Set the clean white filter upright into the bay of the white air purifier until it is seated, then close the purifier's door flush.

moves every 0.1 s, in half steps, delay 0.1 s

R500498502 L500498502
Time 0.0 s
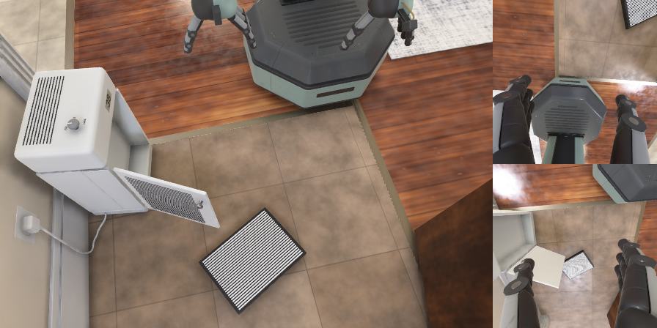C565 R480653401501600500598499521126t500425645i523574647m500574647r477574647e425552441 L573662409500600500402500479126t500576645i523426647m500426647r477426647e617632481

R511500476499514492500t500503500i500496500m500496500r500496500 L498498500490514497500t500496500i500504500m500504500r500504500
R527502440498536482500t500505500i500495500m500495500r500495500 L496498499475534493500t500495500i500505500m500505500r500505500
R537502414497550474500 L496500499466546490500t500495500i500505500m500505500r500505500
R542502408496554472500t500504500i500496500m500496500r500496500 L496500497464550489500t500496500i500504500m500504500r500504500
R541502410494552472500t500503500i500496500m500496500r500496500 L496500497464550489500t500496500i500505500m500505500r500505500
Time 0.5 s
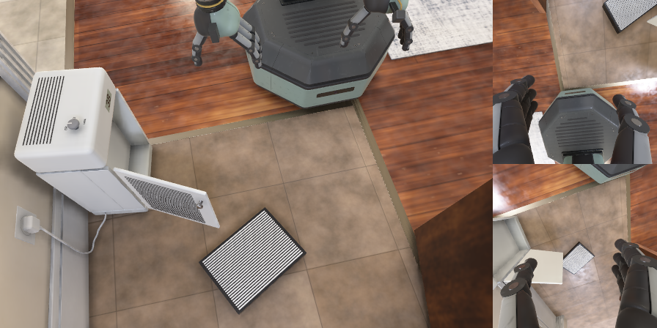C565 R486654387514599496599485493121t500429645i523569647m500569647r477569647e427552438 L572662408504598481400505505121t500571645i523431647m500431647r477431647e624633483

R541502410494552472500t500503500i500496500m500496500r500496500 L496500499464550490500
R541502408494554472500t500503500i500496500m500496500r500496500e517508476 L496500499464552490500t500497500i500504500m500504500r500504500
R541502410494554472500t500503500i500496500m500496500r500496500e520510471 L496500497466552490500t500497500i500504500m500504500r500504500
R541502410494554472500t500503500i500496500m500496500r500496500 L498500496469554492500t500497500i500504500m500504500r500504500
R541504410494554472500t500503499i500496499m500496499r500496499 L497500494471554494500t500497500i500504500m500504500r500504500
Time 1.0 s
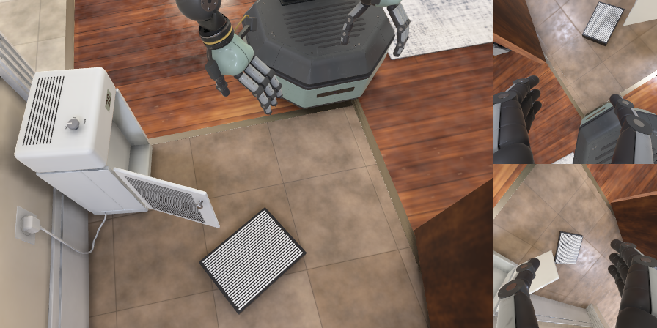C565 R497655362533592481577462449110t500434646i523562647m500562647r477562647e432555430 L570662406497587450415524547110t500566645i523438647m500438647r477438647e644629483

R541504412494552472500t500503499i500496499m500496499r500496499 L497498494473556493500t500497500i500504500m500504500r500504500
R543504410494554471500t500503500i500496500m500496500r500496500 L495498493475558493500t500497500i500504500m500504500r500504500
R542504408494556471500t500504500i500495500m500495500r500495500 L495498493477558493500t500496500i500504500m500504500r500504500e540488525
R541502410494554472500t500504500i500494500m500494500r500494500e536530469 L497498490479558493500i500504500m500504500r500504500e538482509
R545502409494554472500t500505500e542532466 L498498488483562494500t500496500i500504500m500504500r500504500e537476493
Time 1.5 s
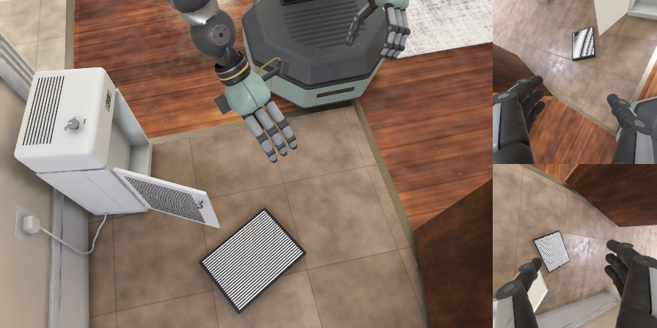C565 R508657337541581459531445422099t500438645i523555647m500555647r477555647e439563423 L569662403473574439451544575100t500561646i523444647m500444647r477444647e659623487

R545504411494554472500t500504500i500495500m500495500r500495500e548538466 L499498490487562494500i500504500m500504500r500504500e533472476
R545504411494554472500t500504500i500494500m500494500r500494500 L498498488489560493500t500496499i500504500m500504500r500504500e529468458
R545502409494554472500t500504500 L498496486491560491500t500496499i500505500m500505500r500505500
R543502412495554474500t500505500i500495500m500495500r500495500 L496494486493562491500t500496500i500505500m500505500r500505500
R545502411495556474500t500505500i500495500m500495500r500495500 L496494484493562491500t500496500i500505500m500505500r500505500
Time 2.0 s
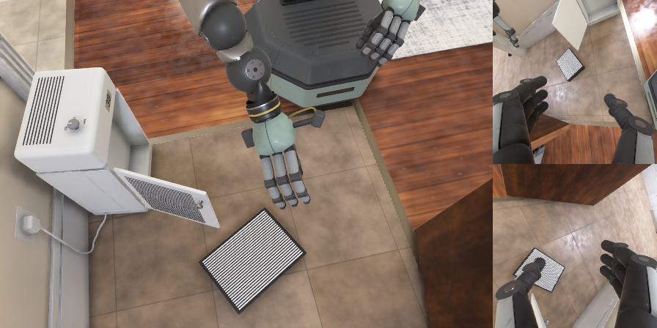C565 R520658311535570437476442422086t500444645i523548646m500548646r477548646e453572414 L567661400447571454502555583089t500556645i523450647m500450647r477450647e668616479

R545502413495554474500t500505500i500495500m500495500r500495500 L496494484493560493500t500496500i500505500m500505500r500505500
R546502415495552474500t500505500i500495500m500495500r500495500e607540468 L496494484493558493500t500495500i500505500m500505500r500505500
R542502418495548476500t500506500i500495500m500495500r500495500e619532470 L496494484493556491500t500495500i500505500m500505500r500505500
R538498422493546479500t500506500i500495500m500495500r500495500e632528475 L494494487493552491500t500495500i500505500m500505500r500505500
R528500448496534484500t500505500i500495500m500495500r500495500 L497494492495536495500t500495500i500505500m500505500r500505500
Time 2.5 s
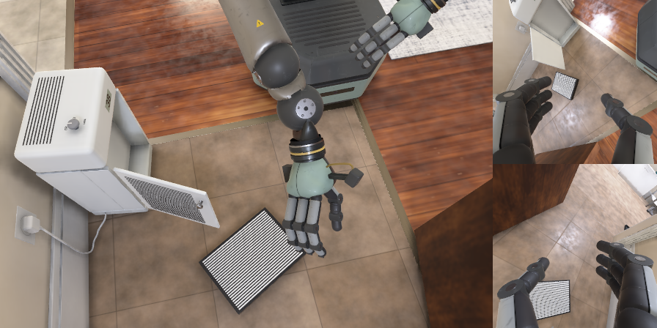C565 R531659287517561423431451446073t500450645i523541646m500541646r477541646e479583405 L565660397435574482549559565076t500551645i523457647m500457647r477457647e667607462

Rt500505500i500495500m500495500r500495500 L498496498500516498500t500495500i500505500m500505500r500505500
R500496500498504500500t500504500i500495500m500495500r500495500 L498498502t500496500i500505500m500505500r500505500
Rt500505500i500495500m500495500r500495500 Lt500496500i500505500m500505500r500505500
Rt500505500i500495500m500495500r500495500 Lt500495500i500505500m500505500r500505500
Rt500505500i500495500m500495500r500495500 Li500505500m500505500r500505500
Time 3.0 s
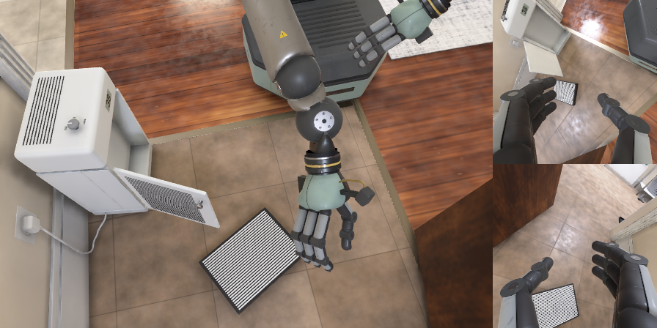C565 R533659283511559420424454455060t500457645i523534646m500534646r477534646e491586403 L565660396434575489557558558064t500545645i523464647m500464647r477464647e664604456

Rt500505500i500495500m500495500r500495500 Lt500495500i500505500m500505500r500505500
R501494504t500505500i500495500m500495500r500495500 Lt500495500i500505500m500505500r500505500
Rt500505500i500495500m500495500r500495500 Lt500495500i500505500m500505500r500505500
Rt500505500i500495500m500495500r500495500 Lt500495500i500505500m500505500r500505500
Rt500505500i500495500m500495500r500495500 Lt500495500i500505500m500505500r500505500
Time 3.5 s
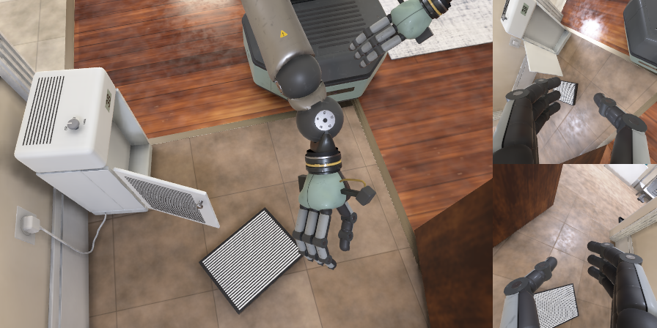C565 R533659283511559420424454455046t500463645i523527646m500527646r477527646e491586403 L565660396434575489557558558051t500539645i523470647m500470647r477470647e664604456

Rt500505500i500495500m500495500r500495500 Lt500495500i500505500m500505500r500505500
Rt500505500i500495500m500495500r500495500 Lt500495500i500505500m500505500r500505500
Rt500506500i500495500m500495500r500495500 Lt500495500i500505500m500505500r500505500
Rt500506500i500495500m500495500r500495500 Lt500495500i500505500m500505500r500505500
Rt500506500i500495500m500495500r500495500 Lt500495500i500505500m500505500r500505500
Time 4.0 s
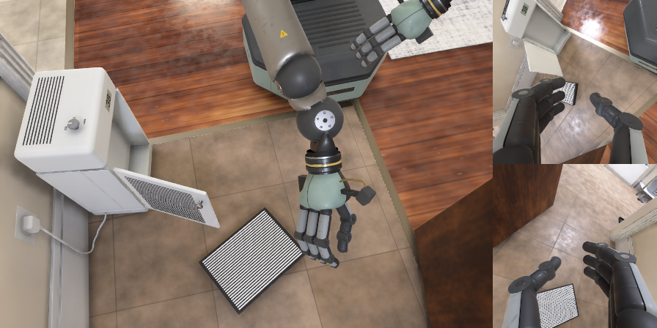C565 R533659283511559420424454455033t500470645i523520646m500520646r477520646e491586403 L565660396434575489557558558037t500532645i523477647m500477647r477477647e664604456

R501500504t500506500i500495500m500495500r500495500 L500502502t500494500i500505500m500505500r500505500
R501508504t500506500i500495500m500495500r500495500e508512499 L500510502t500494500i500505500m500505500r500505500e500508498
R500516502t500506500i500495500m500495500r500495500e508520499 L500516502t500494500i500505500m500505500r500505500e502516498
R500522502t500506500i500495500m500495500r500495500e508526499 L502522500t500494500i500506500m500506500r500506500e500524498
R500524502t500506500i500495500m500495500r500495500e506530499 L500528500t500494500i500506500m500506500r500506500e500530498
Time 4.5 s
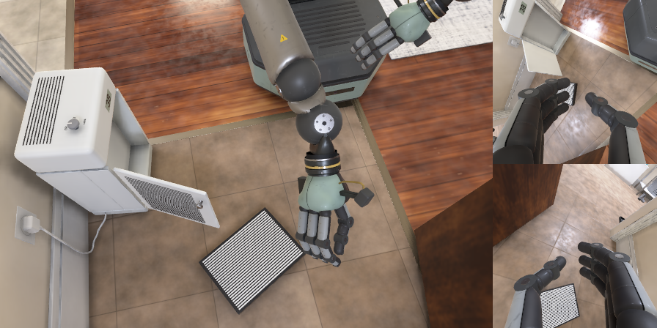C565 R533662283511559420424454455018t500478645i523513647m500513647r477513647e491588403 L565663396435575489557558558023t500525645i523484647m500484647r477484647e664605456

R500532502t500506500i500495500m500495500r500495500e506538499 L498534502t500494500i500506500m500506500r500506500e498538498
R500540502t500506500i500495500m500495500r500495500e508544499 L500540500t500494500i500506500m500506500r500506500e498542498
R500544502t500506500i500495500m500495500r500495500e512546500 L500544500t500494500i500506500m500506500r500506500e498544500
R500550502t500506500i500496500m500496500r500496500e516548502 L500550502t500494500i500506500m500506500r500506500e496544502
R500546502t500506500i500497500m500497500r500497500e514546500 L500548502t500494500e498544500
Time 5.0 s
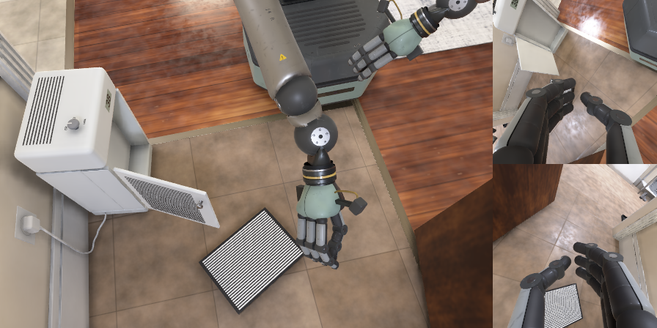C565 R534673283511559420424454455003t500486645i523506647m500506647r477506647e492598403 L565674396434575489557558558007t500517645i523493647m500493647r477493647e664615456

R500542502t500506500e508546501 L500546502t500494500e498544500
R498536502t500506500e504542499 L500538500t500494500e500542498
R498542502t500505498i500497499m500497499r500497499e508544499 L500540502t500494500e498542500
R498540502t500514493i500493497m500492496r500493497e508544499 L500542502t500494500e498544500
R500536502t500507496i500497498m500495497r500497498e506542499 L500538500t500493497i500503498m500504498r500503498e500540500
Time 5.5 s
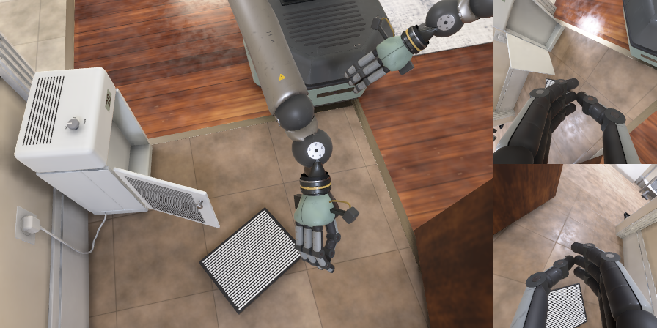C565 R534686283511559420424454455000t500491645i523503646m500506647r477503646e493610403 L565687396434575489557558558000t500510646i523496647m500495647r477496647e664627456

R500538502t500503499i500501500m500497499r500501500e506542499 L500540500t500497498i500501499m500503498r500501499e500540498
R500540502i500503501r500503501e508544499 L500542502m500503498e500544500
R500538502t500501499i500502501r500502501e506544499 L500540502t500497498e500542500
R498538502e506544501 L500540500e498542500
R498540502e508542501 L500540500e498542500
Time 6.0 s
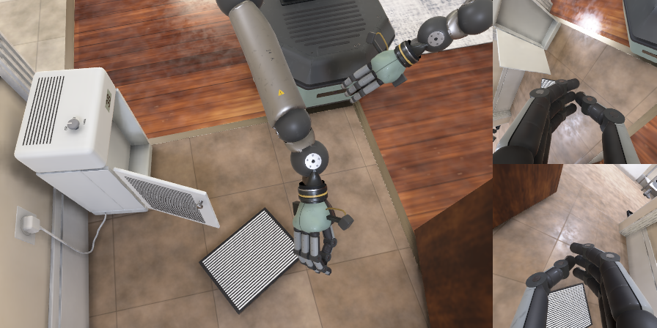C565 R534697283511559420424454455000t500492645i523502646m500507648r477502646e493622403 L565698396434575489557558558000t500509645i523497646m500494647r477497646e664639456

R500538502e508540499 L500538502t500497499e500540500
R502534502e506540499 L500536502e500540498
R500534502e504542499 L500538500e500540498
R498540502e508544501 L500542500e498542500
R498538502e506540499 L500536500e500538500
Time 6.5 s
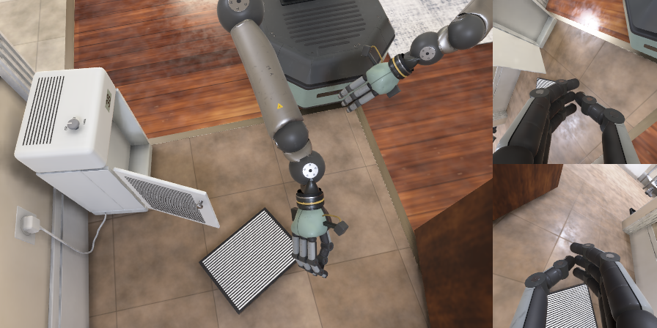C565 R534708283511559420424454455000t500492645i523502646m500506647r477502646e493633403 L565709396434575489557558558000t500508645i523497646m500494647r477497646e664650456

R500536502e506540499 L500536502e500540500
R500534500e504540499 L500536502e500540500
R500540502e506544501 L500542500e500542500
R500540502e506544499 L500542500e500542498
R500540502e506544501 L500542500e498544500
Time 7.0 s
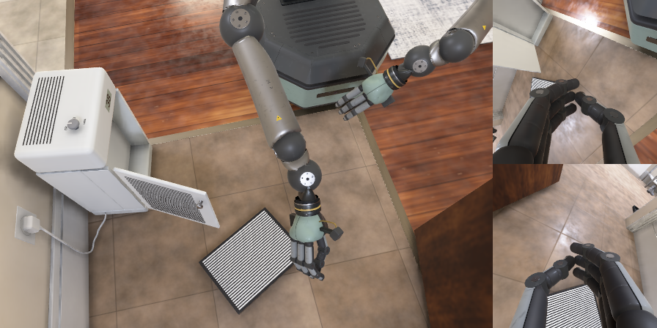C565 R534719283511559420424454455000t500492645i523502646m500506647r477502646e493644403 L565720396434575489557558558000t500508645i523497646m500494647r477497646e664661456

R500536502e506542499 L500538502e500542500
R500540502e508544501 L500542502e500542500
R500536500e506542499 L500538500e500540500
R500538502e506542499 L500538500e500542500
R500540502e504544499 L500540500e500542500
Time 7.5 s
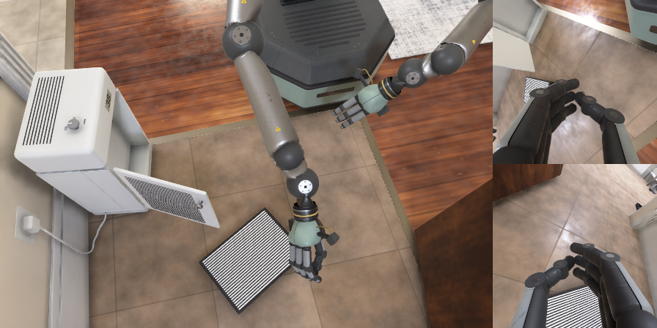C565 R534730283511559420424454455000t500492645i523502646m500506647r477502646e493655403 L565731396434575489557558558000t500508645i523497646m500494647r477497646e664672456

R498542502e506546501 L500542500t500498499e498544500
R498538502e506542501 L500540500e498542500
R500536502e506540499 L500538502e500540500
R502536500e506540499 L500538502e500540500
R500536500e504542499 L500538500e500540500
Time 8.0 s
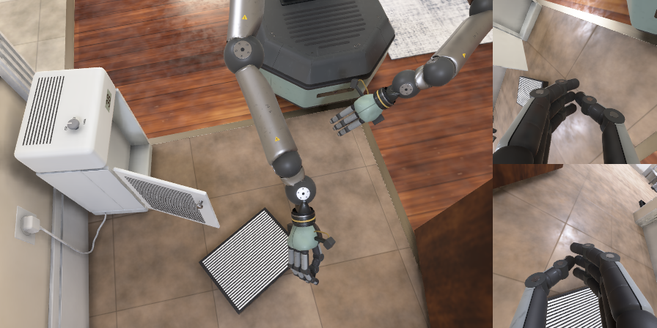C565 R534741283511559420424454455000t500492645i523502646m500506647r477502646e493666403 L565743396434575489557558558000t500509645i523497646m500494647r477497646e664684456

R500540502e504544499 L500540500e500542500
R500538502t500503499e504542499 L500538500e500542500
R498538500e504544499 L500540500e498542500
R498538500e502544500 L500540500e500542500
R500532502e498540500 L500532500e502540498
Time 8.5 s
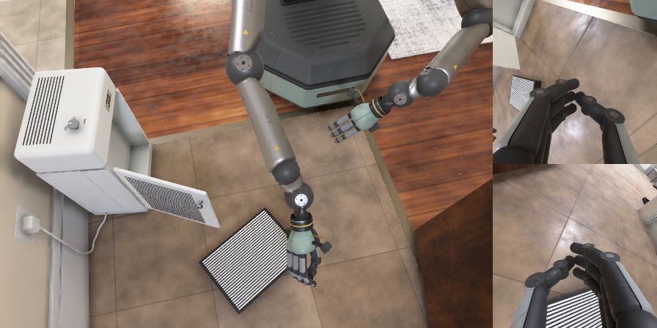C565 R533753283511559420424454455000t500492645i523502646m500506647r477502646e493678403 L565754396434575489557558558000t500509645i523497646m500494647r477497646e664695456

R500522502e496534499 L500524500e502534498
R500518502e500524500 L500520500e500526500
R500512500e506516499 L500514500e500516500
R500506500 L500508502
hold
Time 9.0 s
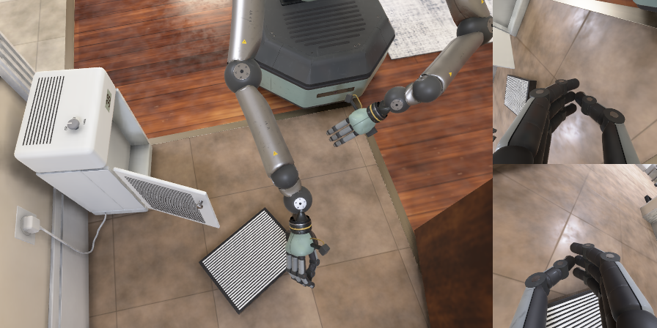C565 R533759283511559420424454455000t500492645i523502646m500506647r477502646e491685403 L565760396434575489557558558000t500509645i523497646m500494647r477497646e664703455

hold
hold
R500500502
R500510502e504514501 L500510500e498512500
R500524502e504530499 L500526500e498530500
R500540502e506542499 L500540500e498542500
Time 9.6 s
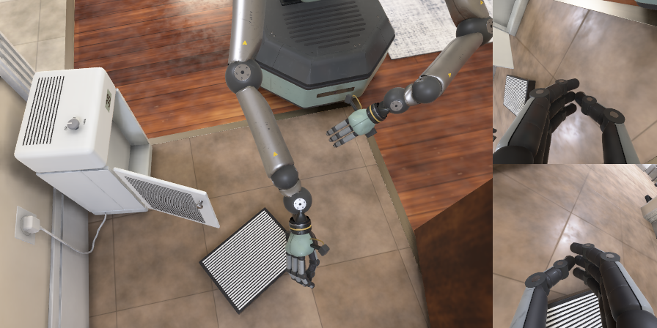C565 R533761283511559420424454455000t500492645i523502646m500506647r477502646e492686403 L565762396434575489557558558000t500509645i523497646m500494647r477497646e664704456

R500542500e506544499 L500542500e500542500
R500536500e502542500 L500538500e500542498
R500522500e500532500 L500526500e500530500
hold
hold
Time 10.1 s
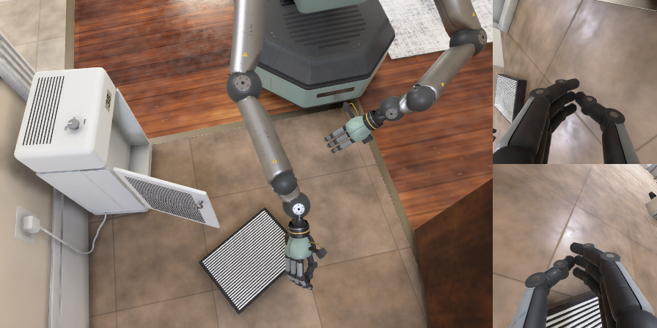C565 R534770283511559420424454455000t500492645i523502646m500506647r477502646e491697403 L565771396434575489557558558000t500509645i523497646m500494647r477497646e664714456

hold
hold
hold
R499528504
R497558508
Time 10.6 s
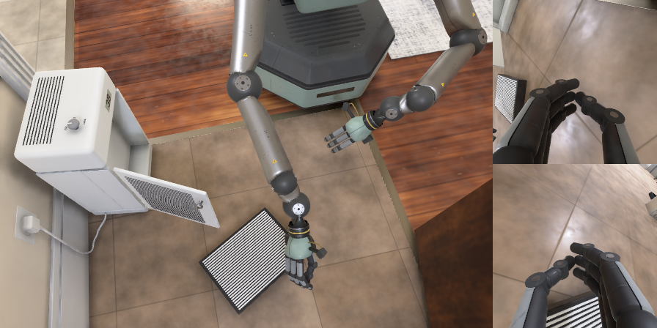C565 R533770283511559420424454455000t500492645i523502646m500506647r477502646e492697403 L565771396434575489557558558000t500509645i523497646m500494647r477497646e664714456

R497564510
R495544507500500498500
R491526511
R487516522 Lt500497499
R486504532498500502500
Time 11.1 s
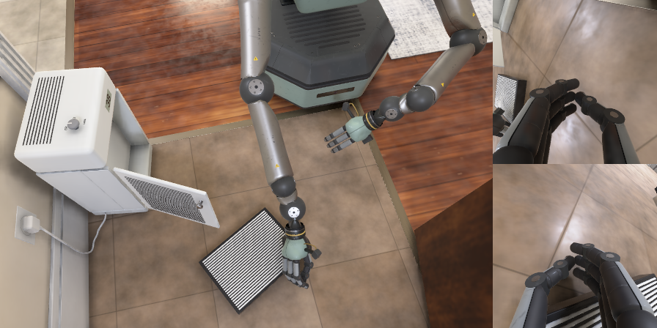C565 R532784286512560421423455454000t500492645i523502646m500506647r477502646e500703406 L565771396434575489557558558000t500509645i523497646m500494647r477497646e664714455

R488498546499500504500e423502510
R487502558499500506500e421498514
R486500562499500506500t500502499
R487500552499500504500
R487500536499500504500
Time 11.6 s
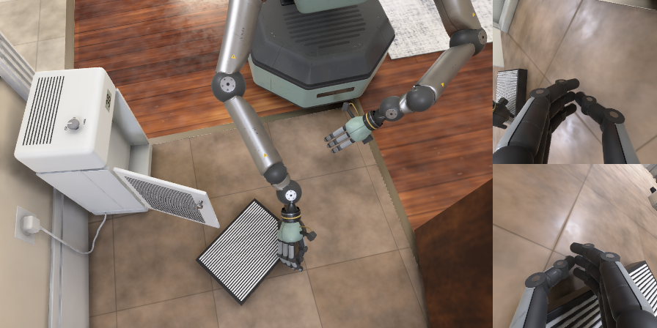C565 R528784299509559420425451455000t500492645i523502646m500506647r477503646e480704409 L565771396434575489557558558000t500508645i523497646m500494647r477497646e664714456

R479500497499498504500
R468500458499498504500
R453498433499500506500 Lm500503499
R447496430497500506500
R446496438 Lt500498499
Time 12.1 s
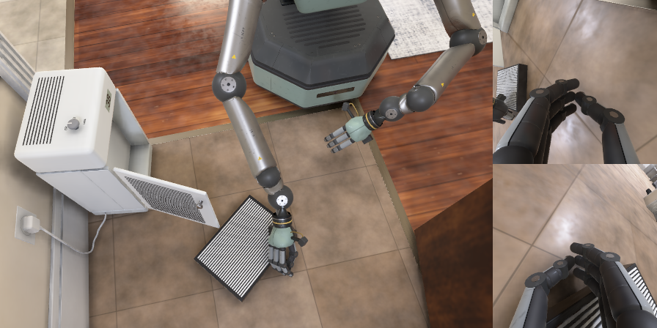C565 R520784292507558419428447455000t500492645i523502646m500506647r477502646e480704409 L565771396435575489557558558000t500508645i523497646m500494647r477497646e664714455

R447498452499500504500 L500498500
R460496485503502506500
R470498518509506507500e469484496
R468500536515512510500
R466498547520514514500t500503499
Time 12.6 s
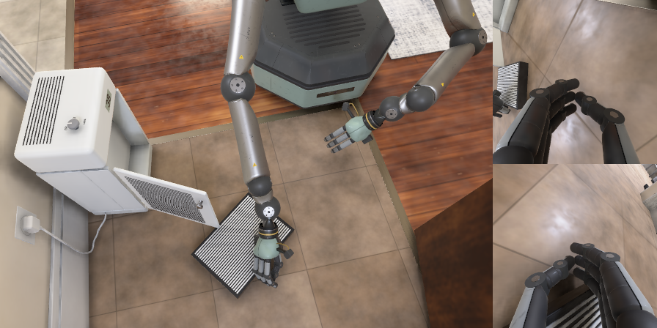C565 R508785287502562421430445455000t500492645i523502646m500506647r477502646e487702406 L565771396434575489557558558000t500509645i523497646m500494647r477497646e664714455

R461498554524516513500
R459498558524516515500
R459498560524516515500
R459496560526516515500
R459496560524514513500e482486500
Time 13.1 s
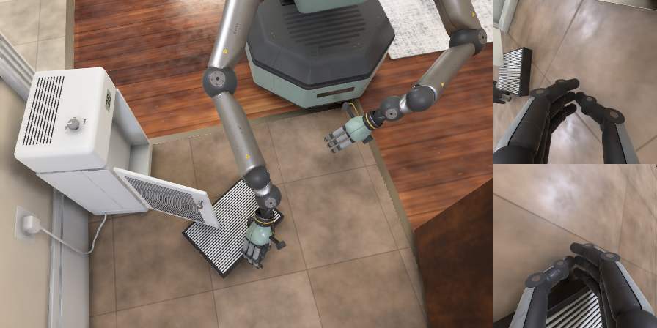C565 R497785302482576437431445453000t500492645i523502646m500506647r477502646e474697408 L565771396434575489557558558000t500509645i523497646m500494647r477497646e664714455

R458496564519510510500
R459500570510504503500e439502530 Lt500497499
R463498571503496496500e418506549 Lm500504499
R465500571501492492500e416498553
R467498569499492492500e424490550
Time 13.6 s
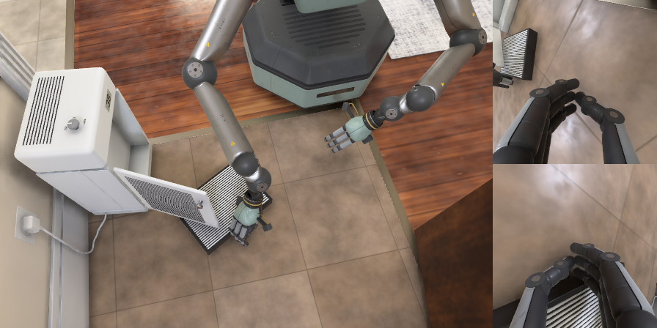C565 R486785320478581446431448450000t500492645i523502646m500506647r477503646e460696414 L565771396435575489557558558000t500508645i523497646m500494647r477497646e664714455

R469500569499494492500e432486549
R472500564499494492500e439484546 Lm500503499
R477500553501494494500
R487498536501496496500
R494492515500498498500
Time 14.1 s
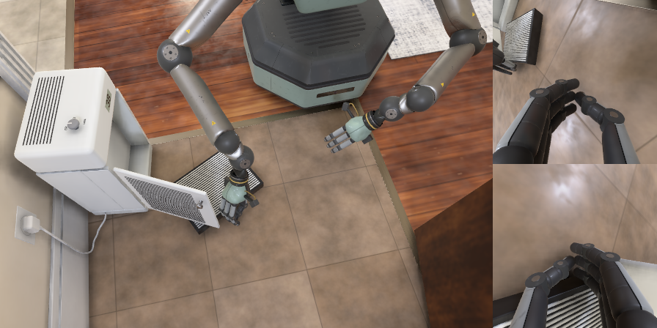C565 R479785337486582445431452446000t500492645i523502646m500506647r477503646e442692427 L565771396434575489557558558000t500508645i523497646m500494648r477497646e664714455

R504484498
hold
hold
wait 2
R500496498
R499496496
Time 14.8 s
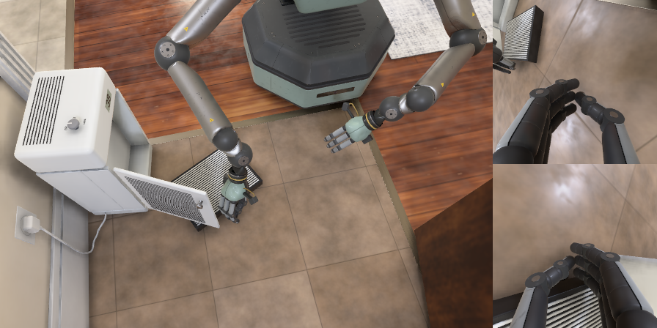C565 R480783337487582445431453445000t500492645i523502646m500506647r477503646e441691428 L565771396435575489557558558000t500508645i523497646m500494648r477497646e664714455

hold
hold
hold
R500494500 L500496500
R500484500e502486498 L500484500e500486500
R500468500e502470498 L500468500e500470500
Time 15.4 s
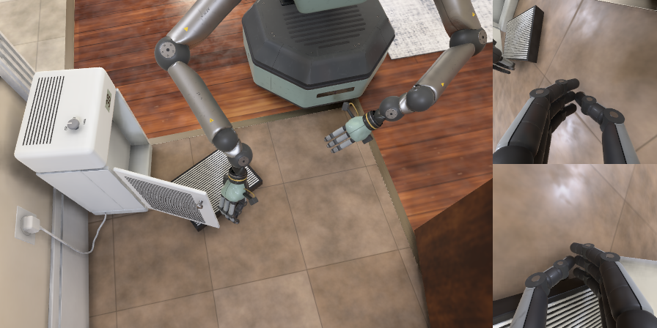C565 R480783336487582445431453445000t500492645i523502646m500506647r477503646e441691428 L565771396435575489557558558000t500508645i523497646m500494648r477497646e664714455

R500454500e500460500 L500456500e500460500
R500446502e498456500 L500448502e502456500
R500452502e500458500 L500452500e500458500
R500452500e500458500 L500454500e500458500
R500458500e502460500 L500460502e500460500
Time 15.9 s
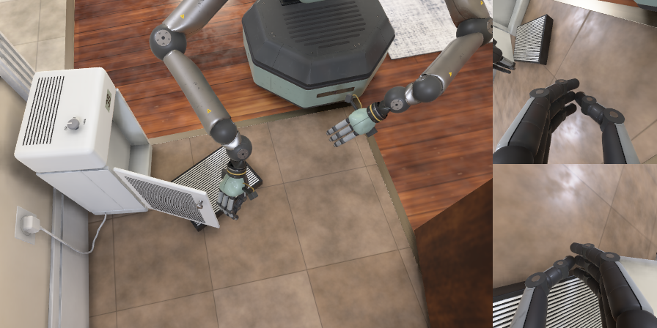C565 R479771337487582445431452445000t500492645i523502646m500506647r477503646e440680428 L565759396434575489557558558000t500508645i523497646m500494648r477497646e665704455

R500454500e502460500 L500456502e500458500
R502456500e502458500 L500456500e500458500
R502458500e502460498 L500458500e498460500
R500458500e502460500 L500460500e500460500
R500460500e502460500 L500460502e500460500
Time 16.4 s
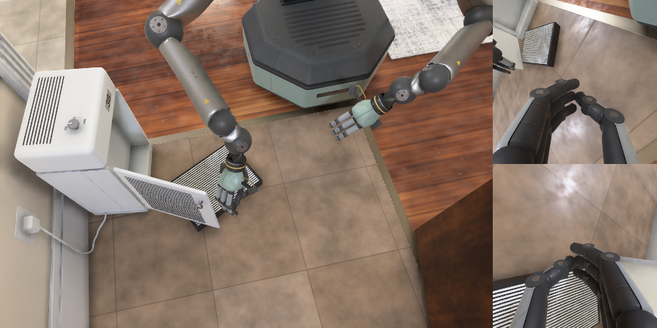C565 R480759336487582445431453445000t500492645i523502646m500506647r477503646e440669428 L565747396435575489557558558000t500508645i523497646m500494648r477497646e664693455

R500468500e504464499 L500470502e498462502
Re504482499 L500486500
hold
hold
R500494500
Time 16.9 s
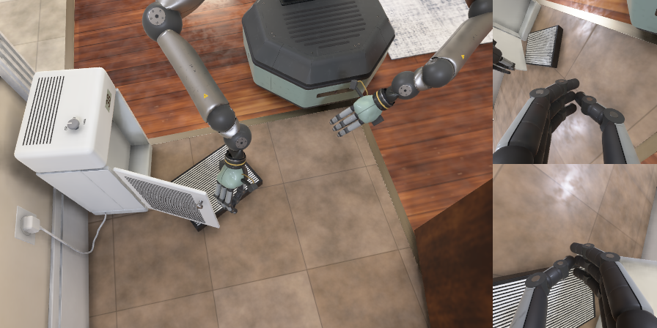C565 R480755336487582445431453445000t500492645i523502646m500506647r477503646e441662428 L565743396435575489557558558000t500508645i523497646m500494648r477497646e664685455

hold
R498496502 L500498500498500500500
R468502518510490513500 L494508497496506499500
R428510540520480528500 L487520494493514495500
R407514548527474535500 L481526490491518493500
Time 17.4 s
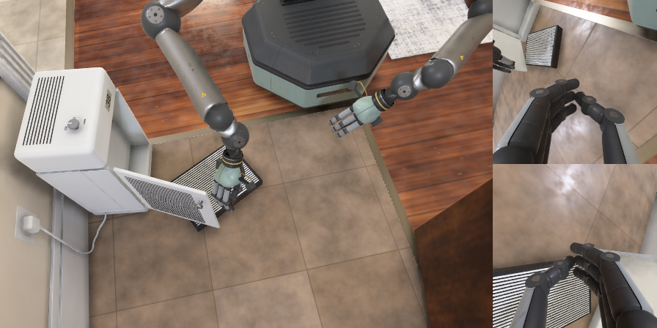C565 R475755339484584448437451440000t500492645i523502646m500506647r477503646e440661428 L564744395435575490559559555000t500508645i523497646m500494648r477497646e664686455

R406516551529472537500 L481530490491518491500
R403518547529472539500 L483530490491516491500
R405518543529472539500e499490496 L483528492491516493500
R406516534529472541500e503492492 L481528492491518493500
R407518528529472541500e509500489 L481528490489518493500
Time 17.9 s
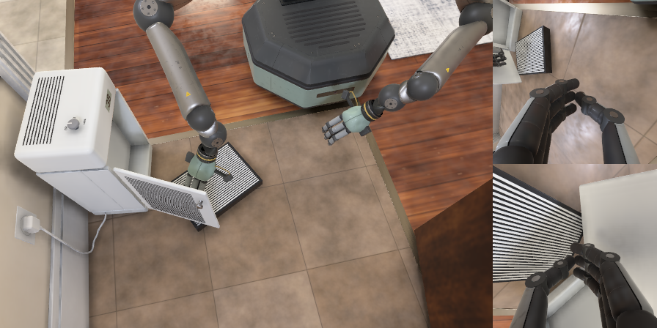C565 R448761352466587464474455415000t500492645i523502646m500506647r477503646e436657431 L559753393439579494571558540000t500508645i523497646m500494648r477497646e656685449

R410522522529472539500 L480528488489518493500
R411520514527472539500 L481528490491516493500
R412520507527472541500 L481528490491516491500
R414522503529472541500 L483528490491516491500
R428528503524478533500 L483526490491518493500
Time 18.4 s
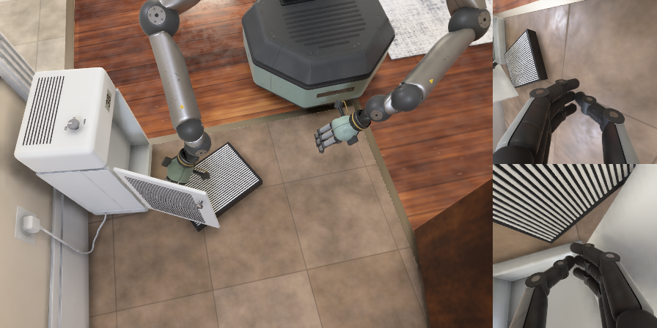C565 R423768356442578475512477403000t500492645i523502646m500506647r477503646e440659427 L553761390444583496580555522000t500508645i523497646m500494648r477497646e647685443

R450538502517484524500 L483526492491518493500t500498499
R472548504510490515500 L483526490491516493500
R495548505e537536487 L485522492491512493500
R507534507e525524491 L487516494493510495500
R513514510498498500500 L489514495496510497500
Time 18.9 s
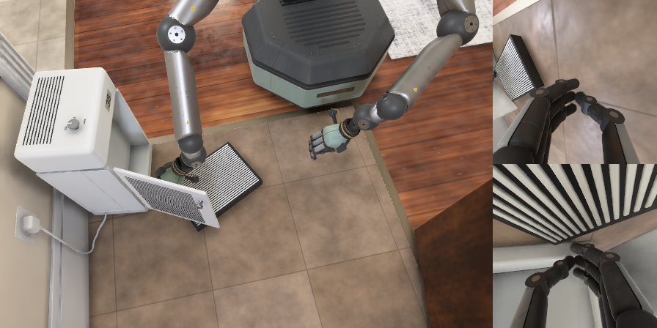C565 R414779357433571477524492403000t500492645i523502646m500506647r477503646e449668423 L549768388449586498586551506000t500509645i523497646m500494648r477497646e637683438

R517506524500496498500
R519502540501494492500t500502498 L498500500498502498500
R526502559504488485500t500502499
R538506578505482479500
R554508592506474471500
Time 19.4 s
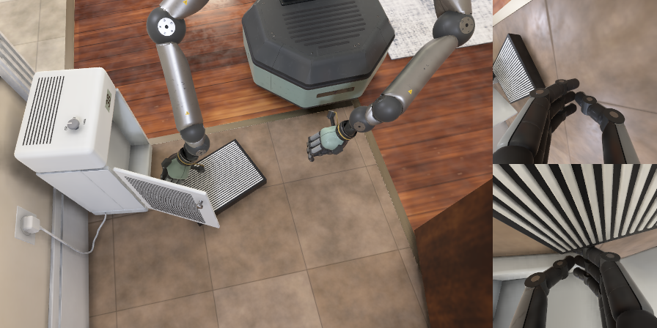C565 R420781368441576474531491405000t500492644i523503646m500506647r477503646e443665428 L548770387450587498587550502000t500509645i523497646m500494648r477497646e634683437

R569510596507468463500
R581510592510462456500 Lm500503498
R589508583510458450500 Lt500497499m500504498
R592506571509458448500
R588504557510458450500
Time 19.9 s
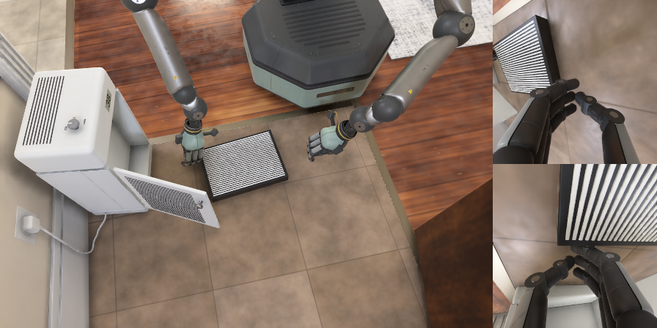C565 R441784391483593468554482418000t500491645i523503646m500506647r477503646e426653444 L548770387450587498587550502000t500509645i523497646m500494647r477497646e634683437

R574502539509464459500 Lm500503499
R558498527508472467500e498490500
R534498512503484479500
R514498502
R502498502500498498500t500503499
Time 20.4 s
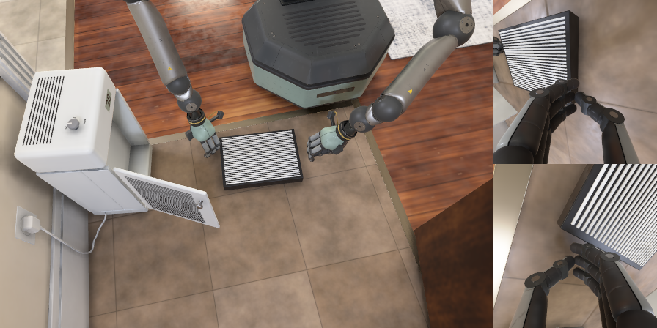C565 R457785399518595473566468432000t500491645i523502646m500506647r477503646e424649448 L548770387450587498587550502000t500508645i523497646m500494647r477497646e634683437

hold
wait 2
R500500500
R498500500
R498500500
hold
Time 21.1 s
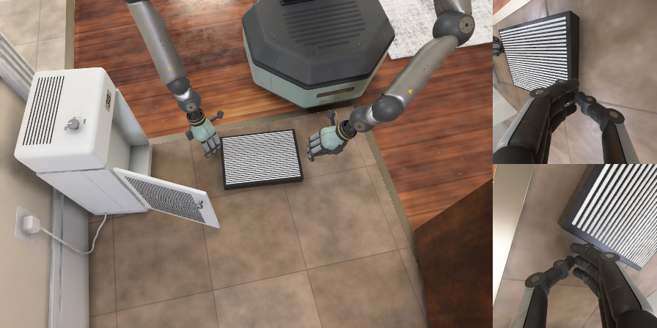C565 R457785399518595473566468432000t500492645i523502646m500506647r477503646e424649448 L548770387450587498587550502000t500508645i523497646m500494647r477497646e634683437

hold
R494472499499486496500 L501498510500496500500
R488446498499472492500t500496500i500507501m500504500r500507501 L503498520500494500500
R487442494499468492500t500481501i500523502m500513500r500520502 L503498524500494502500
R497452492499466492500t500474501i500529502m500526500r500533501 L503498524500494502500
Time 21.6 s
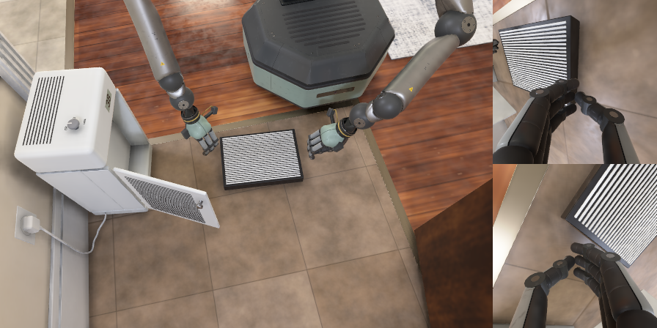C565 R455778399525594476573465441000t500490645i523505646m500507647r477505646e422645451 L548770390450587497587550504000t500508645i523497646m500494647r477497646e636684438

R504464487499466492500t500470500i500531500m500530499r500526500 L505498522500494500500
R514474482499466492500t500478499m500523499r500521499 L501498520500494500500
R520484479499466492500i500513499m500514499r500512499 L502498518t500498499
R524488481499468490500 L502498514500496500500
R523490479499468490500r500504500 L501498508
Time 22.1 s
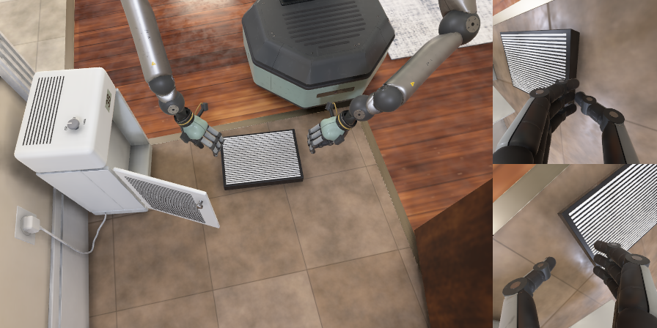C565 R458771395538591485585459467062t500459645i523539647m500539647r477538647e421643452 L549770395450587495586550509000t500508645i523497646m500494647r477497646e641687442

R525488477499466492500
R525490479499466492500m500501500
R525490479499468492500
R522490481499470494500
R520490483499474494500
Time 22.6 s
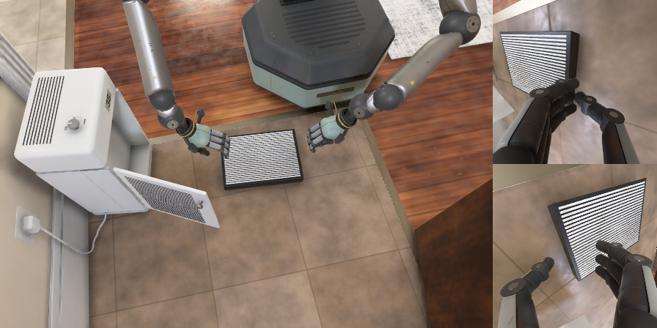C565 R465769390548588497587452495065t500458645i523541647m500540647r477541647e425647444 L549770396451587494586550510000t500508645i523497646m500494647r477497646e642687443

R518492484499476494500
R514494486499480496500
R509494493500488498500
hold
hold
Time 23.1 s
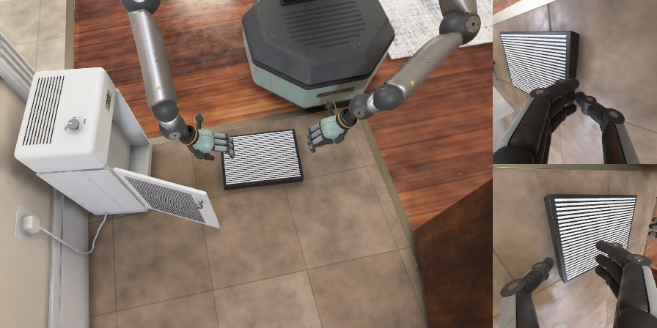C565 R469767387551586505585449510065t500457645i523541647m500541647r477541647e429649437 L549770396451587494586550510000t500508645i523497646m500494647r477497646e642687443

R500498500500500500500
hold
R502502500 L500504500
R504520501 L498524500
R506540503 L494548499
R508550503 L492560499
R508548501 L494558499
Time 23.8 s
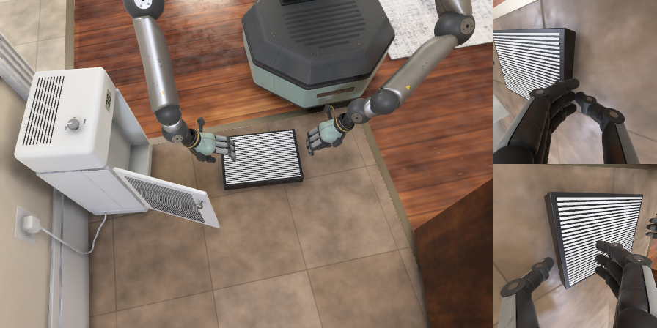C565 R470773387551586506585448510065t500457645i523541647m500541647r477541647e431652435 L548777395451587495586550510000t500508645i523497646m500494647r477497646e639689444

R508540501 L498546498
R512528502 L498530498
R521516503 L500514500
R529510504e509506491 L500504502498500500500
R537506503
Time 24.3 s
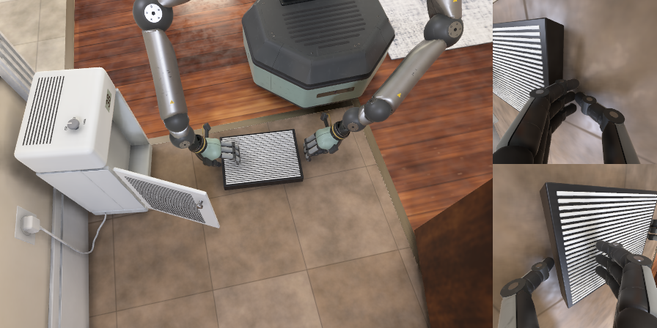C565 R474782387551586505585448510065t500457645i523541647m500541647r477541647e436658432 L548786395450587494586550510000t500508645i523497646m500494647r477497646e633692445

R543506503
R537508505
R537508507
R531506506501498494500t500503501
R523500507 L498498500
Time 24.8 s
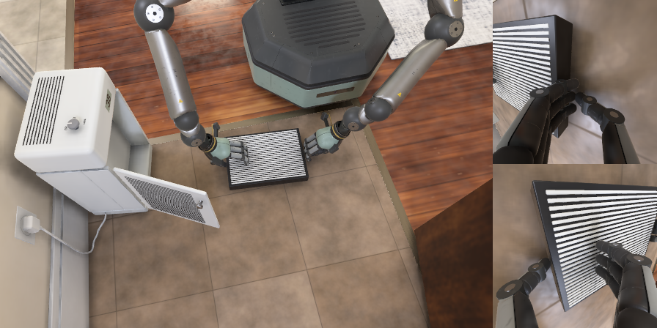C565 R480783388549587504587451509071t500451644i523541647m500541647r477541647e436658431 L548786395450587494586550509000t500509645i523497646m500495647r477497646e634692445

R517492506502498488500t500509502
R513482504502498484500t500512502 Lm500502499
R508462503502500482500t500514501 Lt500497498m500501499
R506446501501500478500t500516501 L494500501t500497498
R508434501503498475500t500518500 L494500501500500500500t500497498
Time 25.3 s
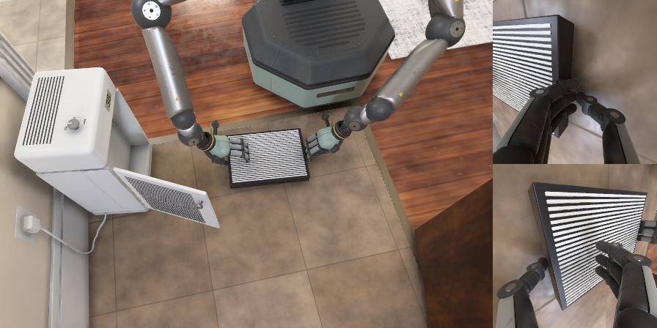C565 R481777388556583506582444509074t500449645i523541647m500541647r477541647e435657432 L549786395450587494586550510000t500510645i523498646m500497646r477498646e635692445

R510428501503498473500t500519500 Lm500499500
R514418500504500469500t500520499 Lt500497498
R518416502504500467500t500520499
R525418503504498467500t500519498 Li500498501m500497501
R529420502504498465500 Lt500496498m500496501r500498501
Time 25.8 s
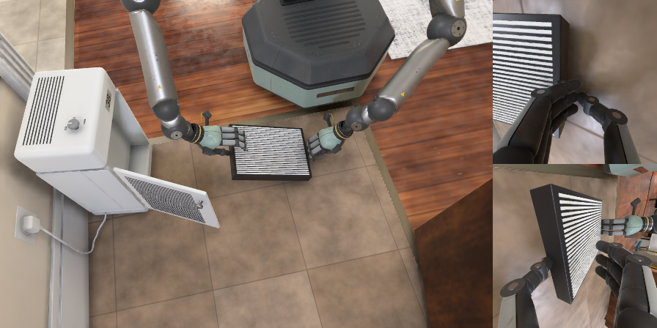C565 R482757388572569507568427507067t500456645i523541647m500541647r477541647e429650438 L550786395451587494586550510000t500512645i523500645m500499645r477500645e635692445

R535422504504498465500t500515498 Lt500496498m500495501
R539428505504498465500t500512499 Lt500496498
R543432506504498465500t500507500 Lt500497498m500494501
R543438508504498467500t500502501
R547442508504500467500t500496502 Lm500493502
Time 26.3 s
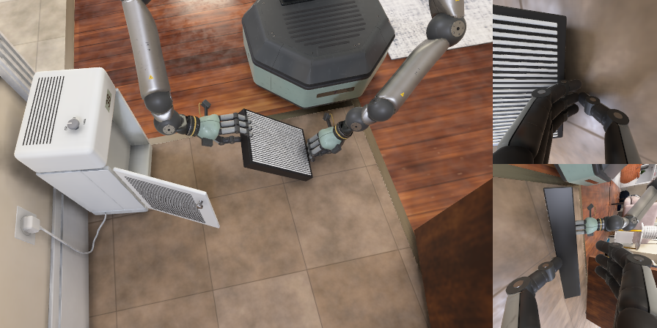C565 R489737389588547509546412506051t500472643i523541647m500541647r477541647e426646443 L550786395451587494586550510000t500513644i523501645m500500644r477501645e635692445

R545450508504500469500t500492502 Lt500497499
R545454508504498471500t500488503 Lm500493502
R547460506503498473500t500485503 L488496502
R545464506503500475500t500487502
R539470505503502475500t500490500 Lt500488495i500505498m500504499r500505498
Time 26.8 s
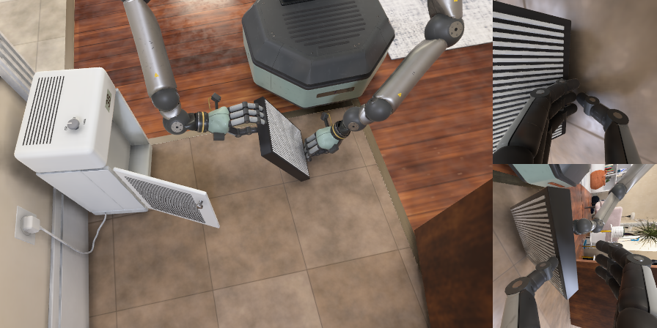C565 R501725390596524511524403503061t500462646i523541647m500541647r477541647e425648445 L548786395450587494586550510000t500512644i523498646m500495645r477498646e634692445

R523490503503502475500t500493499 Lt500477487i500511494m500511495r500510494
R506510501503500477500t500496499 Lt500473483i500514493m500514493r500513493
R498512500500500486500t500500499 Lt500481488i500507496m500511494r500507496
Rt500502500 Lt500491494i500499501m500510496r500499501
Lt500499499i500493504m500507498r500493504
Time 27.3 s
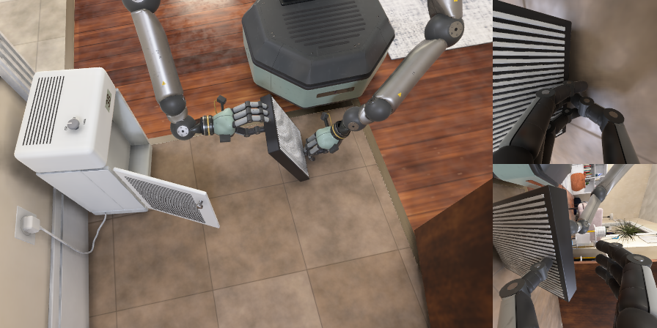C565 R504724391599507511507400501068t500455645i523541647m500541647r477541647e427655445 L548786395451587494586550510000t500502640i523510640m500491646r477509640e634692445

Rt500503500 Lt500505502i500490505m500504500r500491505
Lt500508503i500491504m500501500r500491504
Lt500506502
R500498502t500501500
Lt500491495i500504498m500507497r500504498
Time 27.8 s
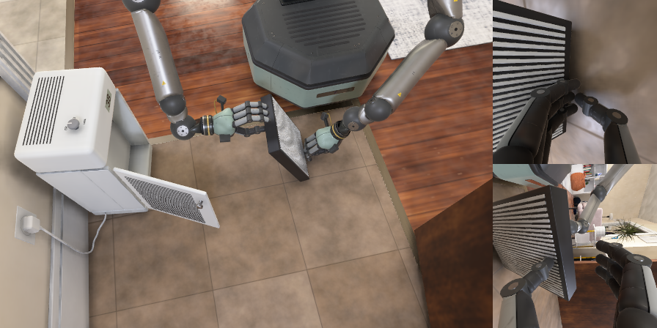C565 R504724391599507511507400501066t500457645i523541647m500541647r477541647e427655445 L548786395450587494586550510000t500509642i523499645m500492647r477499645e634692445

R502496502 Lt500479488i500510495m500513494r500510495
Lt500474484i500513493m500516492r500513493
R500498502 Lt500509504i500494503m500499501r500494503
Lt500510505m500500501
R504500501499500508500t500504500i500497500m500496500r500497500 L504496499t500515505i500481506m500493501r500481506
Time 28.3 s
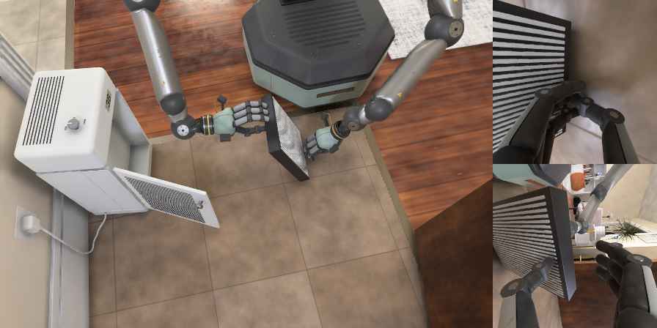C565 R504724391599507511507400501066t500457645i523541647m500541647r477541647e427655445 L548786395451587494586550510000t500505641i523504643m500491647r477504643e634692445

R510500501497500523500t500505500i500495500m500495500r500495500e493460491 L516490502t500514502i500484502m500489500r500484502
R514500502496500535500t500505500m500495500 L525486503t500513501i500485500m500487500r500485500
R514500502495500539500t500505500i500495500m500495500r500495500 L529484502t500512501i500486500m500488500r500486500
R515504504497500539500t500505500i500495500m500495500r500495500 L527484503t500511500i500487500m500489500r500487500
R515504504497500539500t500505500i500495500m500495500r500495500 L527482503t500510500i500488500m500491499r500488500e528488500
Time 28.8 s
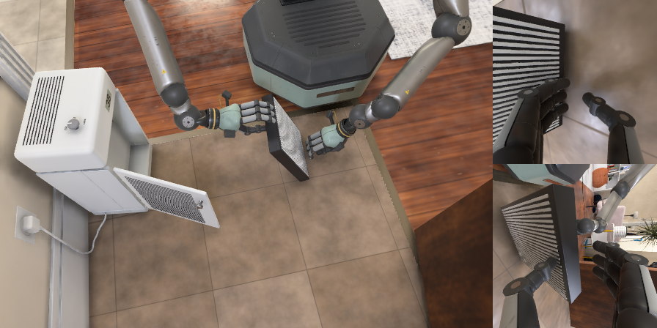C565 R507725391594531510531405504055t500462645i523535647m500535647r477535647e425646445 L553783396451587494586550510027t500523644i523482646m500478647r477482646e639692446

R517502504495498539500t500499500i500495500m500495500r500495500 L525480503t500507500
R515502504495498539500t500499500i500495500m500495500r500495500 L523478503m500497500r500496500
R515502504495500537500t500498500i500495500m500495500r500495500 L521478503t500501500
R517502504495500537500i500495500m500495500r500495500 L517474504
R518502502495500539500i500495500m500495500r500494500 L516472502m500501500
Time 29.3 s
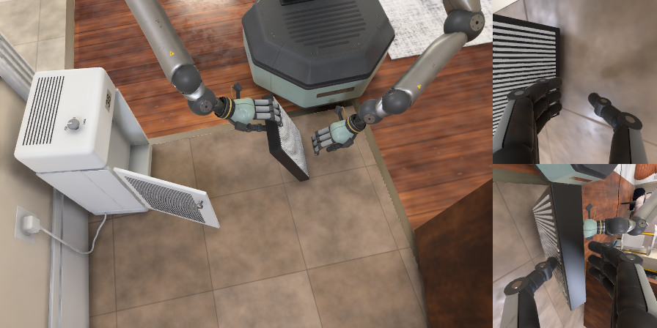C565 R511727392577563508562422507047t500463645i523528647m500528647r477528647e423641446 L559778397451587494586550510042t500530644i523472646m500471647r477472646e646689447

R518504502497500537500i500495500m500495500r500494500 L514474502
R519504504497500537500i500494500m500495500r500494500 L514474502
R517502504496500535500i500495500m500495500r500494500 L512474502
R514502502496500531500i500494500m500495500r500494500 L510476503
R512502502497500527500i500494500m500495500r500494500 L510480501
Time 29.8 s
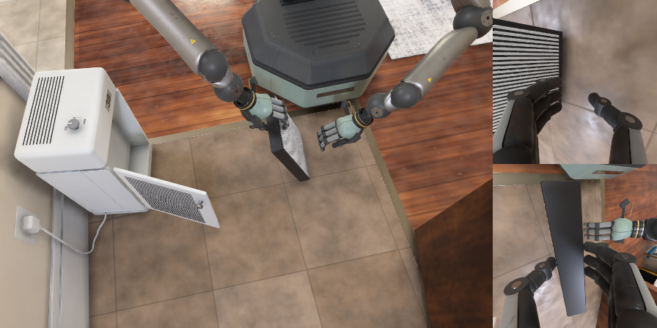C565 R515729393553585505584447509040t500463645i523521647m500521647r477520647e427641439 L563771397451587493586550510041t500530644i523472646m500471647r477472646e652687447

R510500503497500521500i500494500m500495500r500494500 L506484501
Ri500494500m500495500r500497500
Ri500494500m500495500r500500499
Ri500499500m500495500
Rt500507499i500496499m500497499r500496499
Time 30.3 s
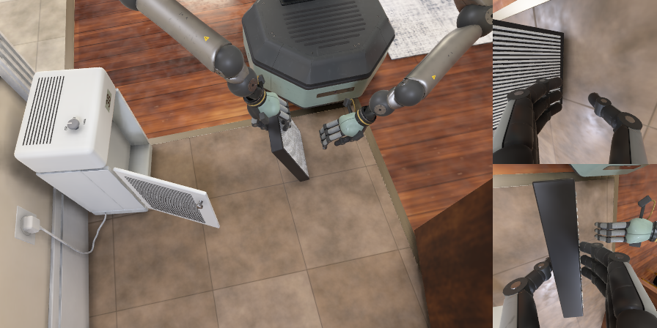C565 R516729393542590504590457510036t500461645i523514647m500515647r477516647e430641434 L564769397451587494586550510041t500530644i523472646m500471647r477472646e654685448

Rt500520496i500491496m500492497r500489497
Rt500532491i500485493m500487494r500484494
R500496500t500534489i500483492m500485493r500484493 L500496500
R500486500t500534489i500482492m500484493r500483493e503486496 L500486500e500484498
R502470500e503472496 L502472500e500470498
R502456500500500500500e503462496 L502458500e500460500
R500448502e502456498 L500450500e500456500
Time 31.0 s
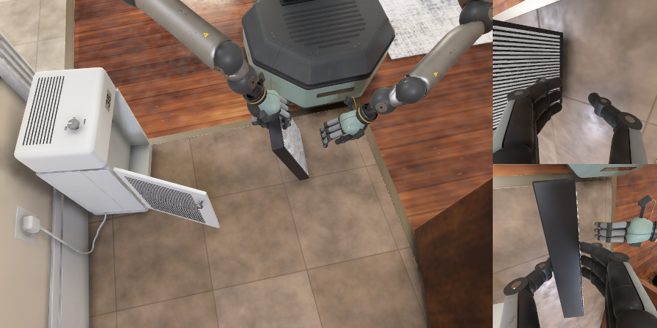C565 R516725393542591504590458510033t500463645i523514647m500514647r477514646e430638433 L564765397451587494586550510041t500530644i523472646m500471647r477472646e654682447

R500442500e500452500 L500444500e502454498
R500446500e500456500 L500448500e502456498
R500460502e502464498 L500460500e498462500
R500458502e502460498 L500458500e498460500
R500456500e502460498 L500458502e498458500
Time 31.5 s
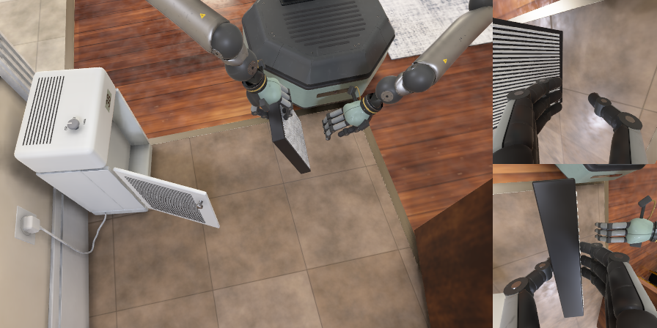C565 R516713393542591504590458510033t500463645i523514647m500514647r477514646e430626434 L564752397450587494586550510041t500530644i523472646m500471647r477472646e655670447

R500452500e500456500 L500454500e500456498
R500456500e502458498 L500458500e498458498
R500460502e502462498 L500460500e498460500
R500456502e502460498 L500458502e498460500
R500456500e502460498 L500458500e498460500
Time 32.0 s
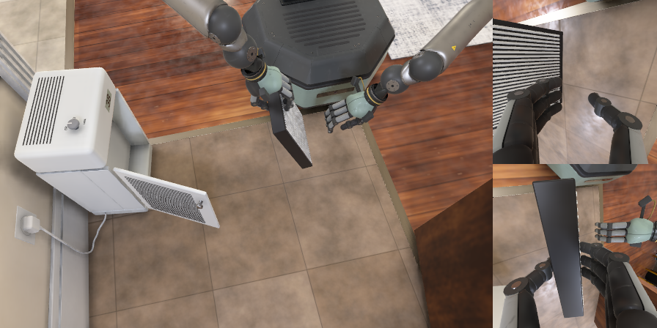C565 R516701393542591504590458510033t500463645i523514647m500514647r477514646e430615434 L564740397450587494586550510041t500530644i523472646m500471647r477472646e655659447

R500464500e502462498 L500466500e496462501
R500476502e503470496 L500478500e494468501
R500490502
L500496502
hold
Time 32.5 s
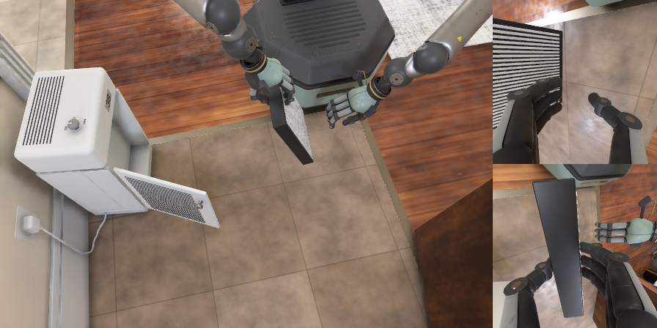C565 R516695393542591504590458510033t500463645i523514647m500514647r477514646e430606433 L564735397451587494586550510041t500530644i523472646m500471647r477472646e654650447

hold
hold
R500504502500514498500
R501512504498530498500
R499516506498536496500
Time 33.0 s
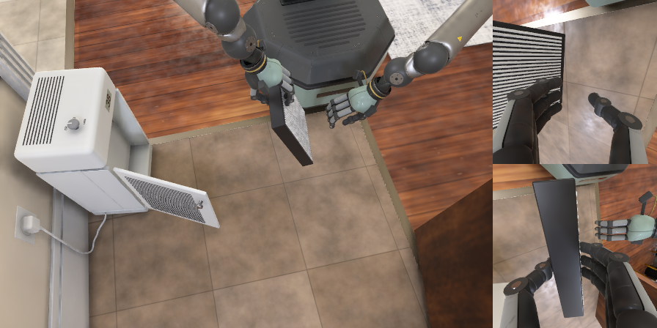C565 R516696393543590501590457504033t500463645i523514647m500514647r477514646e430607434 L564734397450587494586550510041t500530644i523472646m500471647r477472646e654651447

R501516504498536496500
R499516504498536496500
R501516506498536496500
R501516506498536498500
R501516504498536498500
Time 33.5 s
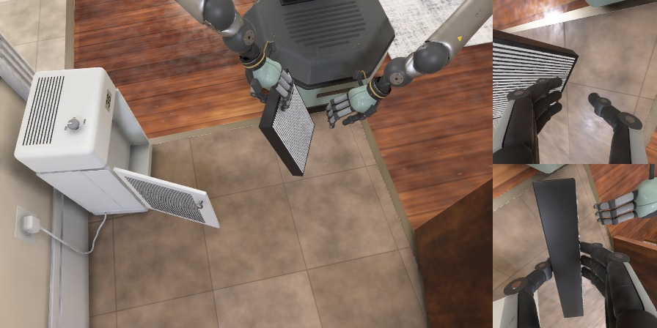C565 R516702394543589485585455474033t500463645i523514647m500514647r477514646e426608440 L564734397450587494586550510041t500530644i523472646m500471647r477472646e654651447

R501516506498536496500
R501516506498536496500
R503514506496536497500
R503514506496536497500
R503514508496536499500
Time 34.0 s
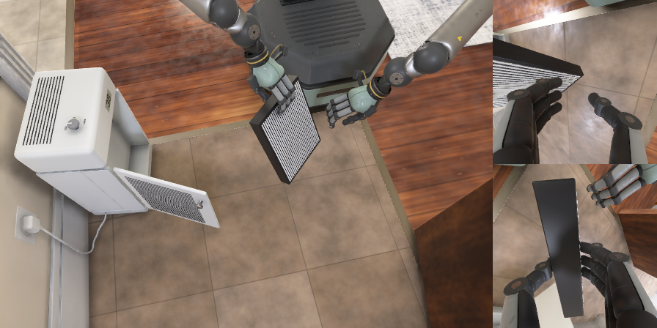C565 R516707394537588469570452448033t500463645i523514647m500514647r477514646e426610442 L564734397450587494586550510041t500530644i523472646m500471647r477472646e654651447

R505514507496536499500i500483493r500482492
R505514509496536497500
R505514509496536497500
R505512509496536499500e514520482
R505512509496536499500
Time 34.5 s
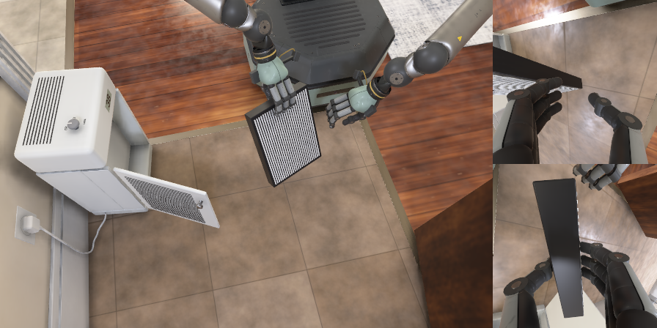C565 R517711396526586456548449429033t500463645i523514647m500514647r477514646e427616441 L564734397451587494586550510041t500530644i523472646m500471647r477472646e654651447

R507512509496536497500
R507512511496534497500
R509512511496534499500
R510512513496536499500
R507510511494536499500
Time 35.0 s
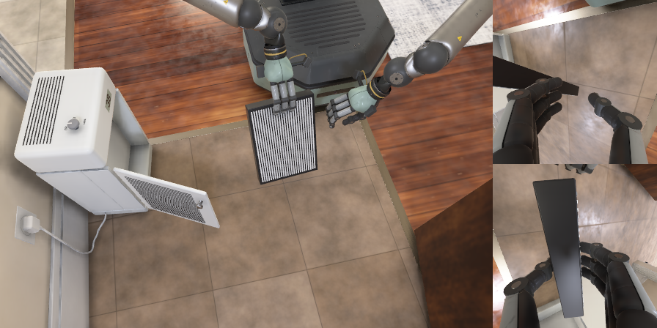C565 R519716398511584447520446418033t500463645i523514647m500514647r477514646e432623437 L564734397451587494586550510041t500530644i523472646m500471647r477472646e654651447

R503508508494534499500
R499508506496536499500e526560511
R495508507498536498500e519578538
R484506504496536501500
R474504501496536501500
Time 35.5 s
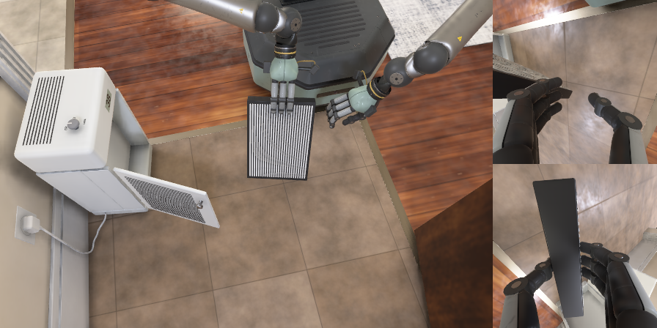C565 R518719400494582444491443418033t500463645i523514647m500514647r477514646e439638438 L564734397450587494586550510041t500530644i523472646m500471647r477472646e654651447

R467500496498536500500
R459496495498538500500
R449494493498536500500
R444490487498536500500
R436490486500536500500e507532572
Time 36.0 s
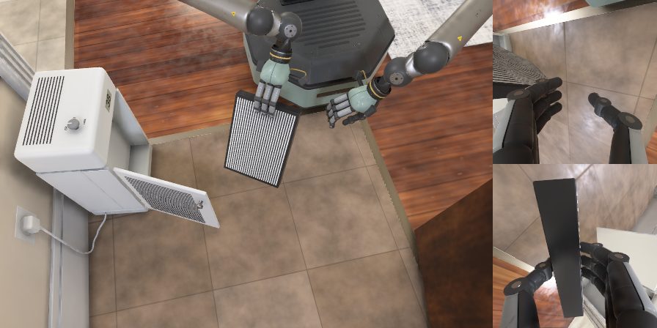C565 R506719399476582449464443426033t500463645i523514647m500514647r477514646e439652458 L564734397450587494586550510041t500530644i523472646m500471647r477472646e654651447

R429490485500536500500
R425488481500536500500
R423486480500536500500
R421486480500536500500
R418484476500536500500
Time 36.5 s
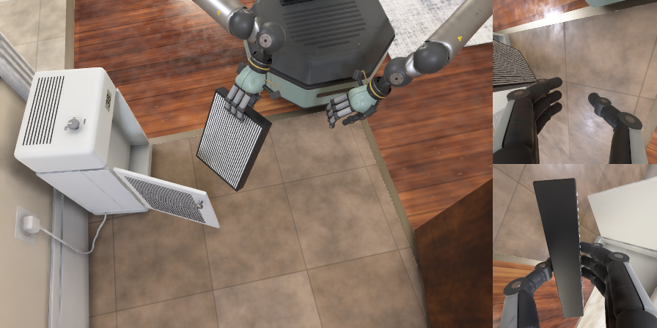C565 R485718395461584462440445441033t500463645i523514647m500514647r477514646e443661479 L564734397450587494586550510041t500530644i523472646m500472647r477472646e654651447

R422486474500536500500
R422486472502536500500
R421486466502536498500
R425486465499534496500
R427486465499534496500
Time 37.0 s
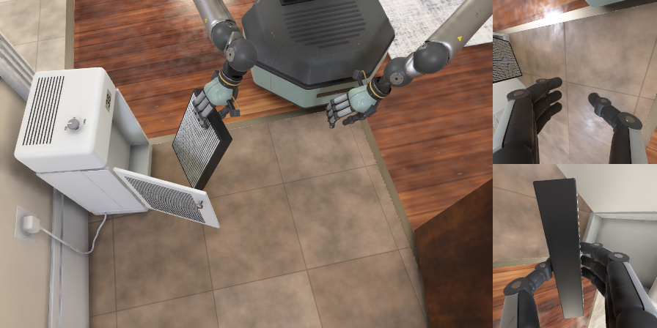C565 R462715388453586480422449464033t500463645i523514647m500514647r477514646e456670485 L564734397451587494586550510041t500530644i523472646m500472647r477472646e654651447

R429488463501534496500
R433488464501532494500
R442488469499528496500
R446488473499526496500
R457490477500520498500
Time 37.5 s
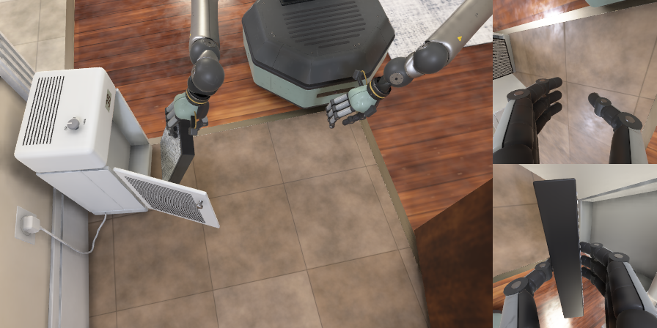C565 R444714380454589495412454488033t500463645i523514647m500514647r477514646e463674473 L564734397451587494586550510041t500530644i523472646m500471647r477472646e654651447

R474494485500512498500
hold
hold
hold
R480502501499500506500
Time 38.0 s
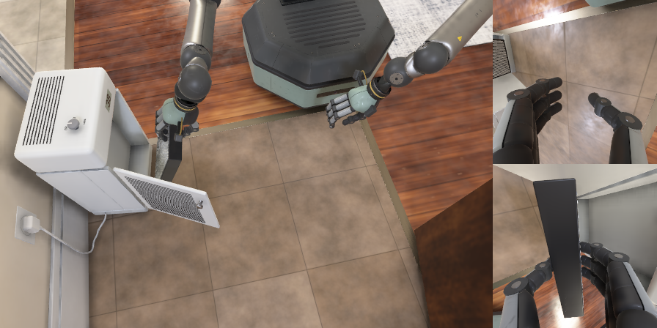C565 R439713378456590498410456494033t500463645i523514647m500514647r477514646e464674468 L564734397450587494586550510041t500530644i523472646m500471647r477472646e654651447

R457508497499500508500
R449512497499500508500
R451510496499500506500
R451510498499500506500
R453512498497500508500
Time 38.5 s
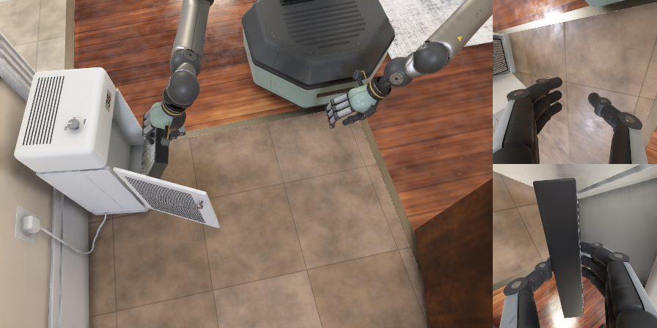C565 R427717377451587498413451495033t500463645i523514647m500514647r477514646e460672468 L564734397451587494586550510041t500530644i523472646m500471647r477472646e654651447

R470514500
R486516500t500533490r500481492
R496514501
R498510500
hold
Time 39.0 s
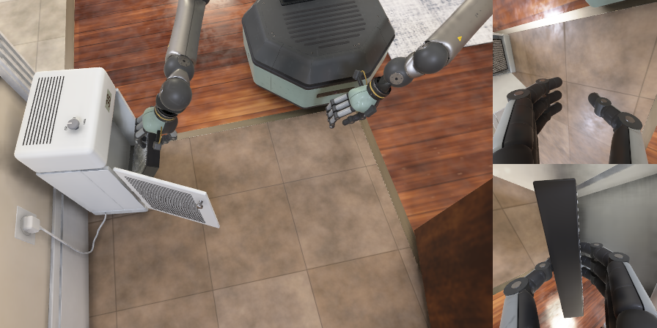C565 R422721376448586497415448495033t500463645i523514647m500514647r477514646e457670468 L564734397450587494586550510041t500530644i523472646m500471647r477472646e654651447

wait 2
Rt500517496i500491497m500492497r500490496
Rt500501500i500499500m500499500r500499500
R502496500500500502500t500499500i500501500m500501500r500501500
R502496502501500504500
R502496502499500506500t500501500i500501500m500501500r500501500
R502496502499500508500t500500499i500501500m500501500r500501500
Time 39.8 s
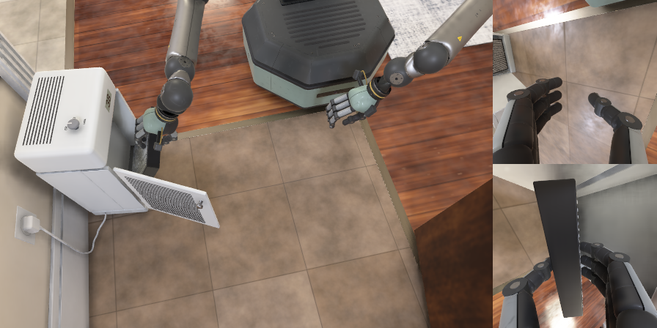C565 R422721376447585498415447495037t500461645i523515647m500515647r477515647e457670468 L564734397450587494586550510041t500530644i523472646m500471647r477472646e654651447

R504494501498498512500t500496500i500505500m500505500r500505500
R506490501498496518500t500491500i500511500m500512500r500512500
R508488501497496525500t500487500i500517499m500518500r500518500
R508488501497496527500t500484500i500521500m500521500r500521500
R510488501496496531500t500486499i500516499
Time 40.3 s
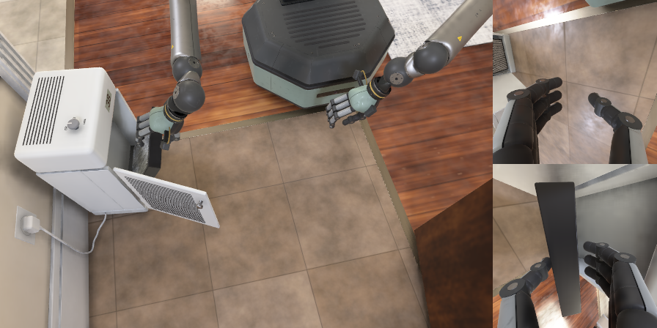C565 R423720376435576495424435494054t500454645i523525647m500525647r477525647e448664468 L564734397450587494586550510041t500530644i523472646m500471647r477472646e654651447

R510486501496496531500t500490499
R508486501496494531500
R508488503496494533500t500498500i500502500
R506488503496494533500t500501500
R502490504496494531500t500503501
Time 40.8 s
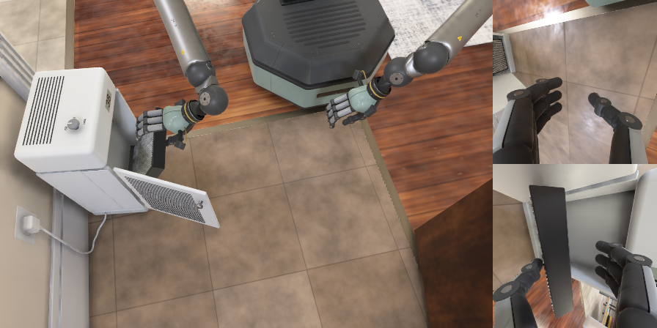C565 R425717376416553489447415494083t500440644i523540646m500540647r477540647e437649457 L564734397451587494586550510041t500530644i523472646m500471647r477472646e654651447

R501492504496492531500t500504501
R499492504494492533500t500505501
R499494506494492531500t500505501
R499494506494492531500t500505500
R497492504494492531500t500504500
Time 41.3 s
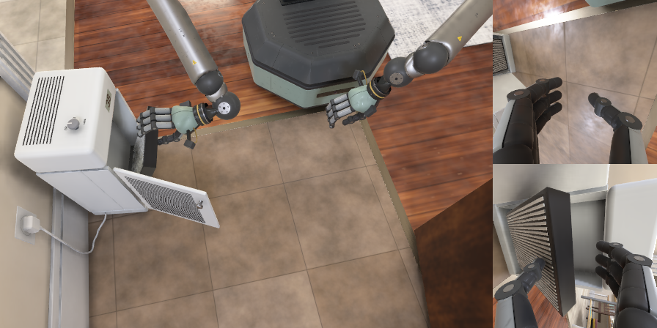C565 R425714377405526481475403496079t500443645i523541647m500540647r477540647e438641443 L564734397451587494586550510041t500530644i523472646m500471647r477472646e654651447

R492492503494492533500
R486496504492492531500
R480498505492492531500
R472500506492492531500
R468506504492492529500
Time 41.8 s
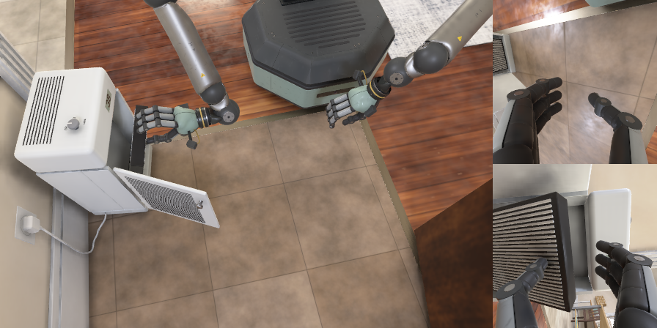C565 R421713378404495472505400502076t500447645i523541647m500540647r477540647e444641434 L564734397451587494586550510041t500530644i523472646m500471647r477472646e654651447

R464526503493492523500
R464550501494494517500
R468564500
R472566500500500500500t500501500
R470542500504500487500t500502500
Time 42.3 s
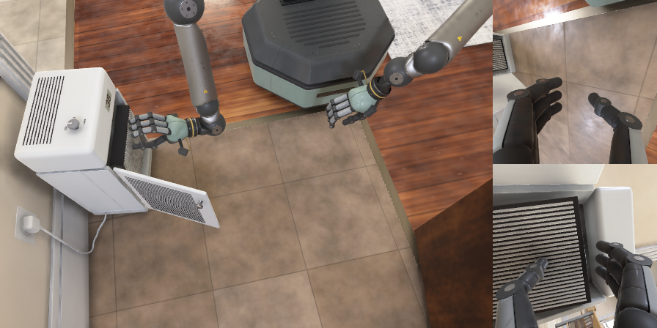C565 R412722378409475468524403509076t500447645i523541647m500540647r477540647e458654432 L564734397451587494586550510041t500530644i523472646m500471647r477472646e654651447

R468512500507500479500t500503500e459478509
R466494498507500477500t500504500e439460508
R471496498507500479500t500504500
R475496497506500483500t500504500
R482496498504500487500
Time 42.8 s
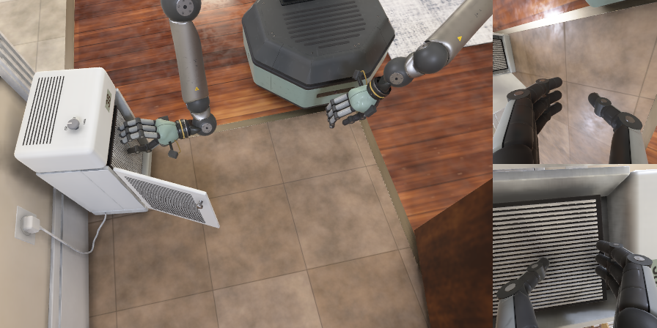C565 R404728377406490467509400504072t500450645i523541647m500540647r477540647e453652435 L564734397450587494586550510041t500530644i523472646m500471647r477472646e654651447

R490496499503500494500t500503500
Rt500503500
Rt500504500
Rt500504500
R508494501500498498500t500502500i500498500m500498500r500498500
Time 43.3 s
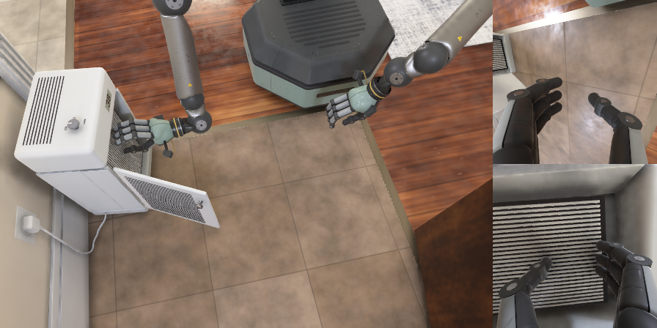C565 R401728377406497467503400501068t500455645i523541647m500540647r477540647e449649436 L564734397450587494586550510041t500530644i523472646m500471647r477472646e654651447

R541480503503494494500t500504500i500495500m500495500r500495500
R575466506507488491500t500505500
R594456506508484487500t500505500i500495500m500495500r500495500
R593452502510482485500t500505500i500495500m500495500r500495500
R580448492510480485500t500505500i500495500m500495500r500495500
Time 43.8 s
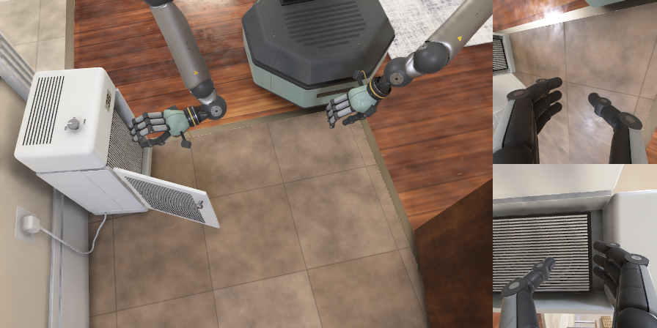C565 R417721377409507458494400496058t500460645i523536647m500535647r477535647e443639433 L564734397450587494586550510041t500530644i523472646m500471647r477472646e654651447

R568444481512478482500t500505500i500495500m500495500r500495500
R550444469514476482500t500505500i500495500m500494500r500495500
R537444461514474482500t500505500i500495500m500494500r500495500
R531444458514474480500t500505500i500495500m500494500r500495500
R529444460514474480500t500505500i500495500m500494500r500495500
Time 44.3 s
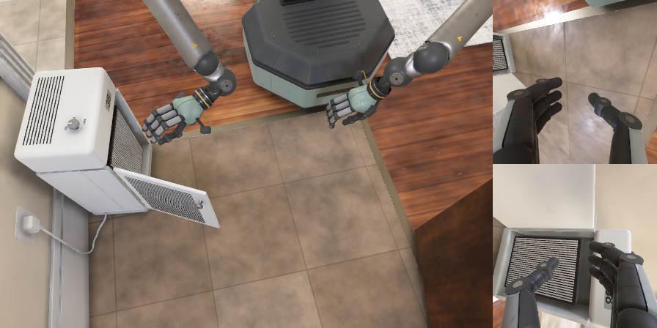C565 R433707369424528441480404480044t500466645i523529647m500528647r477528647e435619431 L564734397450587494586550510041t500530644i523472646m500471647r477472646e654651447

R527446460514474480500t500505500i500495500m500494500r500495500
R529446458516476480500t500505500i500495500m500494500r500495500
R529448456516476480500t500505500i500495500m500494500r500495500
R526448448513474478500t500505500i500495500m500494500r500495500
R519454429513478478500t500505500i500495500m500494500r500495500e484490528
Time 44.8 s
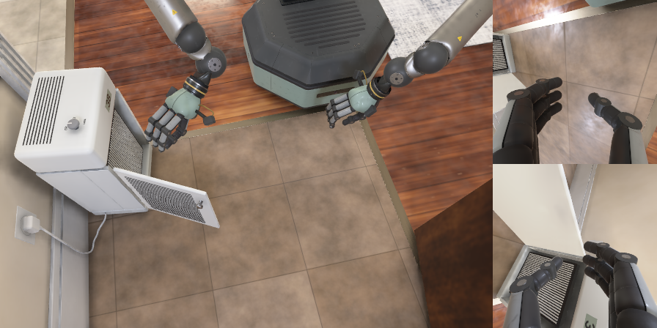C565 R441694357447549431469413462029t500473645i523522647m500519647r477521647e425603441 L564734397450587494586550510041t500530644i523472646m500471647r477472646e654651447

R511460414516482480500t500505500i500495500m500494500r500495500
R500476405516488482500t500505500i500495500m500494500r500495500
R493484400514494484500t500505500i500495500m500494499r500495500
R487496399512500486500t500505500i500495500m500494499r500494500
R483502401509504489500t500505500i500495500m500494500r500494500
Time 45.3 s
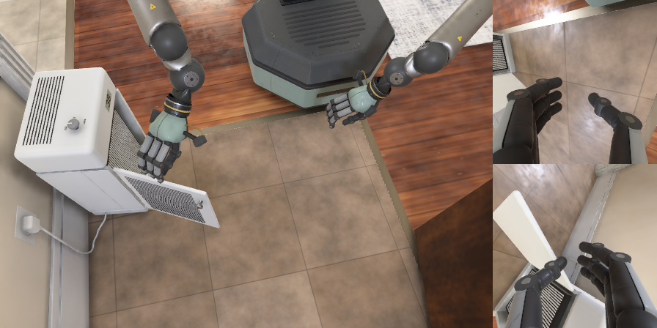C565 R442687332465566433461425447014t500479645i523515647m500511647r477514647e427601438 L564734397451587494586550510041t500530644i523472646m500471647r477472646e654651447

R481506402509506491500t500505500i500495500m500495500r500494500e558504420
R481512404509504493500t500505500i500495500m500496500r500494500e568508419
R486536423507504493500t500505500i500495500r500494500e571524428
R489566445t500505500i500494500e571542438
R494586472502500498500t500505500m500499500
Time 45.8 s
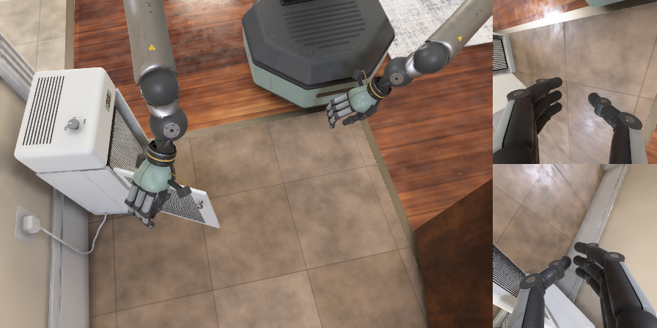C565 R438695308468574441452433442001t500486645i523508647m500505647r477506647e443604418 L564734397451587494586550510041t500530644i523472646m500471647r477472646e654651447

R497590490500500500500t500505500
R498556502t500505500
Rt500505500
Rt500503499i500498499m500497499r500498499
Rt500503498
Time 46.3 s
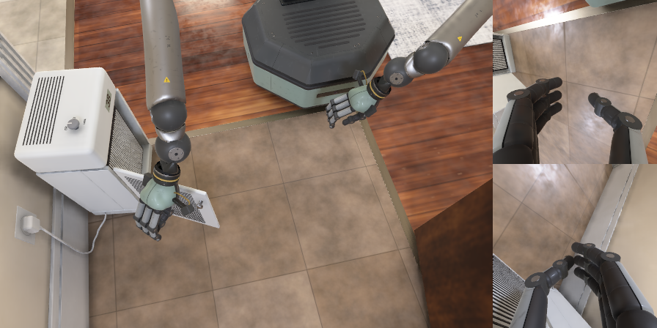C565 R437710306468574441452434442000t500491645i523504647m500506647r477504647e452614412 L564734397450587494586550510041t500530644i523472646m500471647r477472646e654651447

Rt500503498
hold
R503498508
R515498534
R526496561500498500500
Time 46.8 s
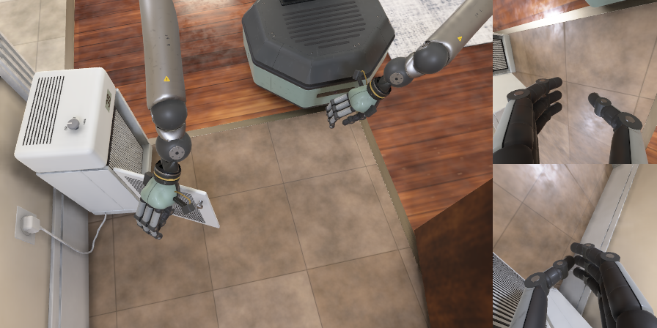C565 R437710307468574441452434442000t500491645i523503646m500506647r477503646e452614413 L564734397450587494586550510041t500530644i523472646m500471647r477472646e654651447

R533496566500496500500
R534498556502496500500e471484524
R534500562502496502500e473484524
R531498571502496502500e468486530
R525498583e463490539
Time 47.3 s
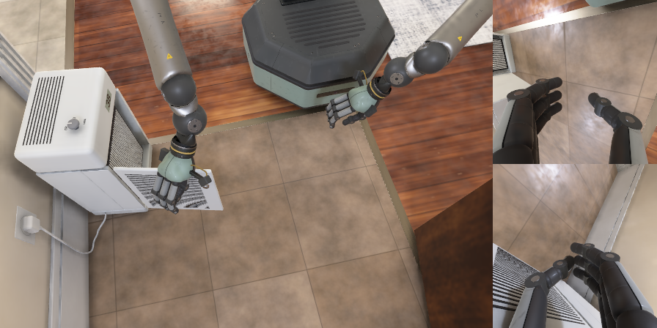C565 R446710325470575441455434440000t500491645i523503646m500506647r477503646e441609421 L564734397450587494586550510041t500530644i523472646m500471647r477472646e654651447

R518498590502498500500e460488546
R506498596504498499500
R497498599504500499500
R482498597502502500500
R472500596502504500500
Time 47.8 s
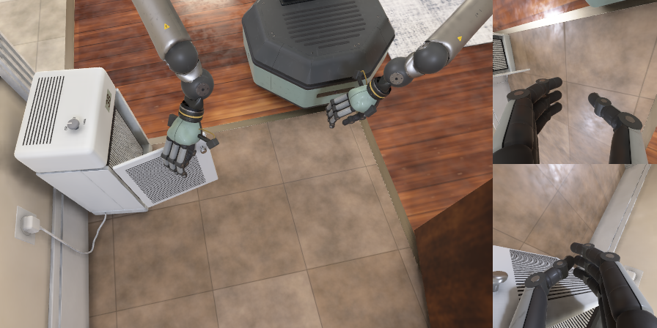C565 R448710350470576442455435438000t500491645i523503646m500506647r477503646e429606435 L564734397450587494586550510041t500530644i523472646m500471647r477472646e654651447

R465500587502506500500
R461498574502506500500
R460498564502506500500
R462498551502504500500
R462498545502504502500
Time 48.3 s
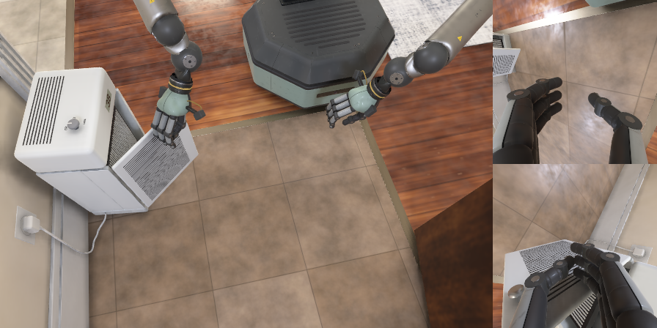C565 R438710370468577445452437440000t500491645i523503646m500506647r477503646e420603453 L564734397450587494586550510041t500530644i523472646m500471647r477472646e654651447

R459498542502506502500
R458498534502506500500
R461498529
R463498525502502500500
R464498521502502500500
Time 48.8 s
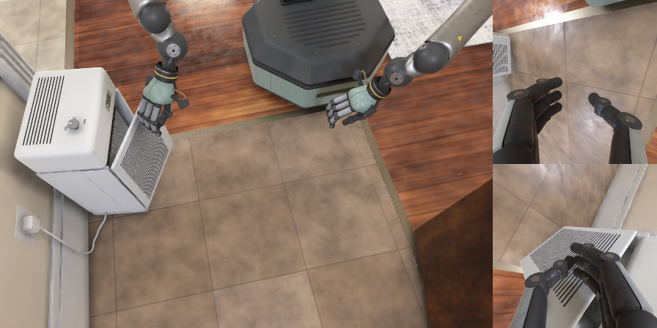C565 R427710380465578448450438440000t500491645i523503646m500506647r477503646e417600464 L564734397450587494586550510041t500530644i523472646m500471647r477472646e654651447

R468496516
R471496512500502500500
R475498509e498500516
R477498509e500502514
R481496507e500500512
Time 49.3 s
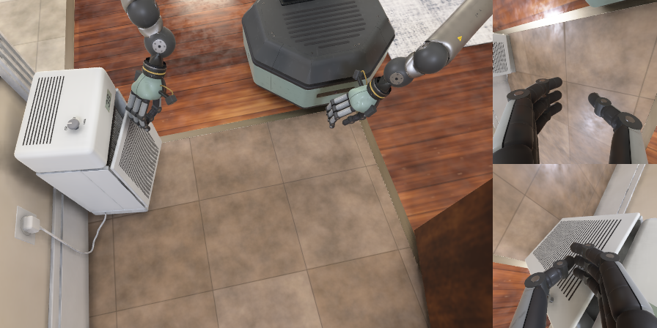C565 R419710383465578449449438440000t500491645i523503646m500506647r477503646e416599470 L564734397450587494586550510041t500530644i523472646m500471647r477472646e654651447

R483498506
R484498504
R486498504502502500500
R490498503
R494496503
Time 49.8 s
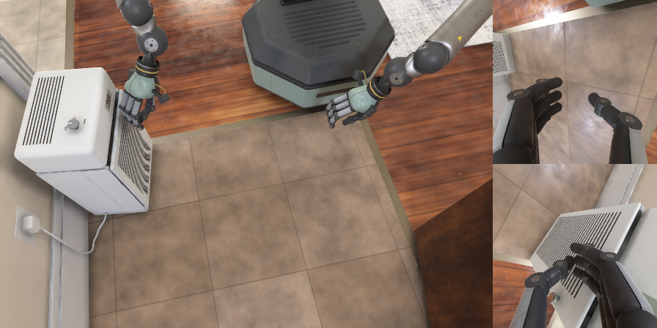C565 R415710384465579450448439440000t500491645i523503646m500506647r477503646e416599472 L564734397450587494586550510041t500530644i523472646m500471647r477472646e654651447

R496496502
hold
R500498500
hold
R508494501m500497499
R543478503t500495500i500508501m500506500r500509501
R577464506t500480501i500519501m500520500r500519501
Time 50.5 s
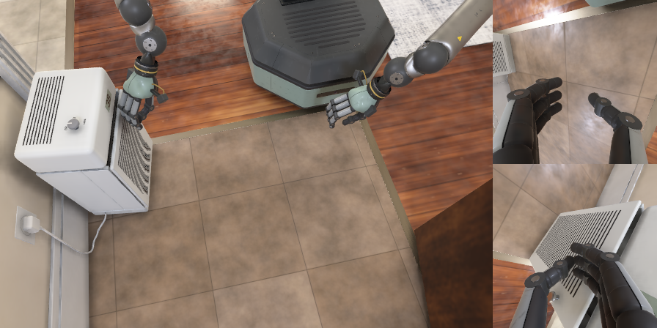C565 R415710385465579450448439440000t500491645i523503646m500506647r477503646e416599472 L564734397450587494586550510041t500530644i523472646m500471647r477472646e654651447

R583460505t500471501i500532501m500524500r500532501
R571466505t500473500i500525500m500527499r500525500
R555474505500500502500i500520499r500520499
R545478502t500491499i500510499r500510499
R524486501m500505500
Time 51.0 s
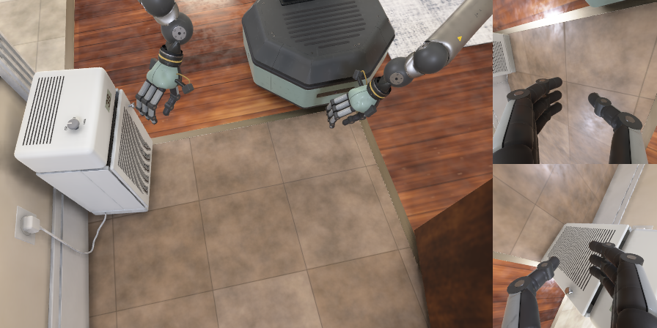C565 R434701386464579450448439440051t500464646i523532647m500533647r477533647e416599471 L564734397450587494586550510041t500530644i523472646m500471647r477472646e654651447

hold
hold
hold
hold
hold
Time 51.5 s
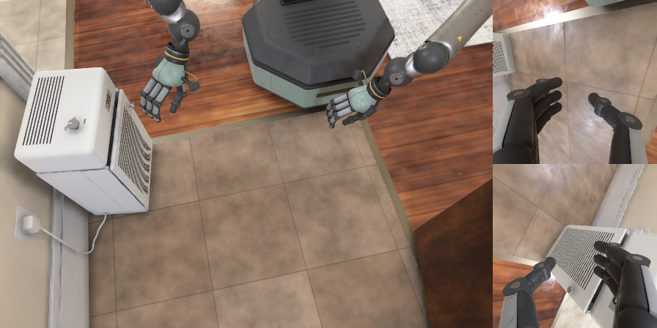C565 R437700386464579450448438440060t500460645i523538646m500538647r477538646e416599469 L564734397450587494586550510041t500530644i523472646m500471647r477472646e654651447

hold
hold
hold
hold
hold
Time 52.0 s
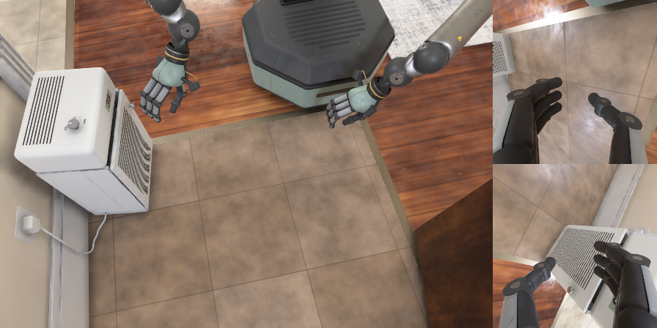C565 R437700386464579450448439440060t500460645i523538646m500538647r477538646e416599469 L564734397450587494586550510041t500530644i523472646m500471647r477472646e654651447

done
